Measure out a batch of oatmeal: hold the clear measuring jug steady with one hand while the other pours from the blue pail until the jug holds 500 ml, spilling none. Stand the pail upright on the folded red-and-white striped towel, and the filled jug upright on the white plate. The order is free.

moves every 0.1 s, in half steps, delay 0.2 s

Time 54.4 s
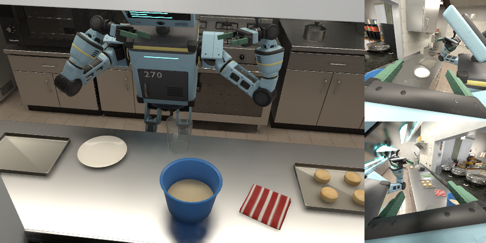C535 R461615567591508460464470412110e370672567 L547617567407506464465514593110e604689578

hold
R502504495 L498506492502498499500
R502508486503504501496 L493516481504496500496
R503514471508508503500 L485532463508494498500
R505518457508510503496 L482544447512490496496
R507526444511512503500 L477556433514488497500
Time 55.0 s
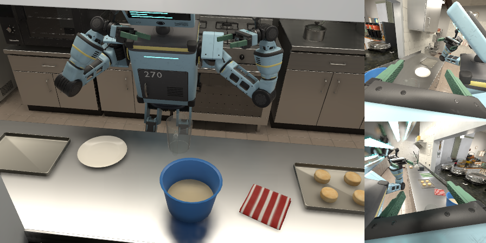C535 R461617564590510457461472412106e370673567 L545620563408508462463511592106e603692578

R509532435513514504496 L474564423514486497496
R510536427516518505500 L473566422516486496500
R511538425519520506495 L472568420518484495495e480534508
R510538432519520506500 L472568420516484496500
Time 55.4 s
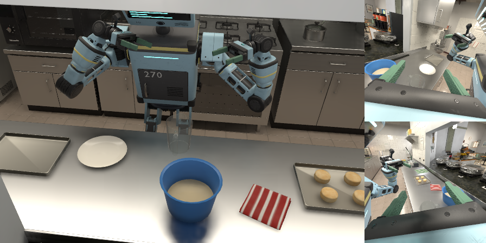C535 R463624550584517449453479414098e371675567 L540633546412515454454501589098e599700581

R511540438519520506496 L472568420516484496496
R511542447518520504500 L473566422519484497500
R513542455517520507496 L473566422519484497496
R513542464519520506500 L476566418518484495500
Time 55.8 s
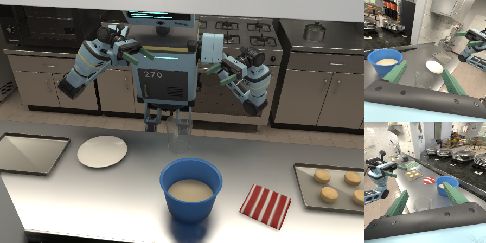C535 R466632536575528441441489420089e375675565 L533648529418524447444491582089e595706582

R513540473519522506496 L478566414520482494496e482506482
R513540482519520506500 L485560413522480495500
R515540490519520506496 L491552412525476496496
R515540499517520507500 L501544414527474495500
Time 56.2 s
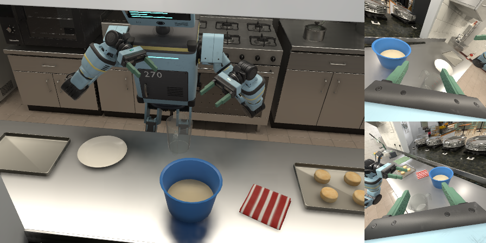C535 R469641530564541435430497429081e379674561 L528662511427536442434481573081e592707578

R516540505517520507496 L510536418526474493496
R515540512519520506500 L516524426526476493500
R514540515519520506495 L521514431527476495495
R515540517519520506500e524474485 L527508434527474495500
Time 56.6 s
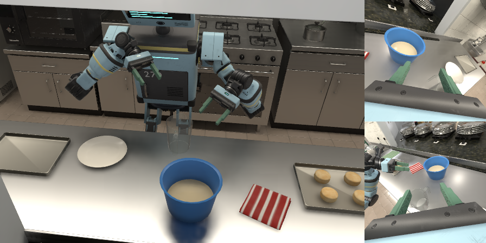C535 R472650530552552432420502441073e386672558 L529671493439551439421471555073e589701570

R518540518519520506496e516462487 L530506440528474493496
R515540517519520506500e517460489 L531502442528474493500
R515542517519520506496e521464489 L531502442527474495496
R519550515521520505500e521464489 L528506441527474495500
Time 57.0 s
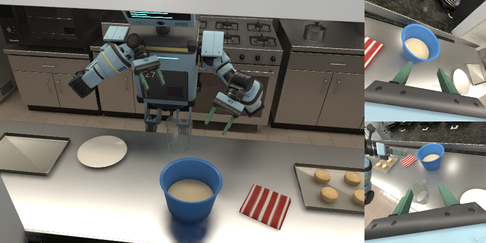C535 R475659534539563433411506454064e391665555 L535672480453566442412466533064e585691559

R520552512519518506496e519462493 L528506441526476493496
R521560505519518506500e517464494 L526516437526476493500
R521568498516518505496e515470494 L522528430527474495496
R518566491513512504500e514490497 L511546434522480495500
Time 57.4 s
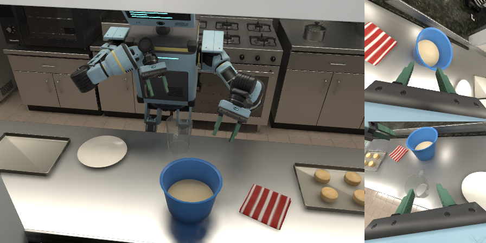C535 R480671536526574438405507469056e395657553 L540674466465579450407465509056e578680550

R515554486508506503500e511508499 L500554439515486494500
R511544486 L494554454507490496500
R505530488 L490542471502496499500
R504514494500500500500 L493524486
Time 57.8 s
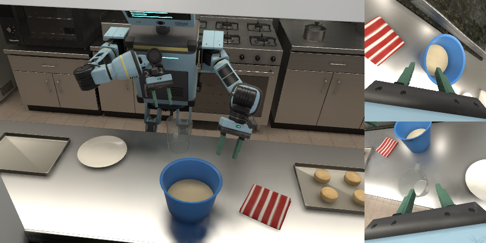C535 R483683534520579442403507476052e398658553 L541686454473586458406467493052e568674544

R501506497
hold
R500500500 L500500500
hold
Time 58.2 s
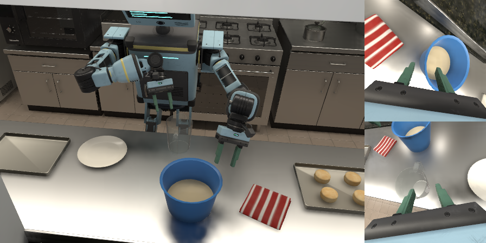C535 R483685533520579442403507476052e398659553 L540689452473586457406467493052e567674544

R502508495 L495508496
R500520487 L490522489
R502538477 L481538481
R505552466 L475552473
R508556462 L476558470
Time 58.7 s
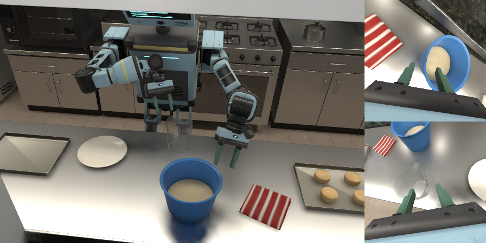C535 R483688531520579442403507476052e397662553 L538692450473586457406467493052e564675543

R510552463 L480558470
R510544468 L485548474
R508534476 L490538480
R506520486 L494522488
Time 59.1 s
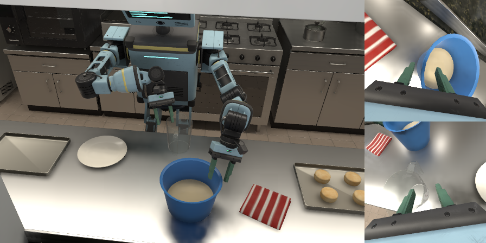C535 R485700523520579442403507476052e398668554 L533704444473586458406467493052e557675541

R504508494 L498510496
hold
R500500500500500500460 L501500502500500500460
R498500501500500500460 L500500500500500500460
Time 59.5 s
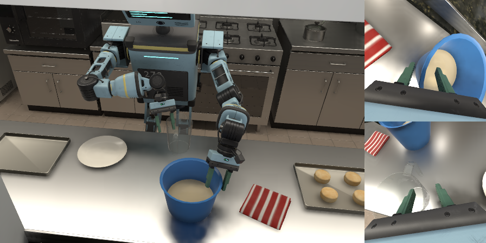C535 R486704520520579442403507476052e399670554 L532709442473586457406467493052e555674541

R498500501500500500460 L500500500500500500460
R500500500500500500465 L500500500500500500470
hold
hold
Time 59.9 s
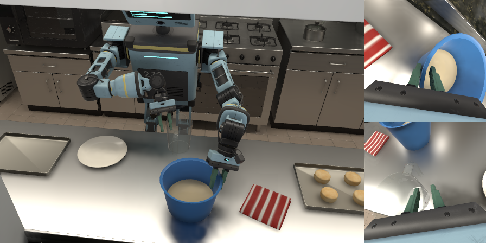C535 R486704520520579442403507476014e399670554 L532709442473586457406467493011e555674541

hold
hold
L496484502499502498500
L496466506498504496500
L500440518496510493500
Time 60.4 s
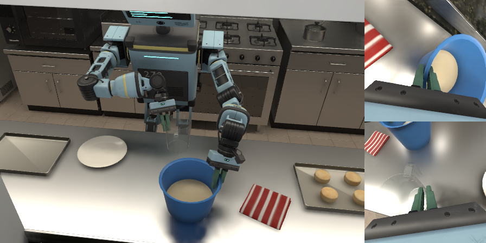C535 R486704520520579442403507476008e399670554 L532709442473586457406467493011e555674541

L504420529495514494500e530500505
L504412543492520493500e539508509
L505426554492524488500
L504440556492524484500
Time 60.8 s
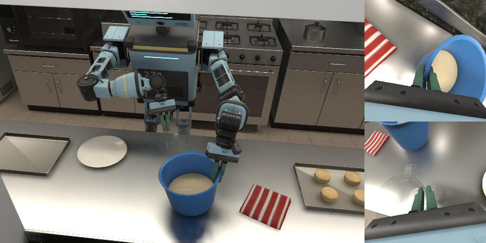C535 R486704520520579442403507476008e399670554 L533698446480588458402478501011e560674542

L502444557492524484500
L501442558490526485500
L500438561491526487500
L498436562493524486500
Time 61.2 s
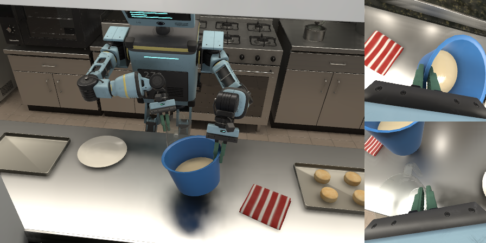C535 R486704520520579442403507476008e399670554 L535686458487589456402496521011e569676545

L498430562492524484500e542472512
L496430563492526484500e555450515
L497428564494526483500e557434518
L495426565494524483500e553426520
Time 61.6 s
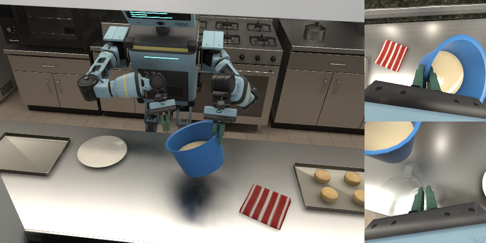C535 R486704520520579442403507476008e399670554 L534674471493587452409515539011e579670548

Re498494501 L494424566493524481500e548422523
L494436564494522483500e540432525
L496446558494520488500e536440526
L496470545498516492500e526464520
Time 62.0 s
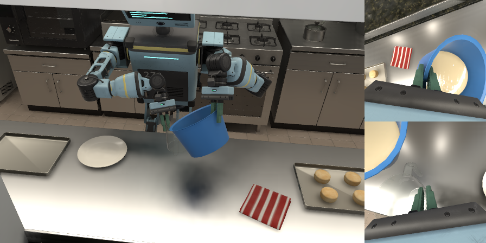C535 R486704520520579442403507476008e399669554 L533660485499585447423533554011e588654552

L498482530497510495500e515482512
L497490515499504498500e508490507
Le504494503
L499490503
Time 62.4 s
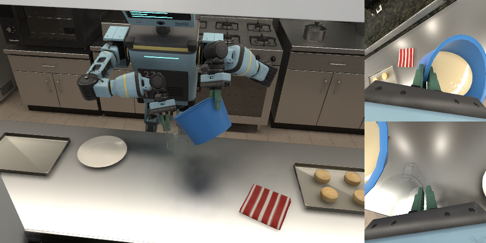C535 R486704520520579442403507476008e399669554 L533656493501583444432541560011e592649555

hold
hold
hold
hold
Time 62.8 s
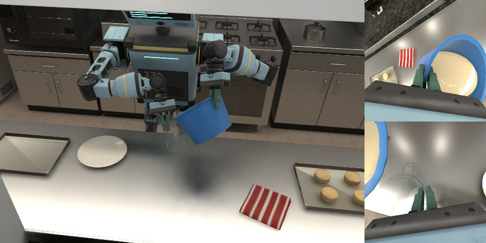C535 R486704520520579442403507476008e399669554 L533655493501583444432541560011e592649555

L495492507500500500500
L491492509497500499500
L486490512496500497500e497490499
L485488514495498494500e495480498
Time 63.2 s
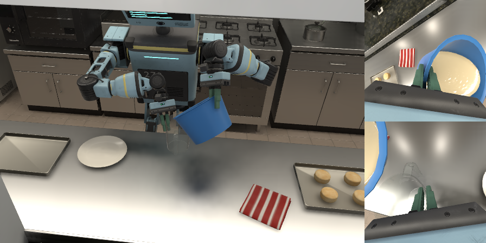C535 R486704520520579442403507476008e399669554 L532655494502582443432543560011e592648555

L482482518494500492500e493470499
L481480519495500494500e494466501
L482476518495500494500e491466500
L482482518494500492500e490472498
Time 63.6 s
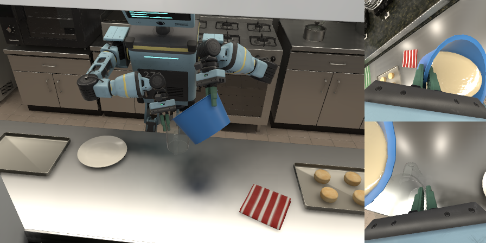C535 R486704520520579442403507476008e399669554 L529654496507578438435551557011e590643555

L484484517493500490500e490474498
L487484514494500492500e493478499
L488484511495500494500e494476501
L491490509496500497500e497480504
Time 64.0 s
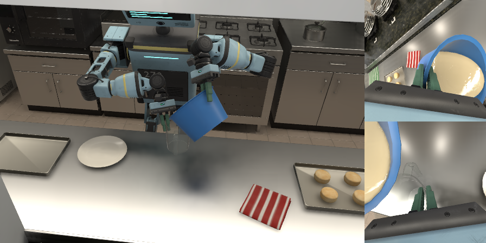C535 R486704520520579442403507476008e399669554 L526651499513573434439559553011e588638554

L495490507499502498500e499488503
L498492505500500500500e498494501
Le500498500
hold
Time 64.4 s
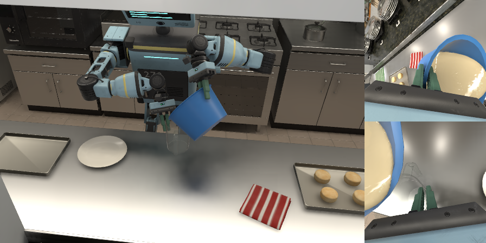C535 R486704520520579442403507476008e399669554 L524650500515571432441562552011e587635554

L499494503
hold
hold
Le501496502
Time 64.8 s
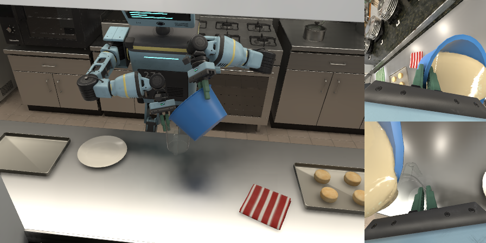C535 R486704520520579442403507476008e399669554 L524650500516571431441563551011e587635554

Le500488504
L499492503e501484506
L499492503500500500500e504484507
L499492503e500488504
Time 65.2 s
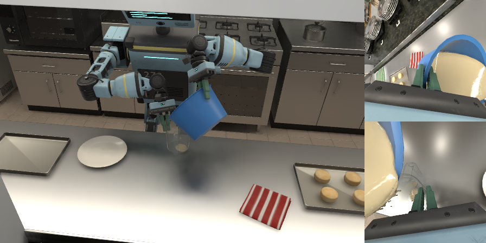C535 R486704520520579442403507476008e399669554 L524650500516571431441563551011e588634555

L498492505498500501500e505494504
hold
L499496503
hold
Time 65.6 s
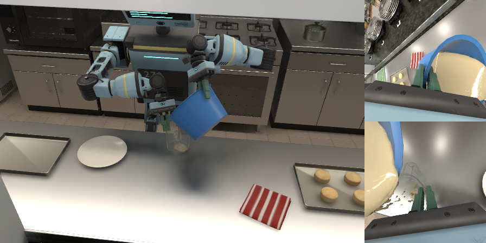C535 R486704520520579442403507476008e399669554 L524650500516570430441564550011e588632556

L497492504
hold
hold
L499494503500500500500
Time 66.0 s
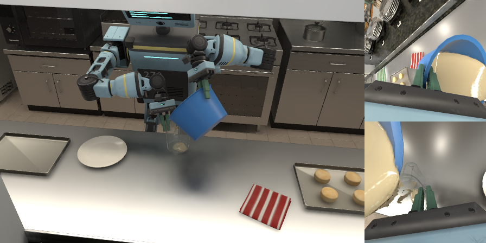C535 R486704520520579442403507476008e399669554 L524650500516570430441564550011e588632556

L499494503
hold
hold
hold
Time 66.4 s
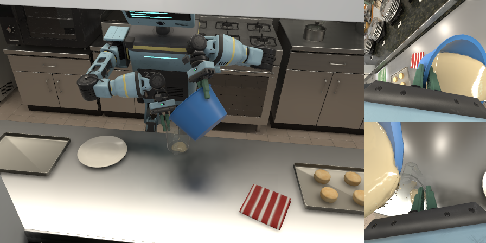C535 R486704520520579442403507476008e399669554 L524650500516570430442564550011e588632556

L497492504
hold
hold
L500494504500500500500
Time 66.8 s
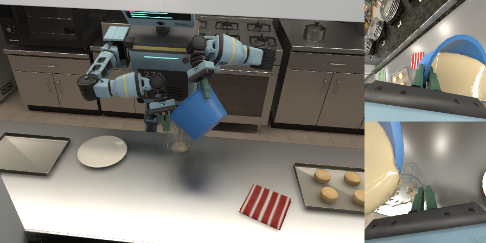C535 R486704520520579442403507476008e399669554 L524649500516570430442564550011e588632556

hold
hold
L497494504
hold
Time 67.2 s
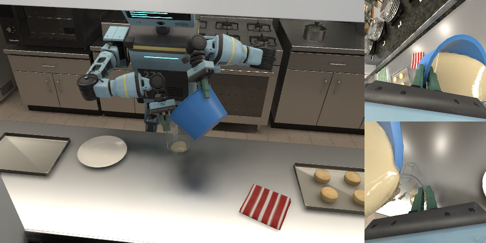C535 R486704520520579442403507476008e399669554 L524649501517569430442564550011e588632556

hold
hold
hold
hold
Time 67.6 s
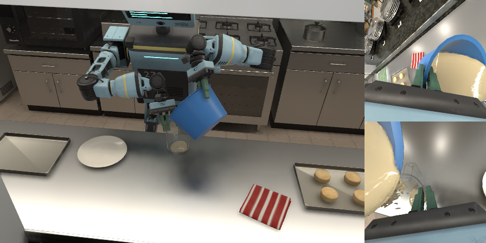C535 R486704520520579442403507476008e399669554 L524649501517569430442564550011e587632556

hold
L497494504500500500500
hold
hold
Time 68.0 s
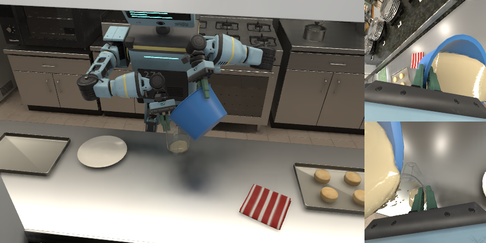C535 R486704520520579442403507476008e399669554 L524649501517569430442564550011e587632555

L498492505
L498492505500500500500
hold
hold
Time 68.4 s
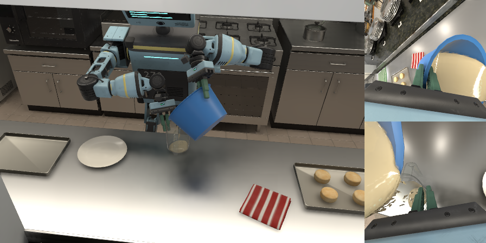C535 R486704520520579442403507476008e399669554 L524649501517569430442565550011e587632555

L497494504
L497494504500500500500
hold
hold
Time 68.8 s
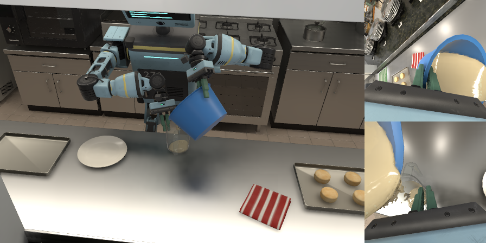C535 R486704520520579442403507476008e399669554 L523649501517569430443565550011e587631555

L498494505
L498492505498500501500
hold
L497494504500500500500
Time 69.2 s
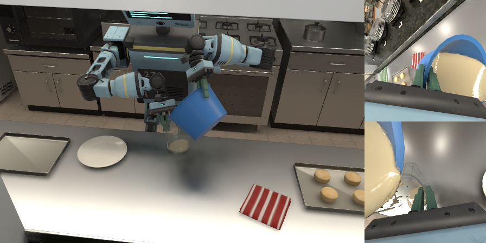C535 R486704520520579442403507476008e399669554 L523649501518569429443566549011e587631555

hold
hold
hold
L497492504500500500500
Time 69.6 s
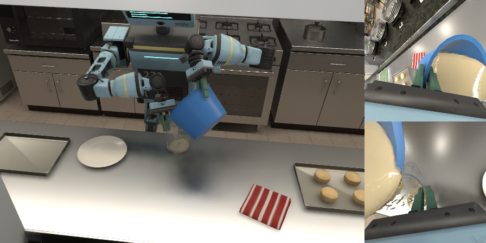C535 R486704520520579442403507476008e399669554 L523649501518568429443566549011e587631555

Le500486504
Le502480508
L500494504500500500500
Le502492504
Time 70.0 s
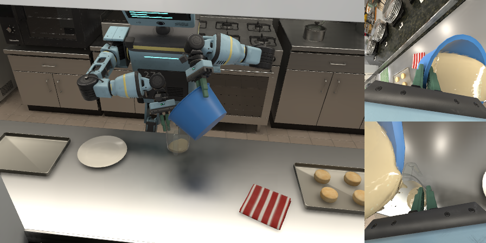C535 R486704520520579442403507476008e399669554 L523649501518568429443566549011e587629556

L500496504500500500500
hold
hold
hold
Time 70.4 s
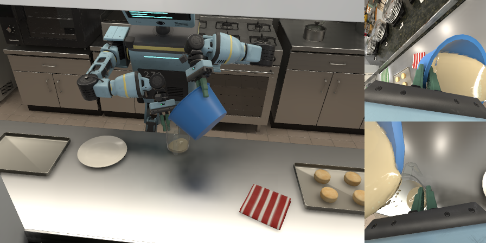C535 R486704520520579442403507476008e399669554 L523649502518567428444567549011e587629556

hold
L497494504
hold
L497494504500500500500
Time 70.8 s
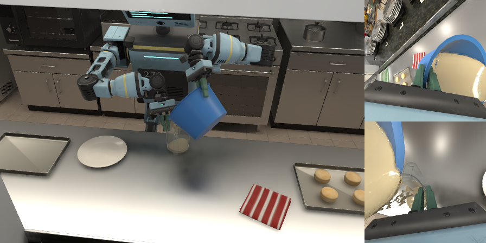C535 R486704520520579442403507476008e399669554 L523649502518567429444567549011e587629556

hold
L497492504
L497492504498500501500
hold
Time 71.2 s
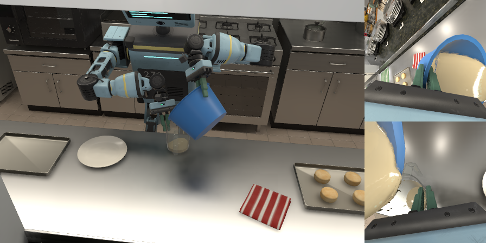C535 R486704520520579442403507476008e399669554 L523649502519567428444567549011e586628556

L497494504499500498500
hold
hold
hold
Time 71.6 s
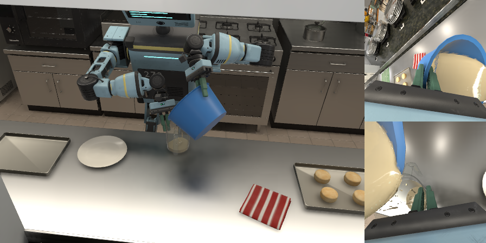C535 R486704520520579442403507476008e399669554 L522649502520566428445568548011e586628556

L498494505
hold
hold
hold
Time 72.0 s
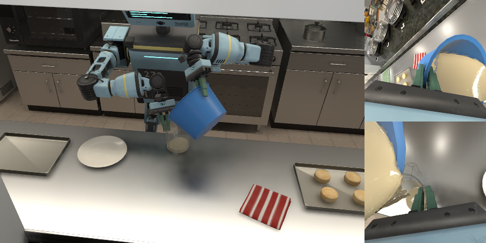C535 R486704520520579442403507476008e399669554 L522648502519566428445568548011e586628556

L497494504497500499500
hold
L497494504
hold
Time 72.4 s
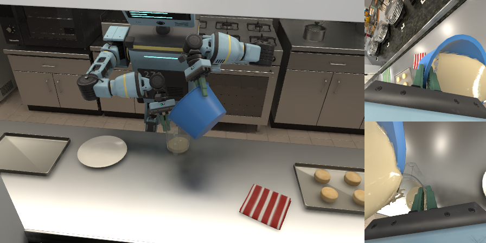C535 R486704520520579442403507476008e399669554 L522648502520565427445569547011e586628556

L498494505
L498494505
L497492504499500498500
hold
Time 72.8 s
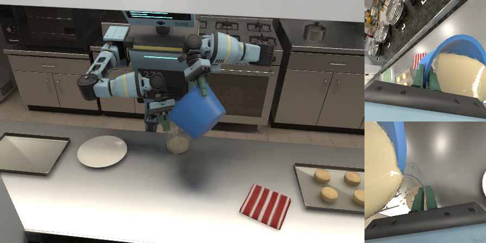C535 R486704520520579442403507476008e399669554 L522648503520565427445569547011e586628556

hold
hold
L498496505
hold
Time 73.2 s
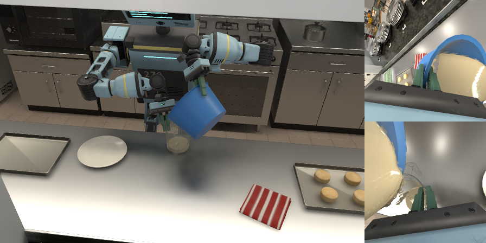C535 R486704520520579442403507476008e399669554 L521648503520565427446570547011e585628556

hold
L499494503
hold
hold
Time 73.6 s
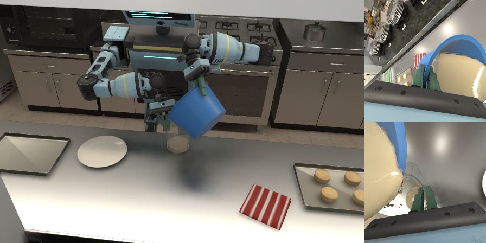C535 R486704520520579442403507476008e399669554 L521648503520565427446570547011e585628555

hold
hold
hold
L497494504499500498500e498486505
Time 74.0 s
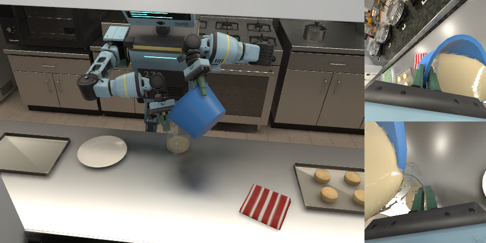C535 R486704520520579442403507476008e399669554 L521648503520565427446570547011e585628555

Le499482507
Le499484507
L497494504
Le500490504
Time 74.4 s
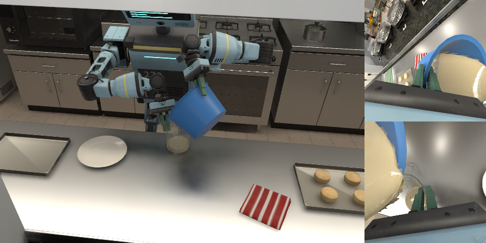C535 R486704520520579442403507476008e399669554 L521648503521564426447571546011e585625556

L497494504
L498492505499500498500
hold
hold
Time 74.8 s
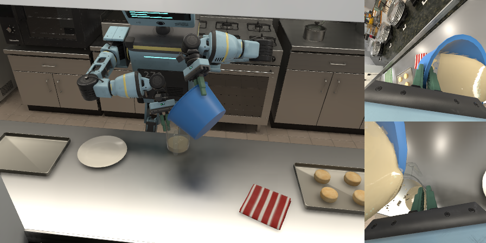C535 R486704520520579442403507476008e399669554 L521648503521564426447571546011e585624557

L499496503498500501500
L497496504
hold
hold
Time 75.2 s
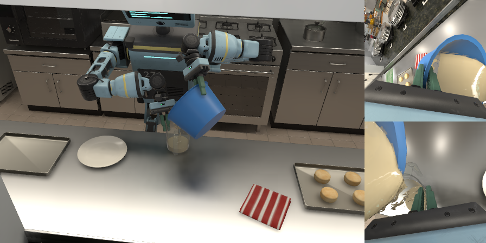C535 R486704520520579442403507476008e399669554 L521648503521563426447572545011e585624557

L497492504499500498500
hold
hold
hold
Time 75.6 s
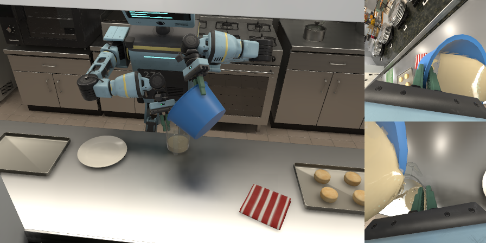C535 R486704520520579442403507476008e399669554 L520647504522563425448572545011e584624557

hold
L497494504
L497494504499500498500
L497494504
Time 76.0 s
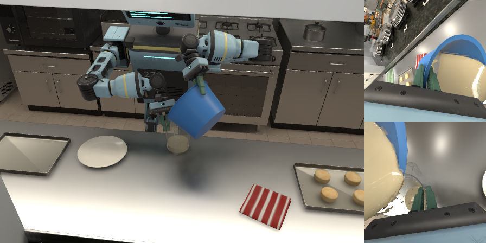C535 R486704520520579442403507476008e399669554 L520647504522563425448572545011e584624557

hold
L497494504
hold
hold
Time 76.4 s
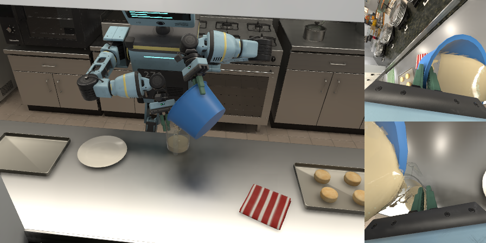C535 R486704520520579442403507476008e399669554 L520647504523562425448573545011e584623556

hold
hold
L500496504497500499500
L498494505
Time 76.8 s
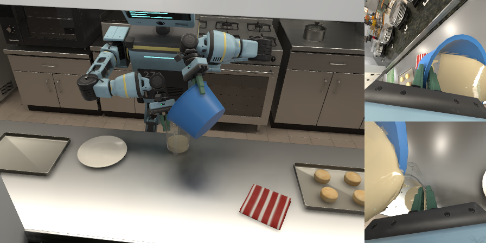C535 R486704520520579442403507476008e399669554 L520647504523562425448573545011e583623556

hold
hold
hold
L497496504
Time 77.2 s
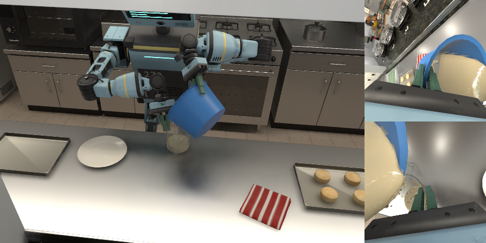C535 R486704520520579442403507476008e399669554 L520647504523562425449573544011e583623556

L497496504499500498500
L497494504
Le498488505
L497494504
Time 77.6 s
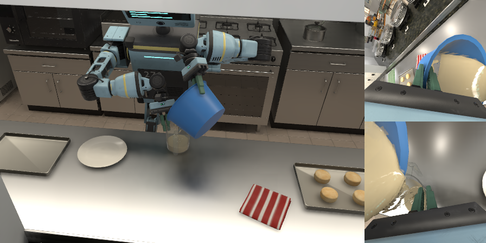C535 R486704520520579442403507476008e399669554 L520647504523561424449574544011e583623556

Le500482509
L497494504499500498500
hold
hold
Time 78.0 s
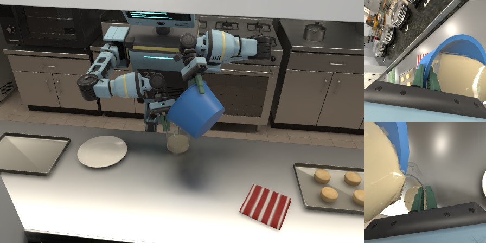C535 R486704520520579442403507476008e399669554 L519647504523561424449574544011e583620558

L499494503
L497494504497500499500
hold
L497494504
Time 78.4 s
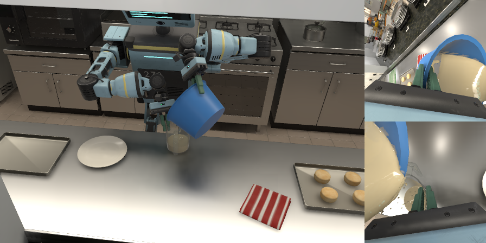C535 R486704520520579442403507476008e399669554 L519647505524561424450574544011e582620557

hold
hold
L497496504499500498500
hold
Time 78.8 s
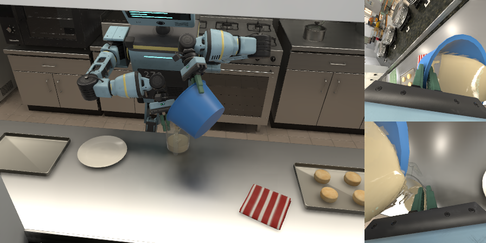C535 R486704520520579442403507476008e399669554 L519647505524560424450575543011e582620557

L497494504
hold
L500494504497500499500
hold
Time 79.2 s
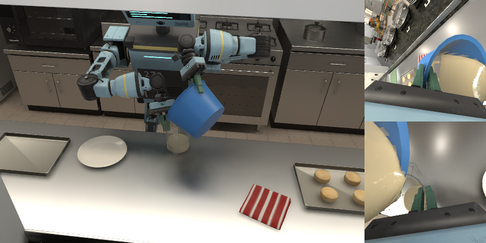C535 R486704520520579442403507476008e399669554 L518647505524560424450575543011e582620557

L497496504
hold
hold
hold
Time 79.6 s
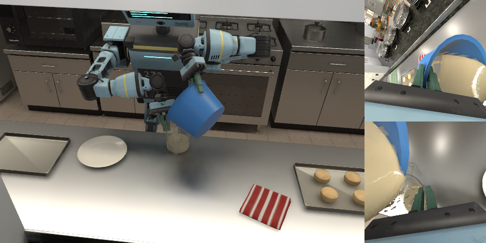C535 R486704520520579442403507476008e399669554 L518647506525559423451576542011e581619557

hold
hold
L499494503
L499494503499500498500e497492504
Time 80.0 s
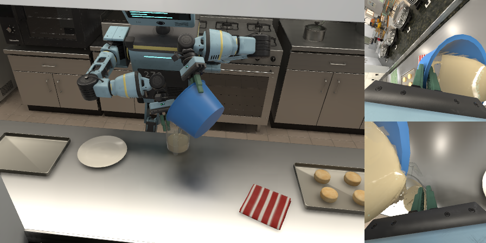C535 R486704520520579442403507476008e399669554 L518647505525559423451576542011e581619557

L497494504e497490504
hold
hold
L499496503499500498500
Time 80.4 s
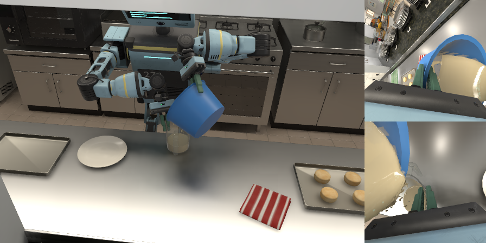C535 R486704520520579442403507476008e399669554 L518646506525559423451576542011e581618558

L497494504
hold
L497496504
L497496504497500499500
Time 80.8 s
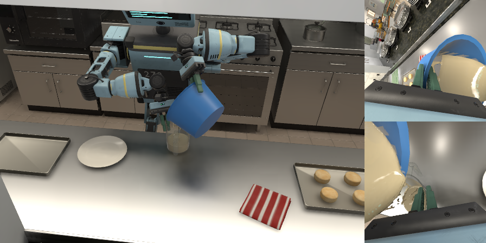C535 R486704520520579442403507476008e399669554 L518646506525558423452577542011e581618557

hold
hold
L497494504
L497494504499500498500
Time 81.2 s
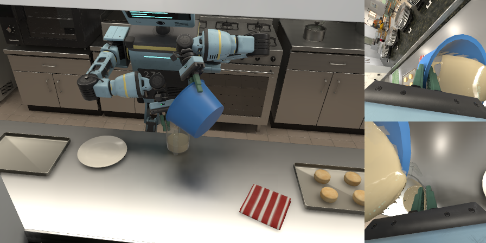C535 R486704520520579442403507476008e399669554 L517646506526557422452578541011e580618557

hold
L497496504e497492504
Le497484508
L498494505497500499500
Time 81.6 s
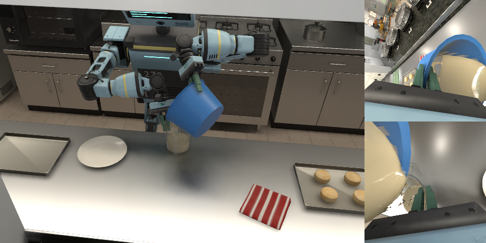C535 R486704520520579442403507476008e399669554 L517646506526557422453578541011e580617557

Le497486508
L499496503499500498500
hold
L497494504
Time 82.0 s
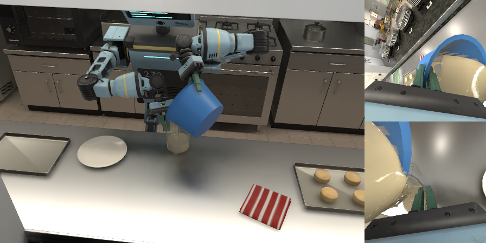C535 R486704520520579442403507476008e399669553 L517646507526556422453578540010e579615559

L497496504499500498500
L497496504
hold
hold
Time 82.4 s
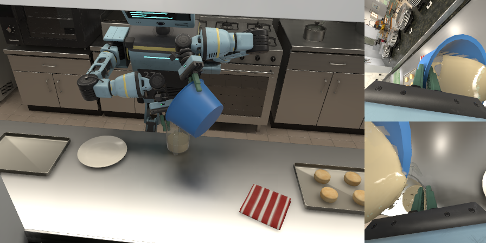C535 R486704520520579442403507476008e399669553 L517646507527556421454579540010e579615559

hold
hold
hold
hold
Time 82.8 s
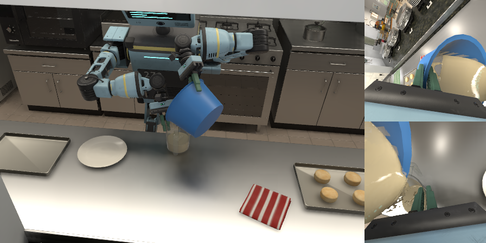C535 R486704520520579442403507476008e399669554 L517646507527556421454579540010e579615559

L499494503497500499500
L497496504
L497496504
hold
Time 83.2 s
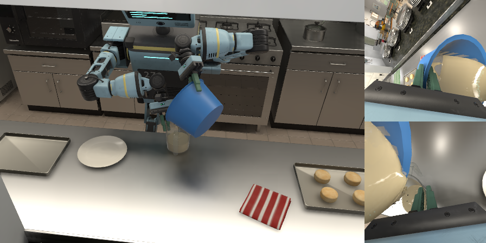C535 R486704520520579442403507476008e399669554 L517646507527555421454579539010e579615559

L499494503499500498500
hold
hold
hold
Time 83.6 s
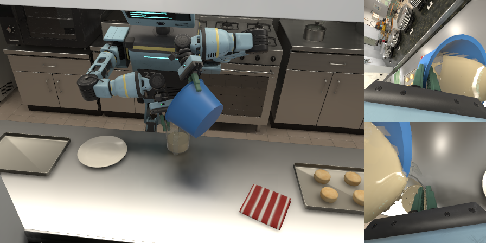C535 R486704520520579442403507476008e399669554 L516646507527555421454580540010e579615558

L497496504
hold
hold
L499496503499500498500
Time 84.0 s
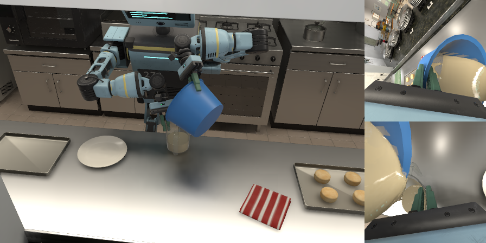C535 R486704520520579442403507476008e399669554 L516646507527555421454580540010e578614558

hold
hold
L497494504
hold
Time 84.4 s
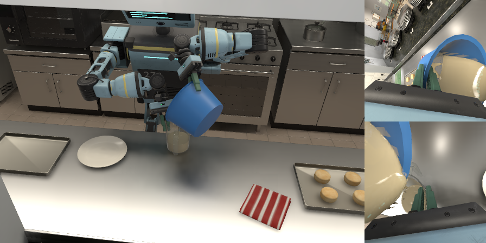C535 R486704520520579442403507476008e399669554 L516646507527555421455580539010e578614558

L498494501497500499500
L498496501
hold
hold
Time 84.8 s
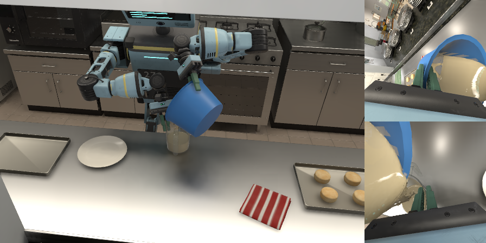C535 R486704520520579442403507476008e399669554 L516646507527554420455580539010e578614558

hold
L499496503499500498500
hold
hold
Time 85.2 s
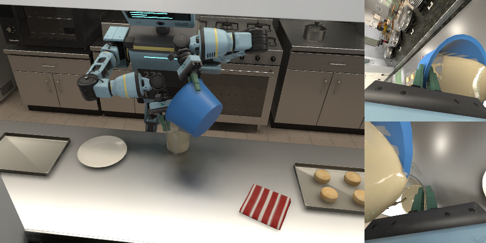C535 R486704520520579442403507476008e399669554 L516646508528554420455580539010e578614558

L497494504
hold
hold
hold
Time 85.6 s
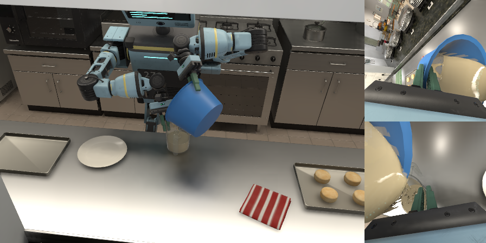C535 R486704520520579442403507476008e399669553 L516646508528554420455581539010e577614558

hold
hold
hold
hold
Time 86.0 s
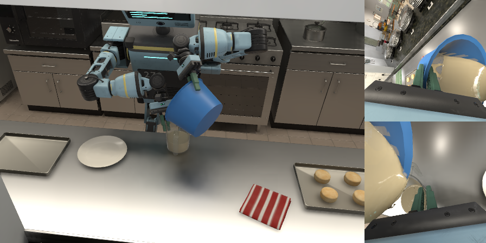C535 R486704520520579442403507476008e399669553 L515646508528554420455581539010e577614558

hold
L499496503
hold
L499496503497500499500
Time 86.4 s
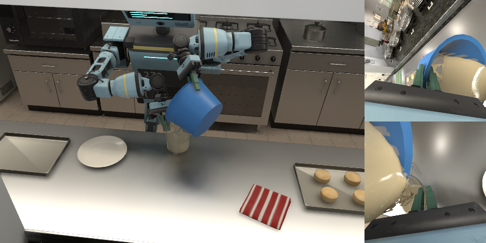C535 R486704520520579442403507476008e399669553 L515646508528554420455581539010e577614558

hold
L497496504499500498500
hold
hold
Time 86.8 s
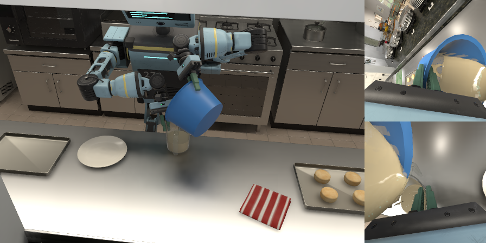C535 R486704520520579442403507476008e399669553 L515646508528553420455581538010e577614558

hold
hold
L499496503499500498500
hold
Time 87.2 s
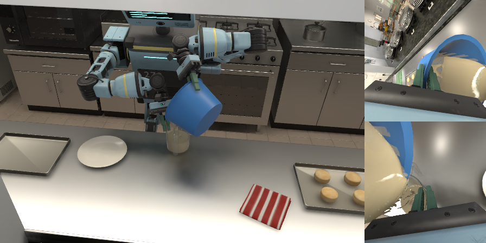C535 R486704520520579442403507476008e399669553 L515646508528553420456581538010e577614558

hold
L498496501497500499500
hold
L497496504
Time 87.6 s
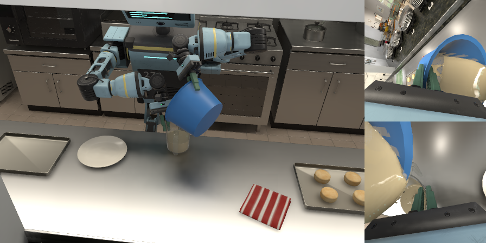C535 R486704520520579442403507476008e399669553 L515646508528553420456581538010e577614558

hold
hold
L499494503499500498500
hold
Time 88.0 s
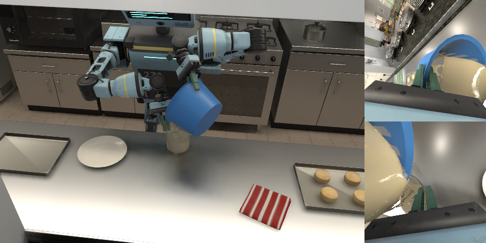C535 R486704520520579442403507476008e399669553 L515646508528552420456582538010e577614558

hold
hold
hold
hold
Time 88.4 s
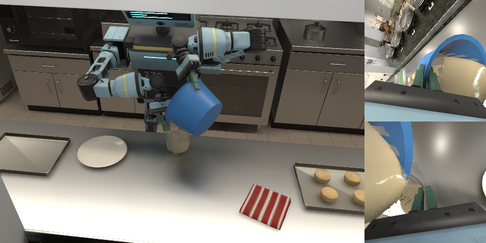C535 R486704520520579442403507476008e399669553 L515645509529552420457582538010e576613558

hold
hold
hold
L496496505496500497500
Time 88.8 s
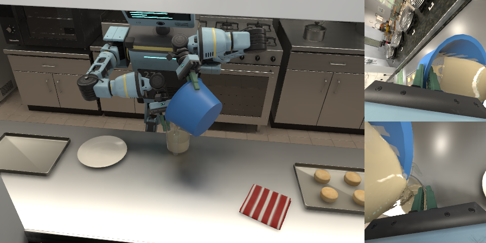C535 R486704520520579442403507476008e399669553 L515645509529552420457582538010e576613558

L494496505
L494496505498500496500
L496496506498500496500
L497496504
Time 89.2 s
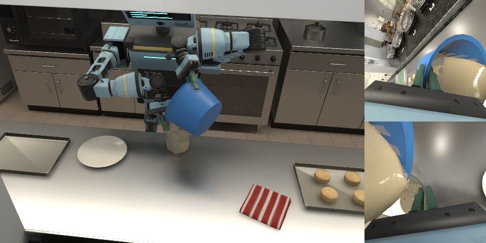C535 R486704520520579442403507476008e399669553 L514645509529551419457583537010e575613558

hold
hold
L499496503
hold
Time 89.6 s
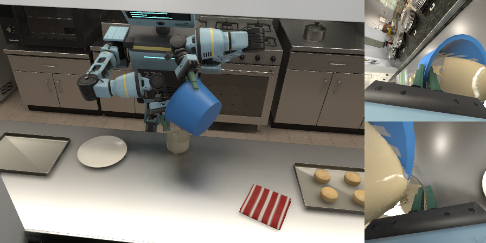C535 R486704520520579442403507476008e399669553 L514645509530550419458583536010e575613557

hold
hold
hold
hold
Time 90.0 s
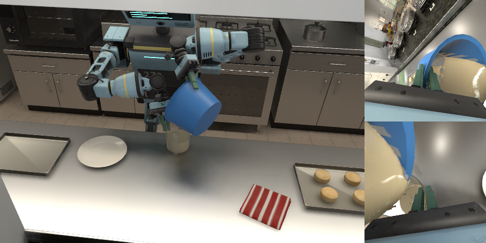C535 R486704520520579442403507476008e399669553 L514645509530550419458583536010e575613557

hold
hold
L500496500
L507498496502500504500
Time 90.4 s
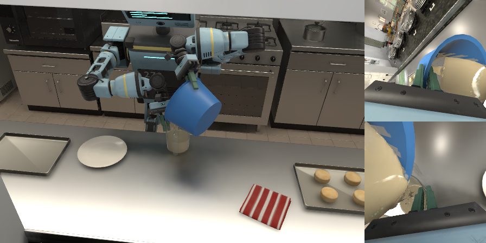C535 R486704520520579442403507476008e399669553 L514645509530550419458583536010e575613557

L515500490507500510500e522506509
L526504480513500516500e537518510
L535508471517500520500e547528512
L538514469520500521500e548530514
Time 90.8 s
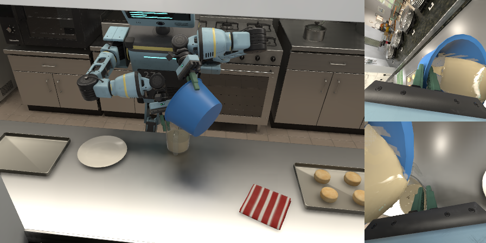C535 R486704520520579442403507476008e399669554 L516646508527555421454580540010e580615559

L534512474517500520500e541524515
L526510480514500518500e532524510
L518506486509500513500e522516509
L508504494e509506504
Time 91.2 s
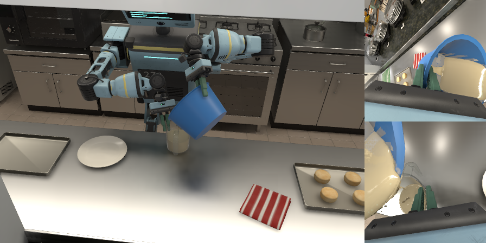C535 R486704520520579442403506476008e399669554 L524649501517569430443565550010e589621561

hold
hold
hold
hold
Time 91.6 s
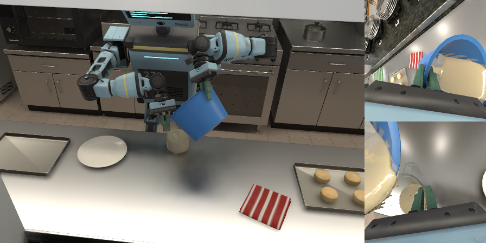C535 R486704520520579442403507476008e399669554 L525650499514572432440561552010e590622562

hold
hold
hold
hold
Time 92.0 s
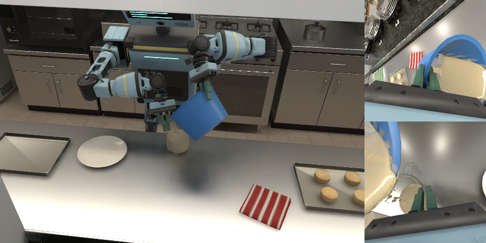C535 R486704520520579442403507476008e399669554 L525650499514572432440561552010e590622562

hold
hold
hold
hold
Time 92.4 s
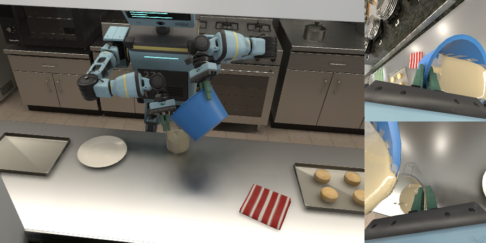C535 R486704520520579442403507476008e399669554 L525650499514572432440561552010e590622562

hold
hold
hold
hold
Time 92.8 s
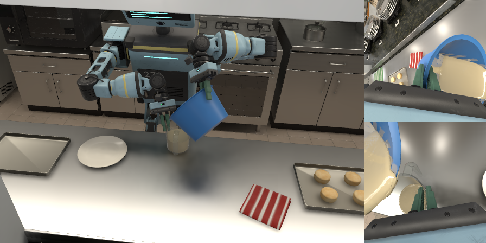C535 R486704520520579442403507476008e399669554 L525650499514572432440561552010e590622562

hold
hold
hold
hold
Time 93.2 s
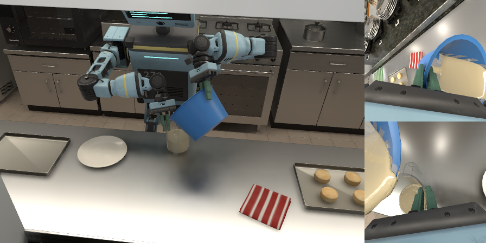C535 R486704520520579442403507476008e399669554 L525650499514572432440561552010e590622562

hold
hold
hold
hold
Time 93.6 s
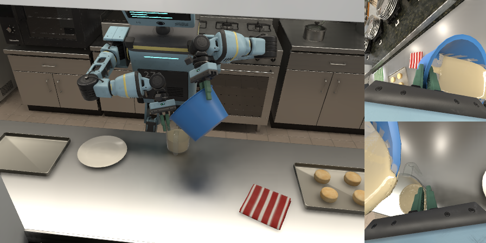C535 R486704520520579442403507476008e399669554 L525650499514572432440561552010e590622562

hold
hold
hold
hold
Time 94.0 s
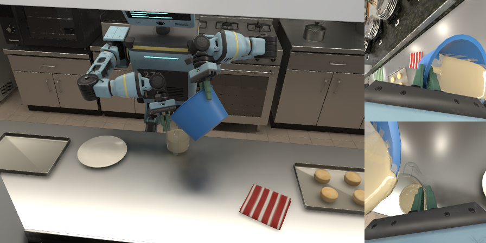C535 R486704520520579442403507476008e399669554 L525650499514572432440561552010e590622562

hold
hold
hold
hold
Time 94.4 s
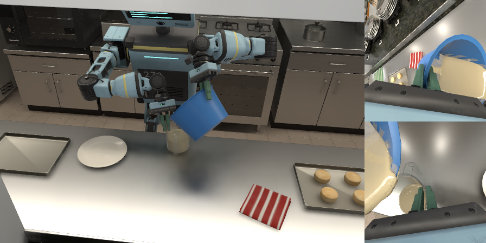C535 R486704520520579442403507476008e399669554 L525650499514572432440561552010e590622562

hold
hold
hold
hold
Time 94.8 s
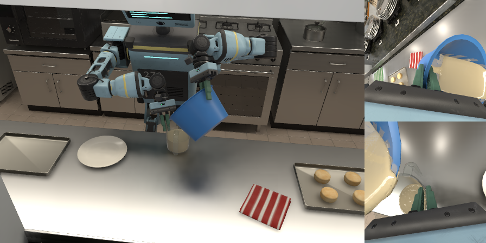C535 R486704520520579442403507476008e399669554 L525650499514572432440561552010e590622562

hold
hold
hold
hold
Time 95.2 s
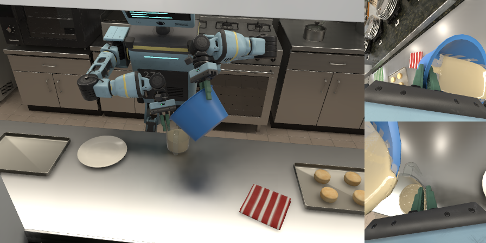C535 R486704520520579442403507476008e399669554 L525650499514572432440561552010e590622562

hold
hold
hold
hold
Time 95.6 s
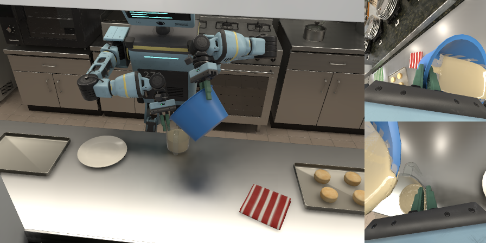C535 R486704520520579442403507476008e399669554 L525650499514572432440561552010e590622562

hold
hold
hold
hold
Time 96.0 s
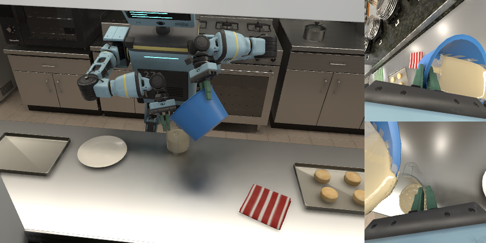C535 R486704520520579442403507476008e399669554 L525650499514572432440561552010e590622562

hold
hold
hold
hold
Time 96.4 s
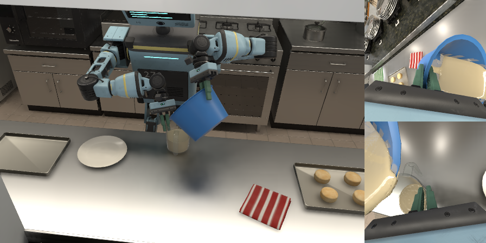C535 R486704520520579442403507476008e399669554 L525650499514572432440561552010e590622562

hold
hold
hold
hold
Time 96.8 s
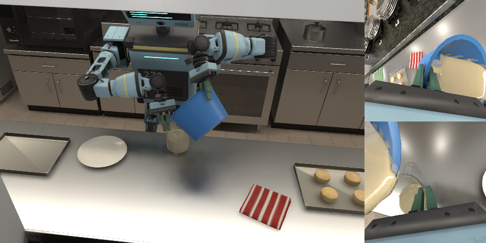C535 R486704520520579442403507476008e399669554 L525650499514572432440561552010e590622562

hold
hold
hold
hold
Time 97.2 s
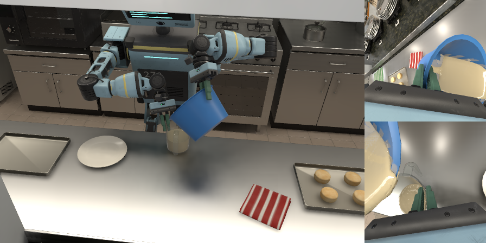C535 R486704520520579442403507476008e399669554 L525650499514572432440561552010e590622562

hold
hold
hold
hold
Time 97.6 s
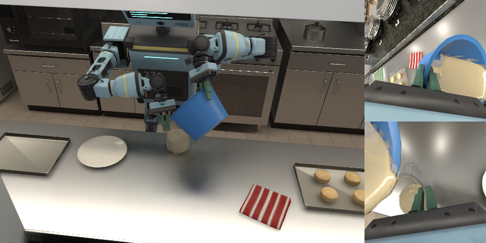C535 R486704520520579442403507476008e399669554 L525650499514572432440561552010e590622562

hold
hold
hold
hold
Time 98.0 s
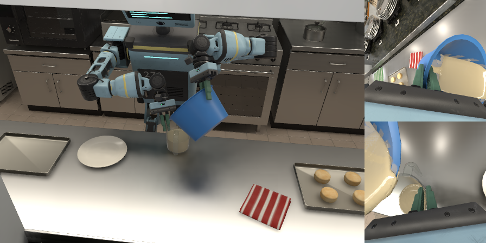C535 R486704520520579442403507476008e399669554 L525650499514572432440561552010e590622562

hold
hold
hold
hold
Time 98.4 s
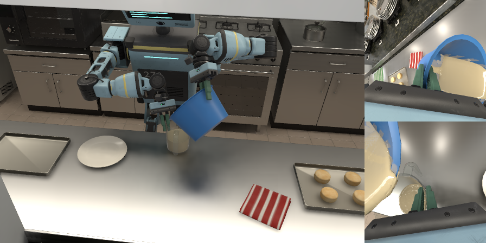C535 R486704520520579442403507476008e399669554 L525650499514572432440561552010e590622562

hold
hold
hold
hold
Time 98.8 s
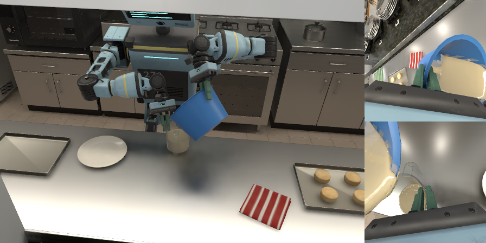C535 R486704520520579442403507476008e399669554 L525650499514572432440561552010e590622562

hold
hold
hold
hold
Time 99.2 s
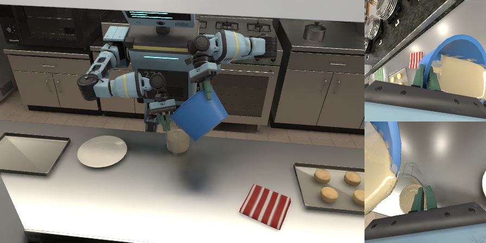C535 R486704520520579442403507476008e399669554 L525650499514572432440561552010e590622562

hold
hold
hold
hold
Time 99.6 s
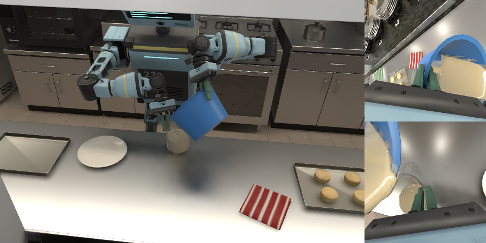C535 R486704520520579442403507476008e399669554 L525650499514572432440561552010e590622562

hold
hold
L491490509496500497500
L485486514493500490500
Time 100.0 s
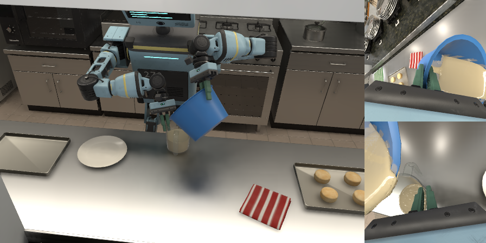C535 R486704520520579442403507476008e399669554 L525650499514572432440561552010e590622562

L480484517492500488500
L481486519490500489500
L481488519490500489500
L481488519492500488500
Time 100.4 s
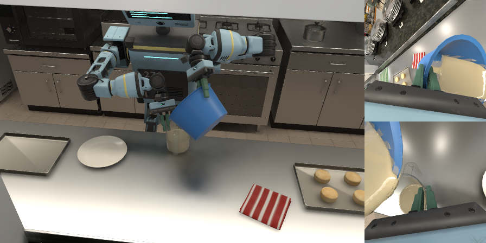C535 R486704520520579442403507476008e399669554 L522648502519566428445568548010e586619561

L480488517490500489500
L481490516490500489500
L488492511
L496494505499500498500
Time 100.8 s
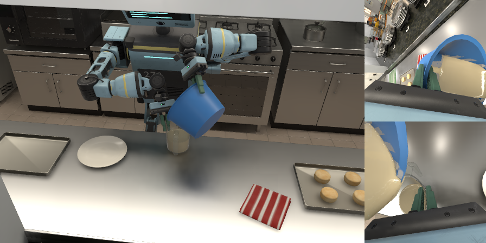C535 R486704520520579442403507476008e399669554 L518646506525558423451576542010e581616559

hold
L501498502
hold
hold
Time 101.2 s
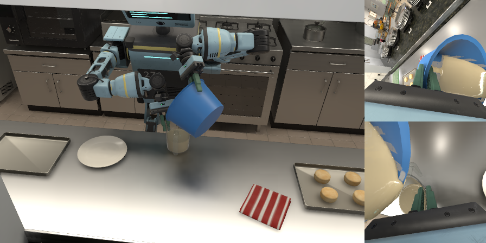C535 R486704520520579442403507476008e399669554 L517646506526557422452578541010e580615559

hold
hold
hold
L498496501499500498500
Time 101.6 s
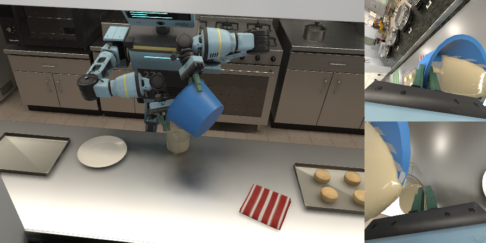C535 R486704520520579442403507476008e399669554 L517646506526557422452578541010e580615559

hold
L499496503
hold
L499496503
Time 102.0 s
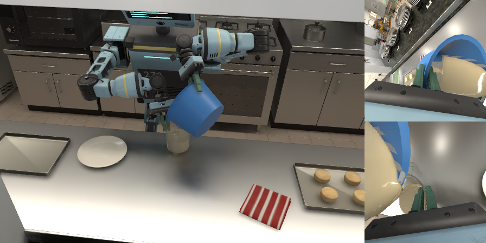C535 R486704520520579442403507476008e399669554 L517646506526557422453578541010e580615559

hold
hold
hold
hold
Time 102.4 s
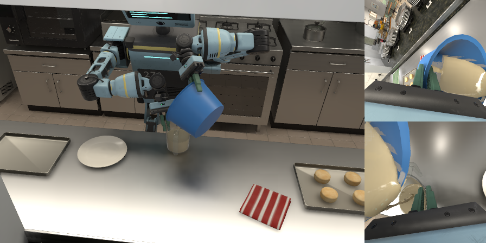C535 R486704520520579442403507476008e399669554 L517646506526557422453578541010e580615559

hold
hold
hold
hold
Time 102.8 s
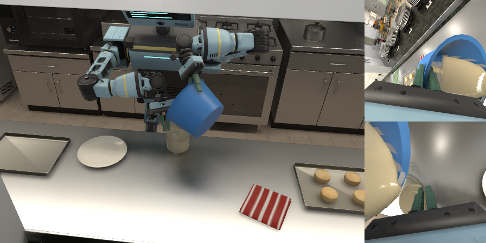C535 R486704520520579442403507476008e399669554 L517646506526557422453578541010e580615559

hold
L499496503
hold
hold
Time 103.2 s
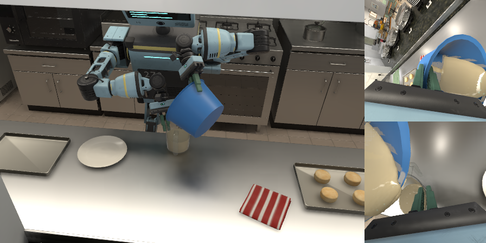C535 R486704520520579442403507476008e399669554 L517646506526557422453578541010e580615559

hold
hold
hold
hold
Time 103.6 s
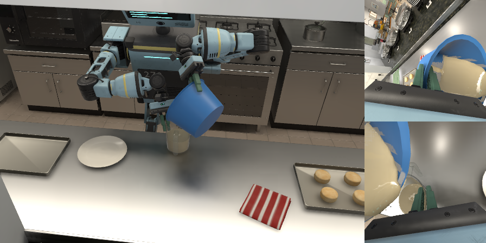C535 R486704520520579442403507476008e399669554 L517646507526557422453578541010e580615559

hold
L497496504
hold
L498496501497500499500
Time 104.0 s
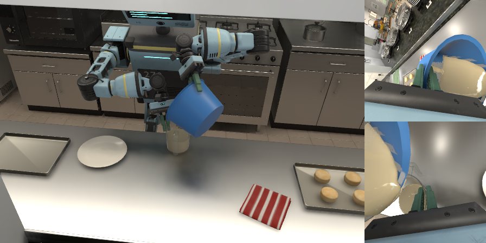C535 R486704520520579442403507476008e399669554 L517646507526557422453578541010e580615559

hold
hold
L499496503
hold
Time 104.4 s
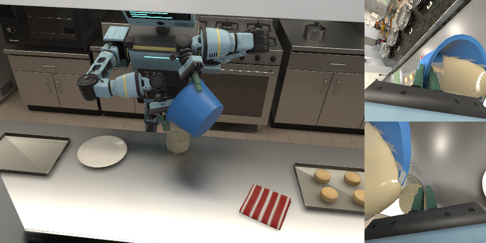C535 R486704520520579442403507476008e399669554 L517646507526556421453579540010e580615559

hold
hold
hold
hold
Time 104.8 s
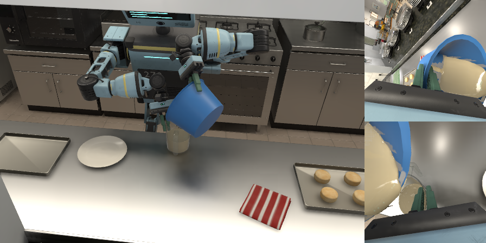C535 R486704520520579442403507476008e399669554 L517646507526556421453579540010e580615559

hold
hold
L499496503
hold
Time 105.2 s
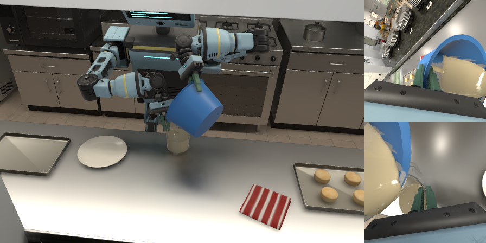C535 R486704520520579442403507476008e399669554 L517646507526556421453579540010e580615559

hold
hold
hold
hold
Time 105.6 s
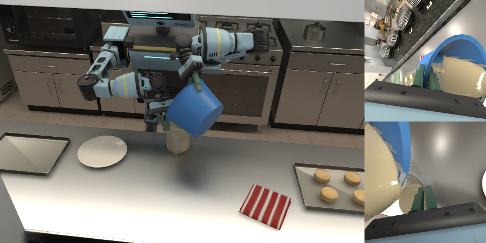C535 R486704520520579442403507476008e399669554 L517646507526556421453579540010e580615559

hold
hold
L500498500500500500500
L504498498503500501500
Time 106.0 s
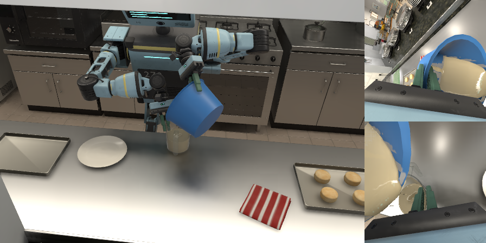C535 R486704520520579442403507476008e399669554 L517646507526556421453579540010e580615559

L505498497504500503500
L505498497502500504500
L505498497502500504500
L504498498
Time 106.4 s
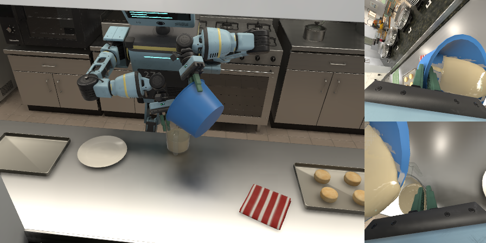C535 R486704520520579442403507476008e399669554 L518646506525558423452577542010e581616559

L504498498502500504500
L504498498502500504500
L504498498
hold
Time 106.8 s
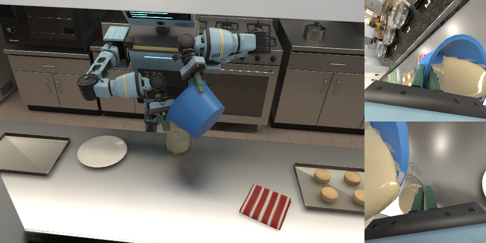C535 R486704520520579442403507476008e399669554 L519647505524560424450575543010e582617559

hold
hold
hold
hold
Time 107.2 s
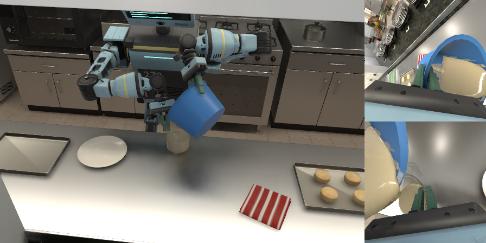C535 R486704520520579442403507476008e399669554 L519647505524560424450575543010e583617559

hold
L501496502501500502500
L502496499
L504498498501500502500
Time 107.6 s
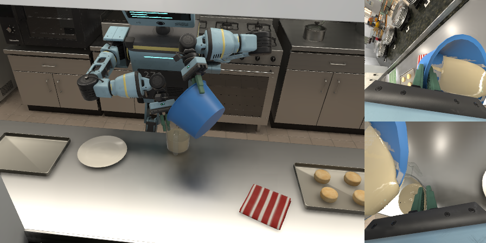C535 R486704520520579442403507476008e399669554 L519647505523560424450575544010e583617560

L504500498504500503500
L504498498
L504498498502500504500
L504498498
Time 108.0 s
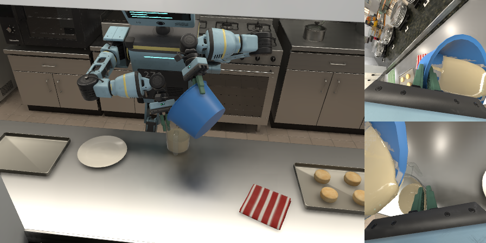C535 R486704520520579442403507476008e399669554 L520647504522563425448573545010e584618560

L504498498501500502500
hold
hold
hold
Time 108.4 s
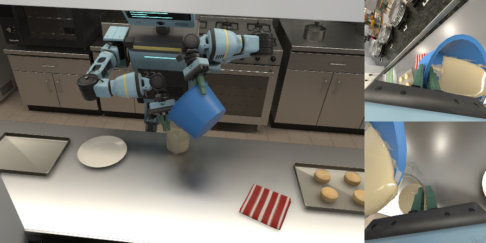C535 R486704520520579442403507476008e399669554 L521647503521563426447572546010e585619560

hold
hold
L501498502503500501500
L503498501504500503500
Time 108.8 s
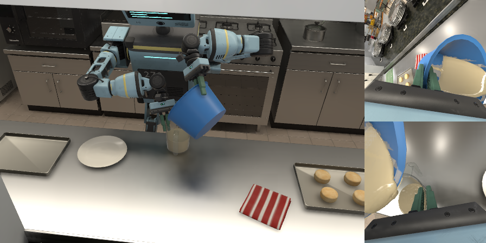C535 R486704520520579442403507476008e399669554 L521647503521563426447572546010e585619560

L504498498502500504500
L504498498502500504500
L504498498
L504498498502500504500e502498504
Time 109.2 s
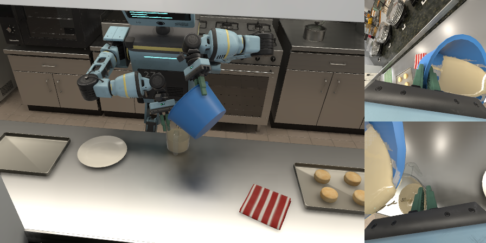C535 R486704520520579442403507476008e399669554 L521648503520565427446570547010e586619560

L504498498502500504500e503496505
L502498499
hold
L501496502501500502500
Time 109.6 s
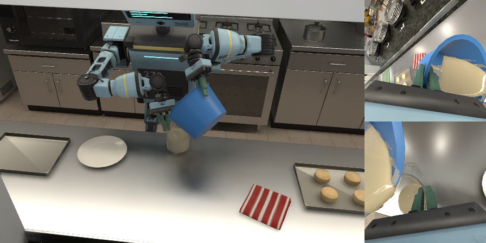C535 R486704520520579442403507476008e399669554 L522648502519567428444568548010e587619561

hold
hold
hold
hold
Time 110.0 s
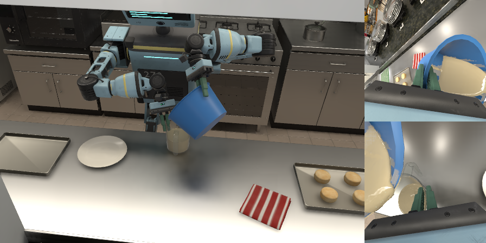C535 R486704520520579442403506476008e399669554 L523648502518567428444567549010e587619561

hold
hold
hold
hold
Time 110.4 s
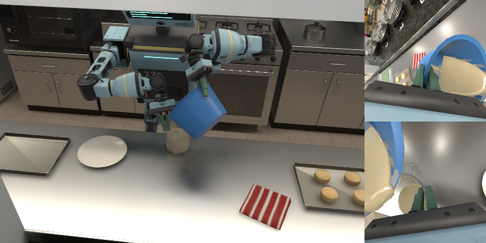C535 R486704520520579442403507476008e399669554 L523648502518567428444567548010e587619561

hold
hold
hold
hold
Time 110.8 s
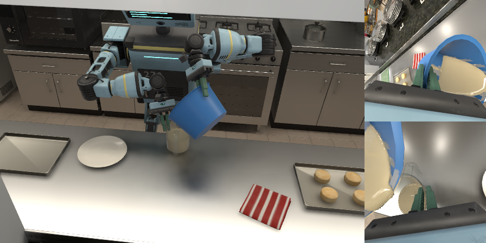C535 R486704520520579442403507476008e399669554 L523648502518567428444567548010e587619561

hold
hold
hold
hold
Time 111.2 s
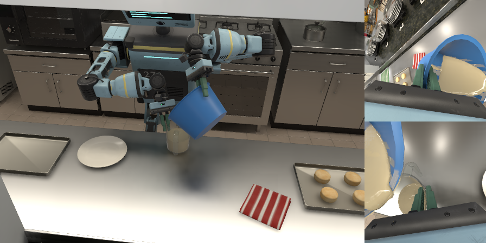C535 R486704520520579442403507476008e399669554 L523648502518567428444567548010e587619561

hold
hold
hold
hold
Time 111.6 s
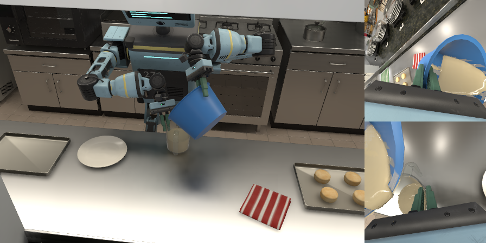C535 R486704520520579442403507476008e399669554 L523648502518567428444567548010e587619561

hold
hold
hold
hold
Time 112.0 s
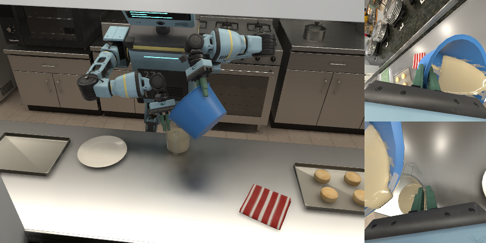C535 R486704520520579442403507476008e399669554 L523648502518567428444567548010e587619561

hold
hold
hold
hold
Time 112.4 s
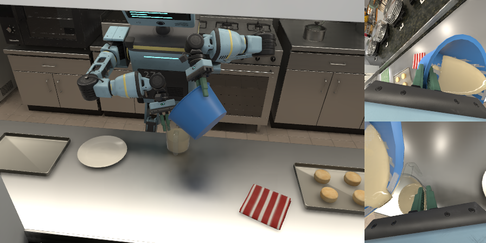C535 R486704520520579442403507476008e399669554 L523648502518567428444567548010e587619561

hold
hold
L500498500501500502500
L504500498504500503500
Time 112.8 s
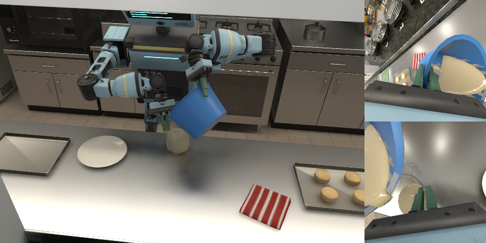C535 R486704520520579442403507476008e399669554 L523648502518567428444567548010e587619561

L505500497504500503500
L505500497502500504500
L504500498502500504500
L505498497505500504500
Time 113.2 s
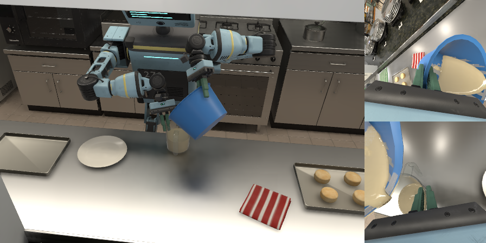C535 R486704520520579442403506476008e399669554 L523649501517569429443565550010e588620561

L505498497
L504500498502500504500
hold
hold
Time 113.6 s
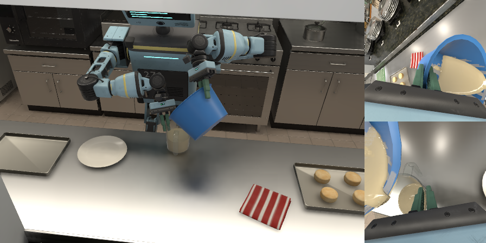C535 R486704520520579442403506476008e399669554 L525650500515571431442563551010e589622562

hold
L502496499502500504500
L504498498
L504500498504500503500
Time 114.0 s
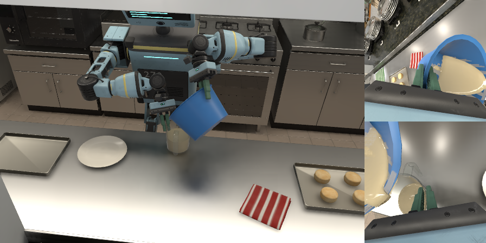C535 R486704520520579442403507476008e399669554 L525650500515571431441562551010e590622562

L504500498505500504500
L504498498
L504500498502500504500
L504500498505500504500
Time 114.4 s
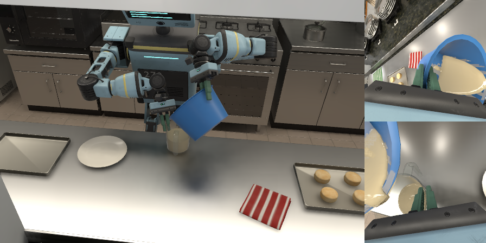C535 R486704520520579442403507476008e399669554 L526650499513573433439559553010e591623562

L504498498505500504500
hold
hold
L499498503
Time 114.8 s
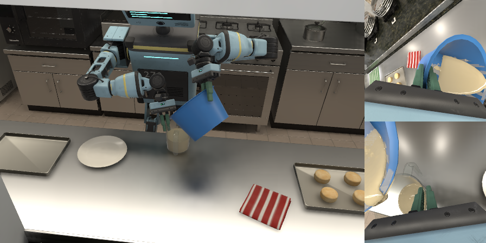C535 R486704520520579442403506476008e399669554 L527651498511575434438557554010e591623562

hold
hold
hold
hold
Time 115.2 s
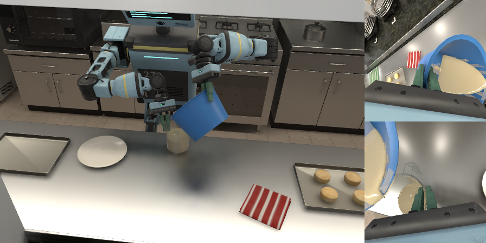C535 R486704520520579442403507476008e399669554 L527651498511575434438557554010e592624562

hold
hold
hold
hold
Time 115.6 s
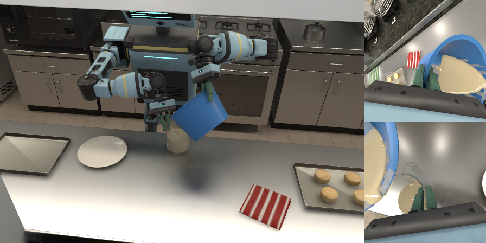C535 R486704520520579442403507476008e399669554 L527651498511575434438557554010e592624562

hold
hold
hold
hold
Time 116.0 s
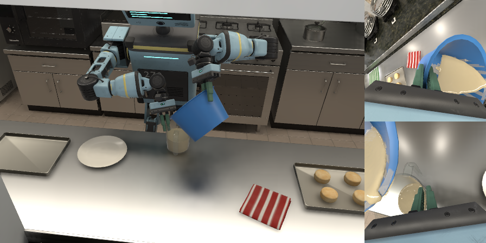C535 R486704520520579442403507476008e399669554 L527651498511575434438557554010e592624562

hold
hold
hold
hold
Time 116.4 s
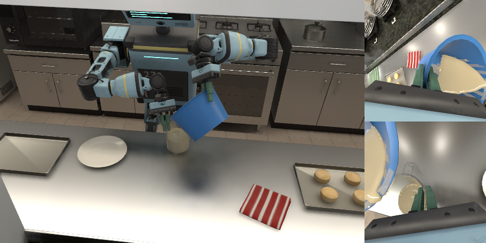C535 R486704520520579442403507476008e399669554 L527651498511575434438557554010e592624562

hold
hold
hold
hold
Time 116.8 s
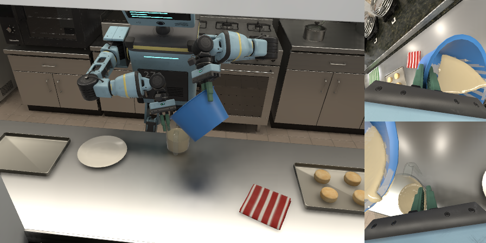C535 R486704520520579442403507476008e399669554 L527651498511575434438557554010e592624562

hold
hold
hold
hold
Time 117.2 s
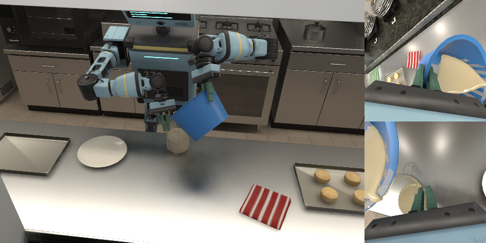C535 R486704520520579442403507476008e399669554 L527651498511575434438557554010e592624562

hold
hold
hold
hold
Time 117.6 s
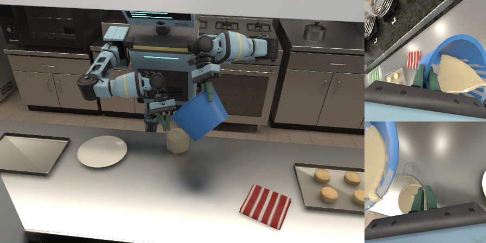C535 R486704520520579442403507476008e399669554 L527651498511575434438557554010e592624562

hold
hold
hold
hold
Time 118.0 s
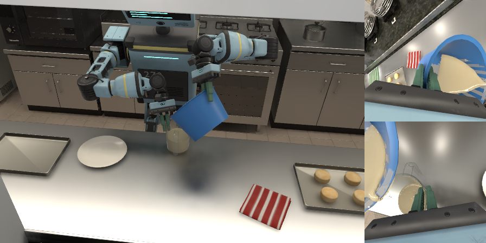C535 R486704520520579442403507476008e399669554 L527651498511575434438557554010e592624562

hold
hold
hold
hold
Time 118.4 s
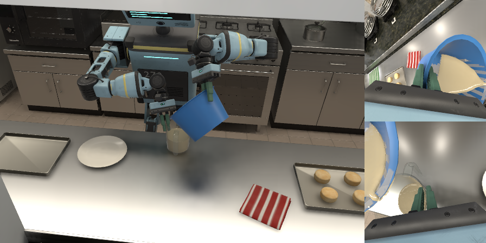C535 R486704520520579442403507476008e399669554 L527651498511575434438557554010e592624562

hold
hold
hold
hold
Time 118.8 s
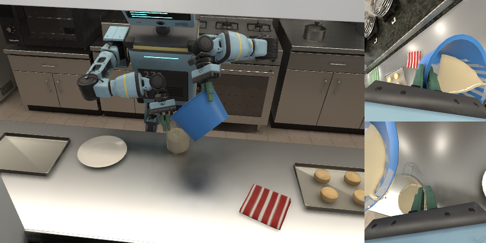C535 R486704520520579442403507476008e399669554 L527651498511575434438557554010e592624562

hold
hold
hold
hold
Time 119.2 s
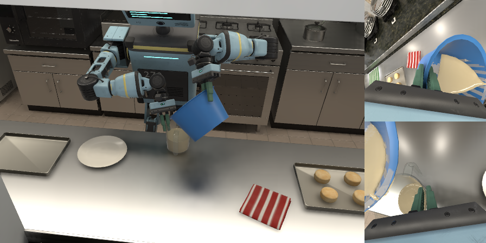C535 R486704520520579442403507476008e399669554 L527651498511575434438557554010e592624562

hold
hold
hold
hold
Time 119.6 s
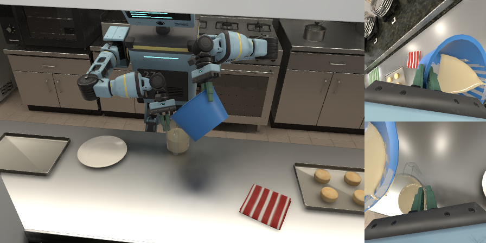C535 R486704520520579442403507476008e399669554 L527651498511575434438557554010e592624562

hold
hold
hold
hold
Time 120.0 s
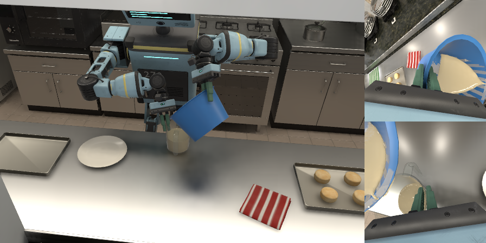C535 R486704520520579442403507476008e399669554 L527651498511575434438557554010e592624562

hold
hold
hold
hold
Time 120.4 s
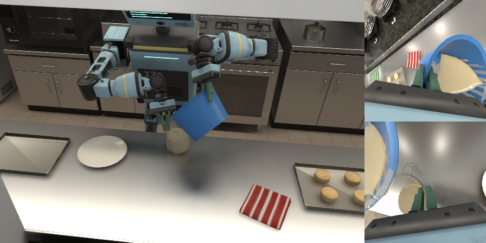C535 R486704520520579442403507476008e399669554 L527651498511575434438557554010e592624562

hold
hold
hold
hold
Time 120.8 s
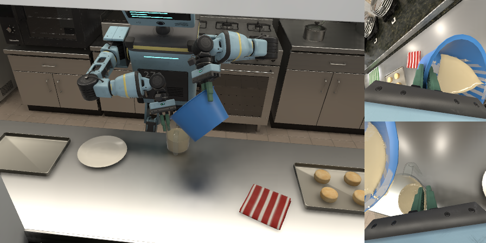C535 R486704520520579442403507476008e399669554 L527651498511575434438557554010e592624562

hold
hold
hold
hold
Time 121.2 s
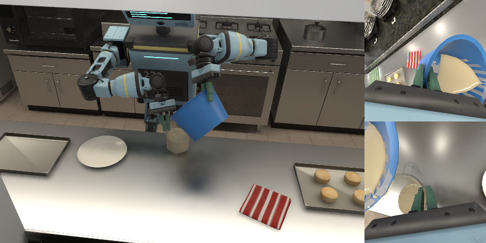C535 R486704520520579442403507476008e399669554 L527651498511575434438557554010e592624562

hold
hold
hold
hold
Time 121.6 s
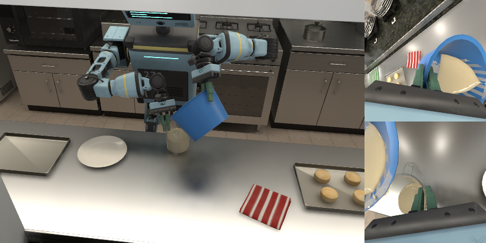C535 R486704520520579442403506476008e399669554 L527651498511575434438557554010e592624562

hold
hold
hold
hold
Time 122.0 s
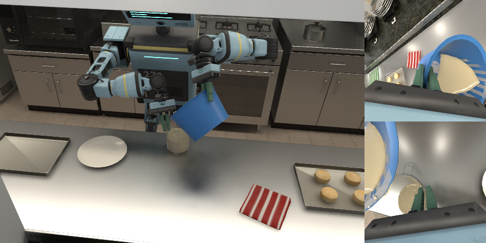C535 R486704520520579442403507476008e399669554 L527651498511575434438557554010e592624562

hold
hold
hold
hold
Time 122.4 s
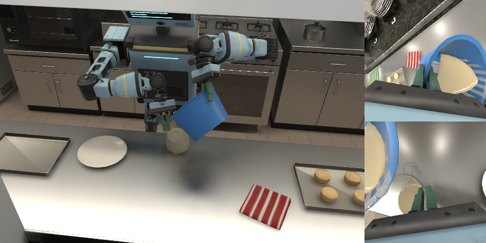C535 R486704520520579442403507476008e399669554 L527651498511575434438557554010e592624562

hold
hold
hold
hold
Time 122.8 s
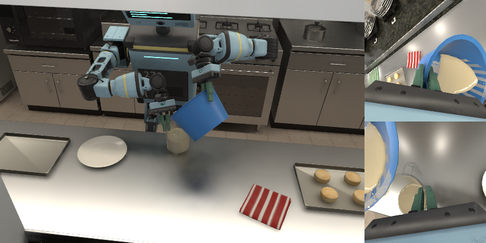C535 R486704520520579442403507476008e399669554 L527651498511575434438557554010e592624562

hold
hold
hold
hold
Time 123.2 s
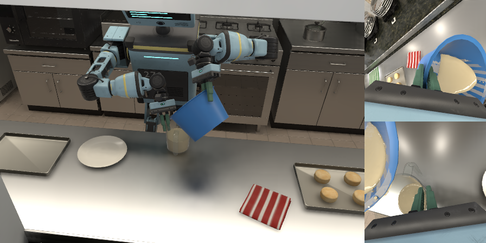C535 R486704520520579442403507476008e399669554 L527651498511575434438557554010e592624562

hold
hold
hold
hold
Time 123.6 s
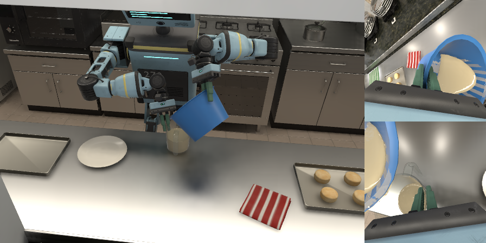C535 R486704520520579442403507476008e399669554 L527651498511575434438557554010e592624562

hold
L508498498500494504500
L517502494502490508500
L532508488503484514500
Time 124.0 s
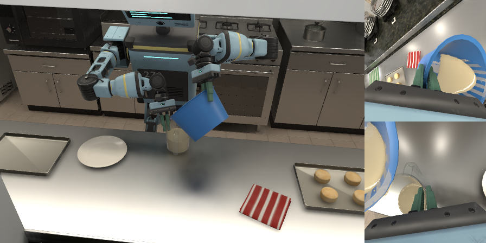C535 R486704520520579442403507476008e399669554 L527651498511575434438557554010e592624562

L543512483503478519500
L551514481502474521500
R498498501 L553518480502474521500
R493494499 L553520482501472524500
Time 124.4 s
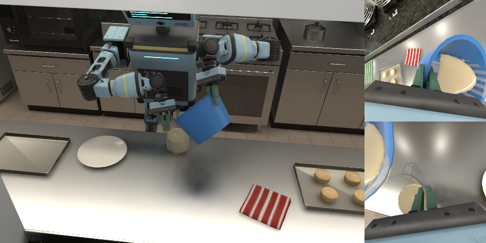C535 R486704520520579442403506476008e399669554 L535654495512577437425548545010e596628564

R487488497 L553522482502472526500e525520519
R480478497 L553522482503472523500e522518516
R476472497 L553522482503472523500e522520516
R469468496500500496500 L553526484502472526500e522522516
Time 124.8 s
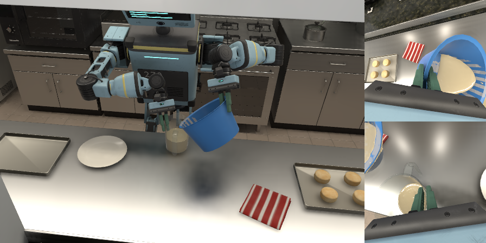C535 R484703520519579442403505476008e397668554 L547659489511580441410533527010e602633568

R464468496 L551526485502472526500e520522517
R461472495 L550528483501472524500e519524515
R456474493 L547528482501472524500e516520514
R451478492 L550532483502472526500e516522514
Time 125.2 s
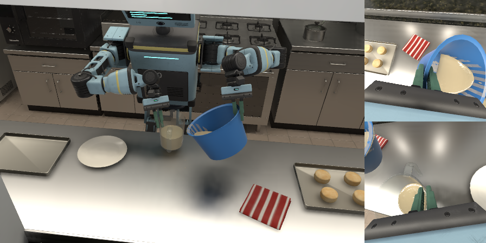C535 R477697518520579442403506475008e389665556 L558666485510582444402517507011e606638571

R447478489498502496500 L549528482500472527500e514518513
R442488492 L550532483502472526500e514520513
R436490490 L547530482502472526500e509516509
R430498491 L548536480502472526500e507520505
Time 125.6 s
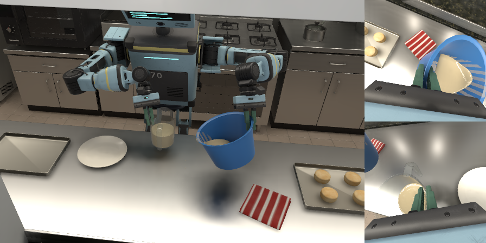C535 R466693516520579442403506476008e379664560 L570673480507585447401499485011e608642573

R424494487 L548532475499472525500e505514504
R414498486 L551538472499472525500e502516499
R406496483 L552536466499472525500e498516496
R400500484 L553540464500478522500e493518486
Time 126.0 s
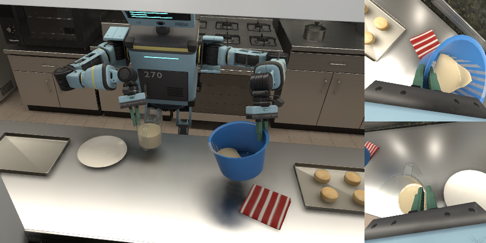C535 R450693513520579442403506476008e365663569 L581682475504587450408483464011e609646573

R396492481 L554528456498484517500e486512478
R394500482 L552526453498490510500e478514471
R394502482 L550520449496496506500e471512465
R401506483 L547514451e467510463
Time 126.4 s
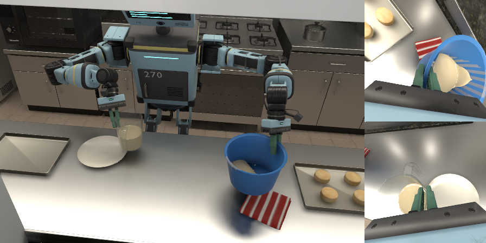C535 R428693509520579442403507476008e351664582 L593691465500588452418473450011e605649567

R414508486498502496500 L542512458e465510462
R437508492 L529510469e468510469
R459500494499500498500 L519504479e477506478
R479500499 L507502492497500504500e490506489
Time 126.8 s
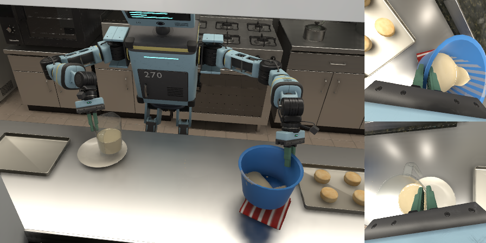C535 R408696505520579441403507476008e344663593 L603696455500588452418472449011e597651558

L502498499e499502503
Le503500505
hold
hold
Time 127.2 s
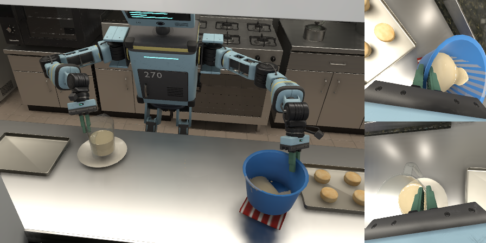C535 R404696504520579441403507476008e343663594 L604697453501588452418472449011e594652557

L496494502
hold
R502494504
hold
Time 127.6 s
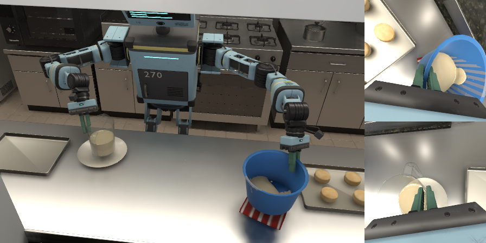C535 R404696505520579442403507476008e343663594 L604697453500588452418473449011e594652557

R500494504
hold
hold
hold
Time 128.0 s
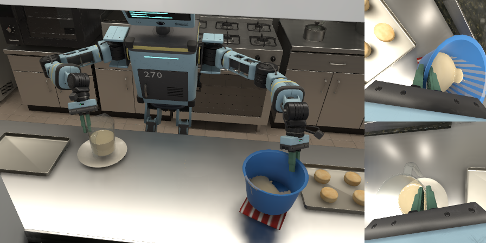C535 R405696505520579442403507476008e343663595 L604697453500588452418473449011e594652557

hold
hold
hold
hold
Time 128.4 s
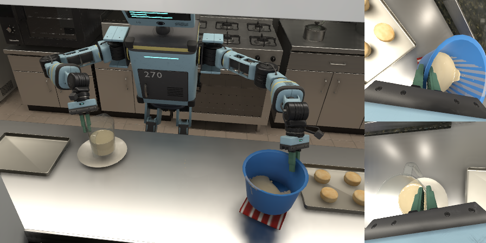C535 R404696505520579442403507476008e343663595 L604697453500588452418472449011e594652557

hold
hold
hold
hold
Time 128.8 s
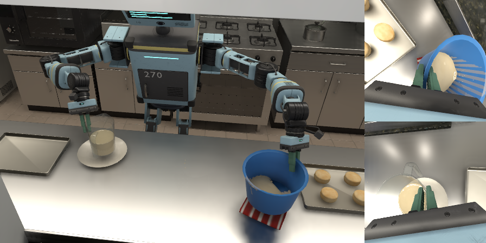C535 R404696505520579442403507476008e343663595 L604697453500588452418472449011e594652557

hold
R502498504
R502504504 L498502501
R501514502 L499512503
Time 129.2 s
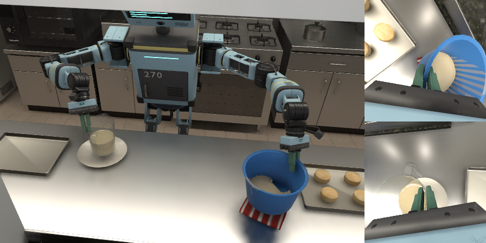C535 R404696505520579442403507476008e343663595 L604697453500588452418472449011e594652557

R499520503 L499520503
R499522503 L498520501
R500518504 L498516501
R499512503 L499512503
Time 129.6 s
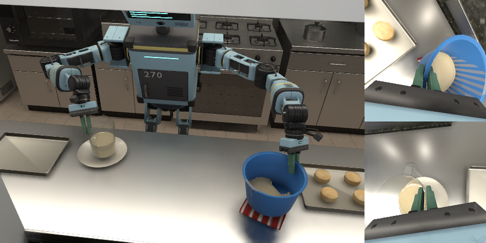C535 R405700505520579441403507476008e343665595 L604701453500588452418472449011e595654557

R501506502
R501502502 L498504501
R501500502501500497500
hold
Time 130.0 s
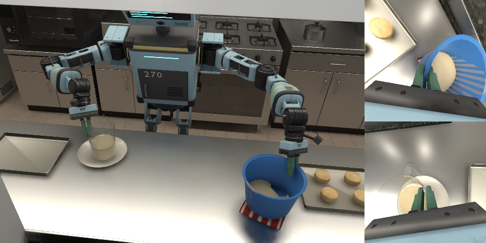C535 R405703505520579442403507476008e343666595 L604703453498587450419470450010e595655557

hold
hold
R500502500498500501534 L500506500499500498532
hold
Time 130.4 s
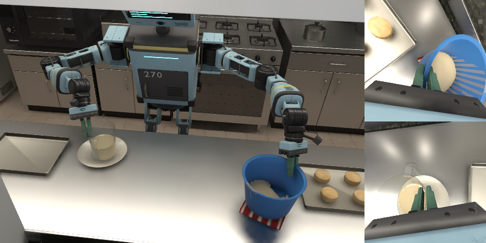C535 R405703505520579442403507476008e343666595 L604703453498587450419469450010e595655557

hold
R500500500
R500500500
hold
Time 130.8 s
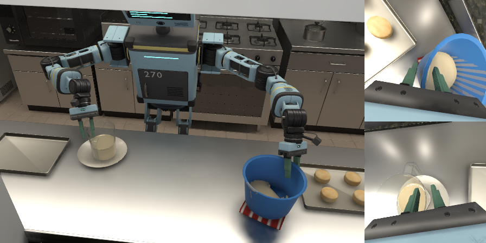C535 R405703505520579442403507476042e343666595 L604704453499586450419470450042e596655558

R497494504 L501494502
R497482511 L500482509
R491466522 L499464521
R487452536 L500448531
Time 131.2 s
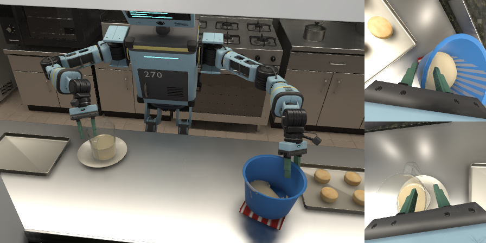C535 R404703506520579442403507476042e342666596 L604703453499587450419470450042e597655559

R486440548500500500540 L502434539500500500540
R485430555500498500540e479464542 L501426549501500502540
R486432557500498500540 L501428551501500502540
R487438554502500499540 L502434548500500500540e530474541
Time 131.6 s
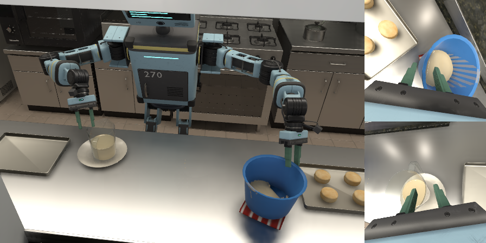C535 R402691514520578441403507476050e338660604 L604691461499586450419470450052e605649567

R491450543502500499539 L501446538500500500537
R495464530 L500462527
R498480517 L499478516
R498492505
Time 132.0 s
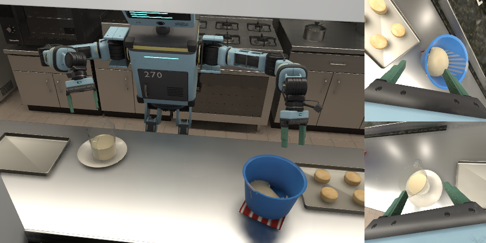C535 R399679525520578441403507476107e336656611 L605677470499586449419470450109e610645574

hold
R500500500
hold
hold
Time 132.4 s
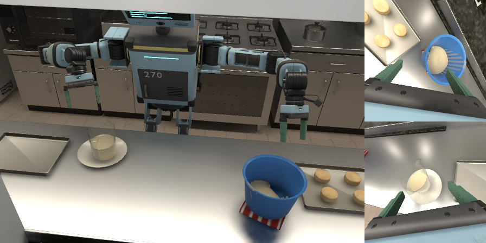C535 R399677526521579442403507476110e336655611 L605676472499586450419470450110e610645575

hold
hold
hold
hold
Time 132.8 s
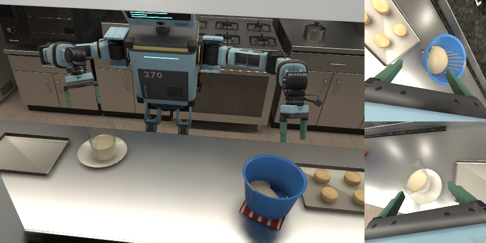C535 R399677526521579442403507476110e336655611 L605676472499586450419470450110e610645575

hold
hold
hold
hold
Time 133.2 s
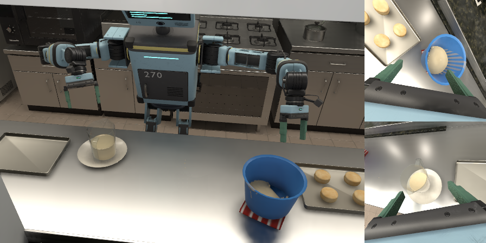C535 R399677526521579442403507476110e336655611 L605676472499586450419470450110e610645575

hold
hold
hold
hold
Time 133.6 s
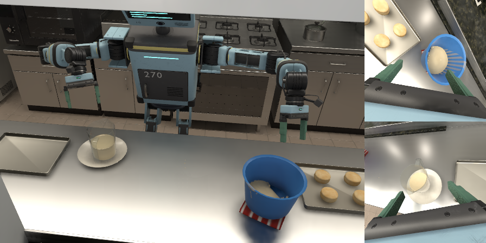C535 R399677526521579442403507476110e336655611 L605676472499586450419470450110e610645575

done
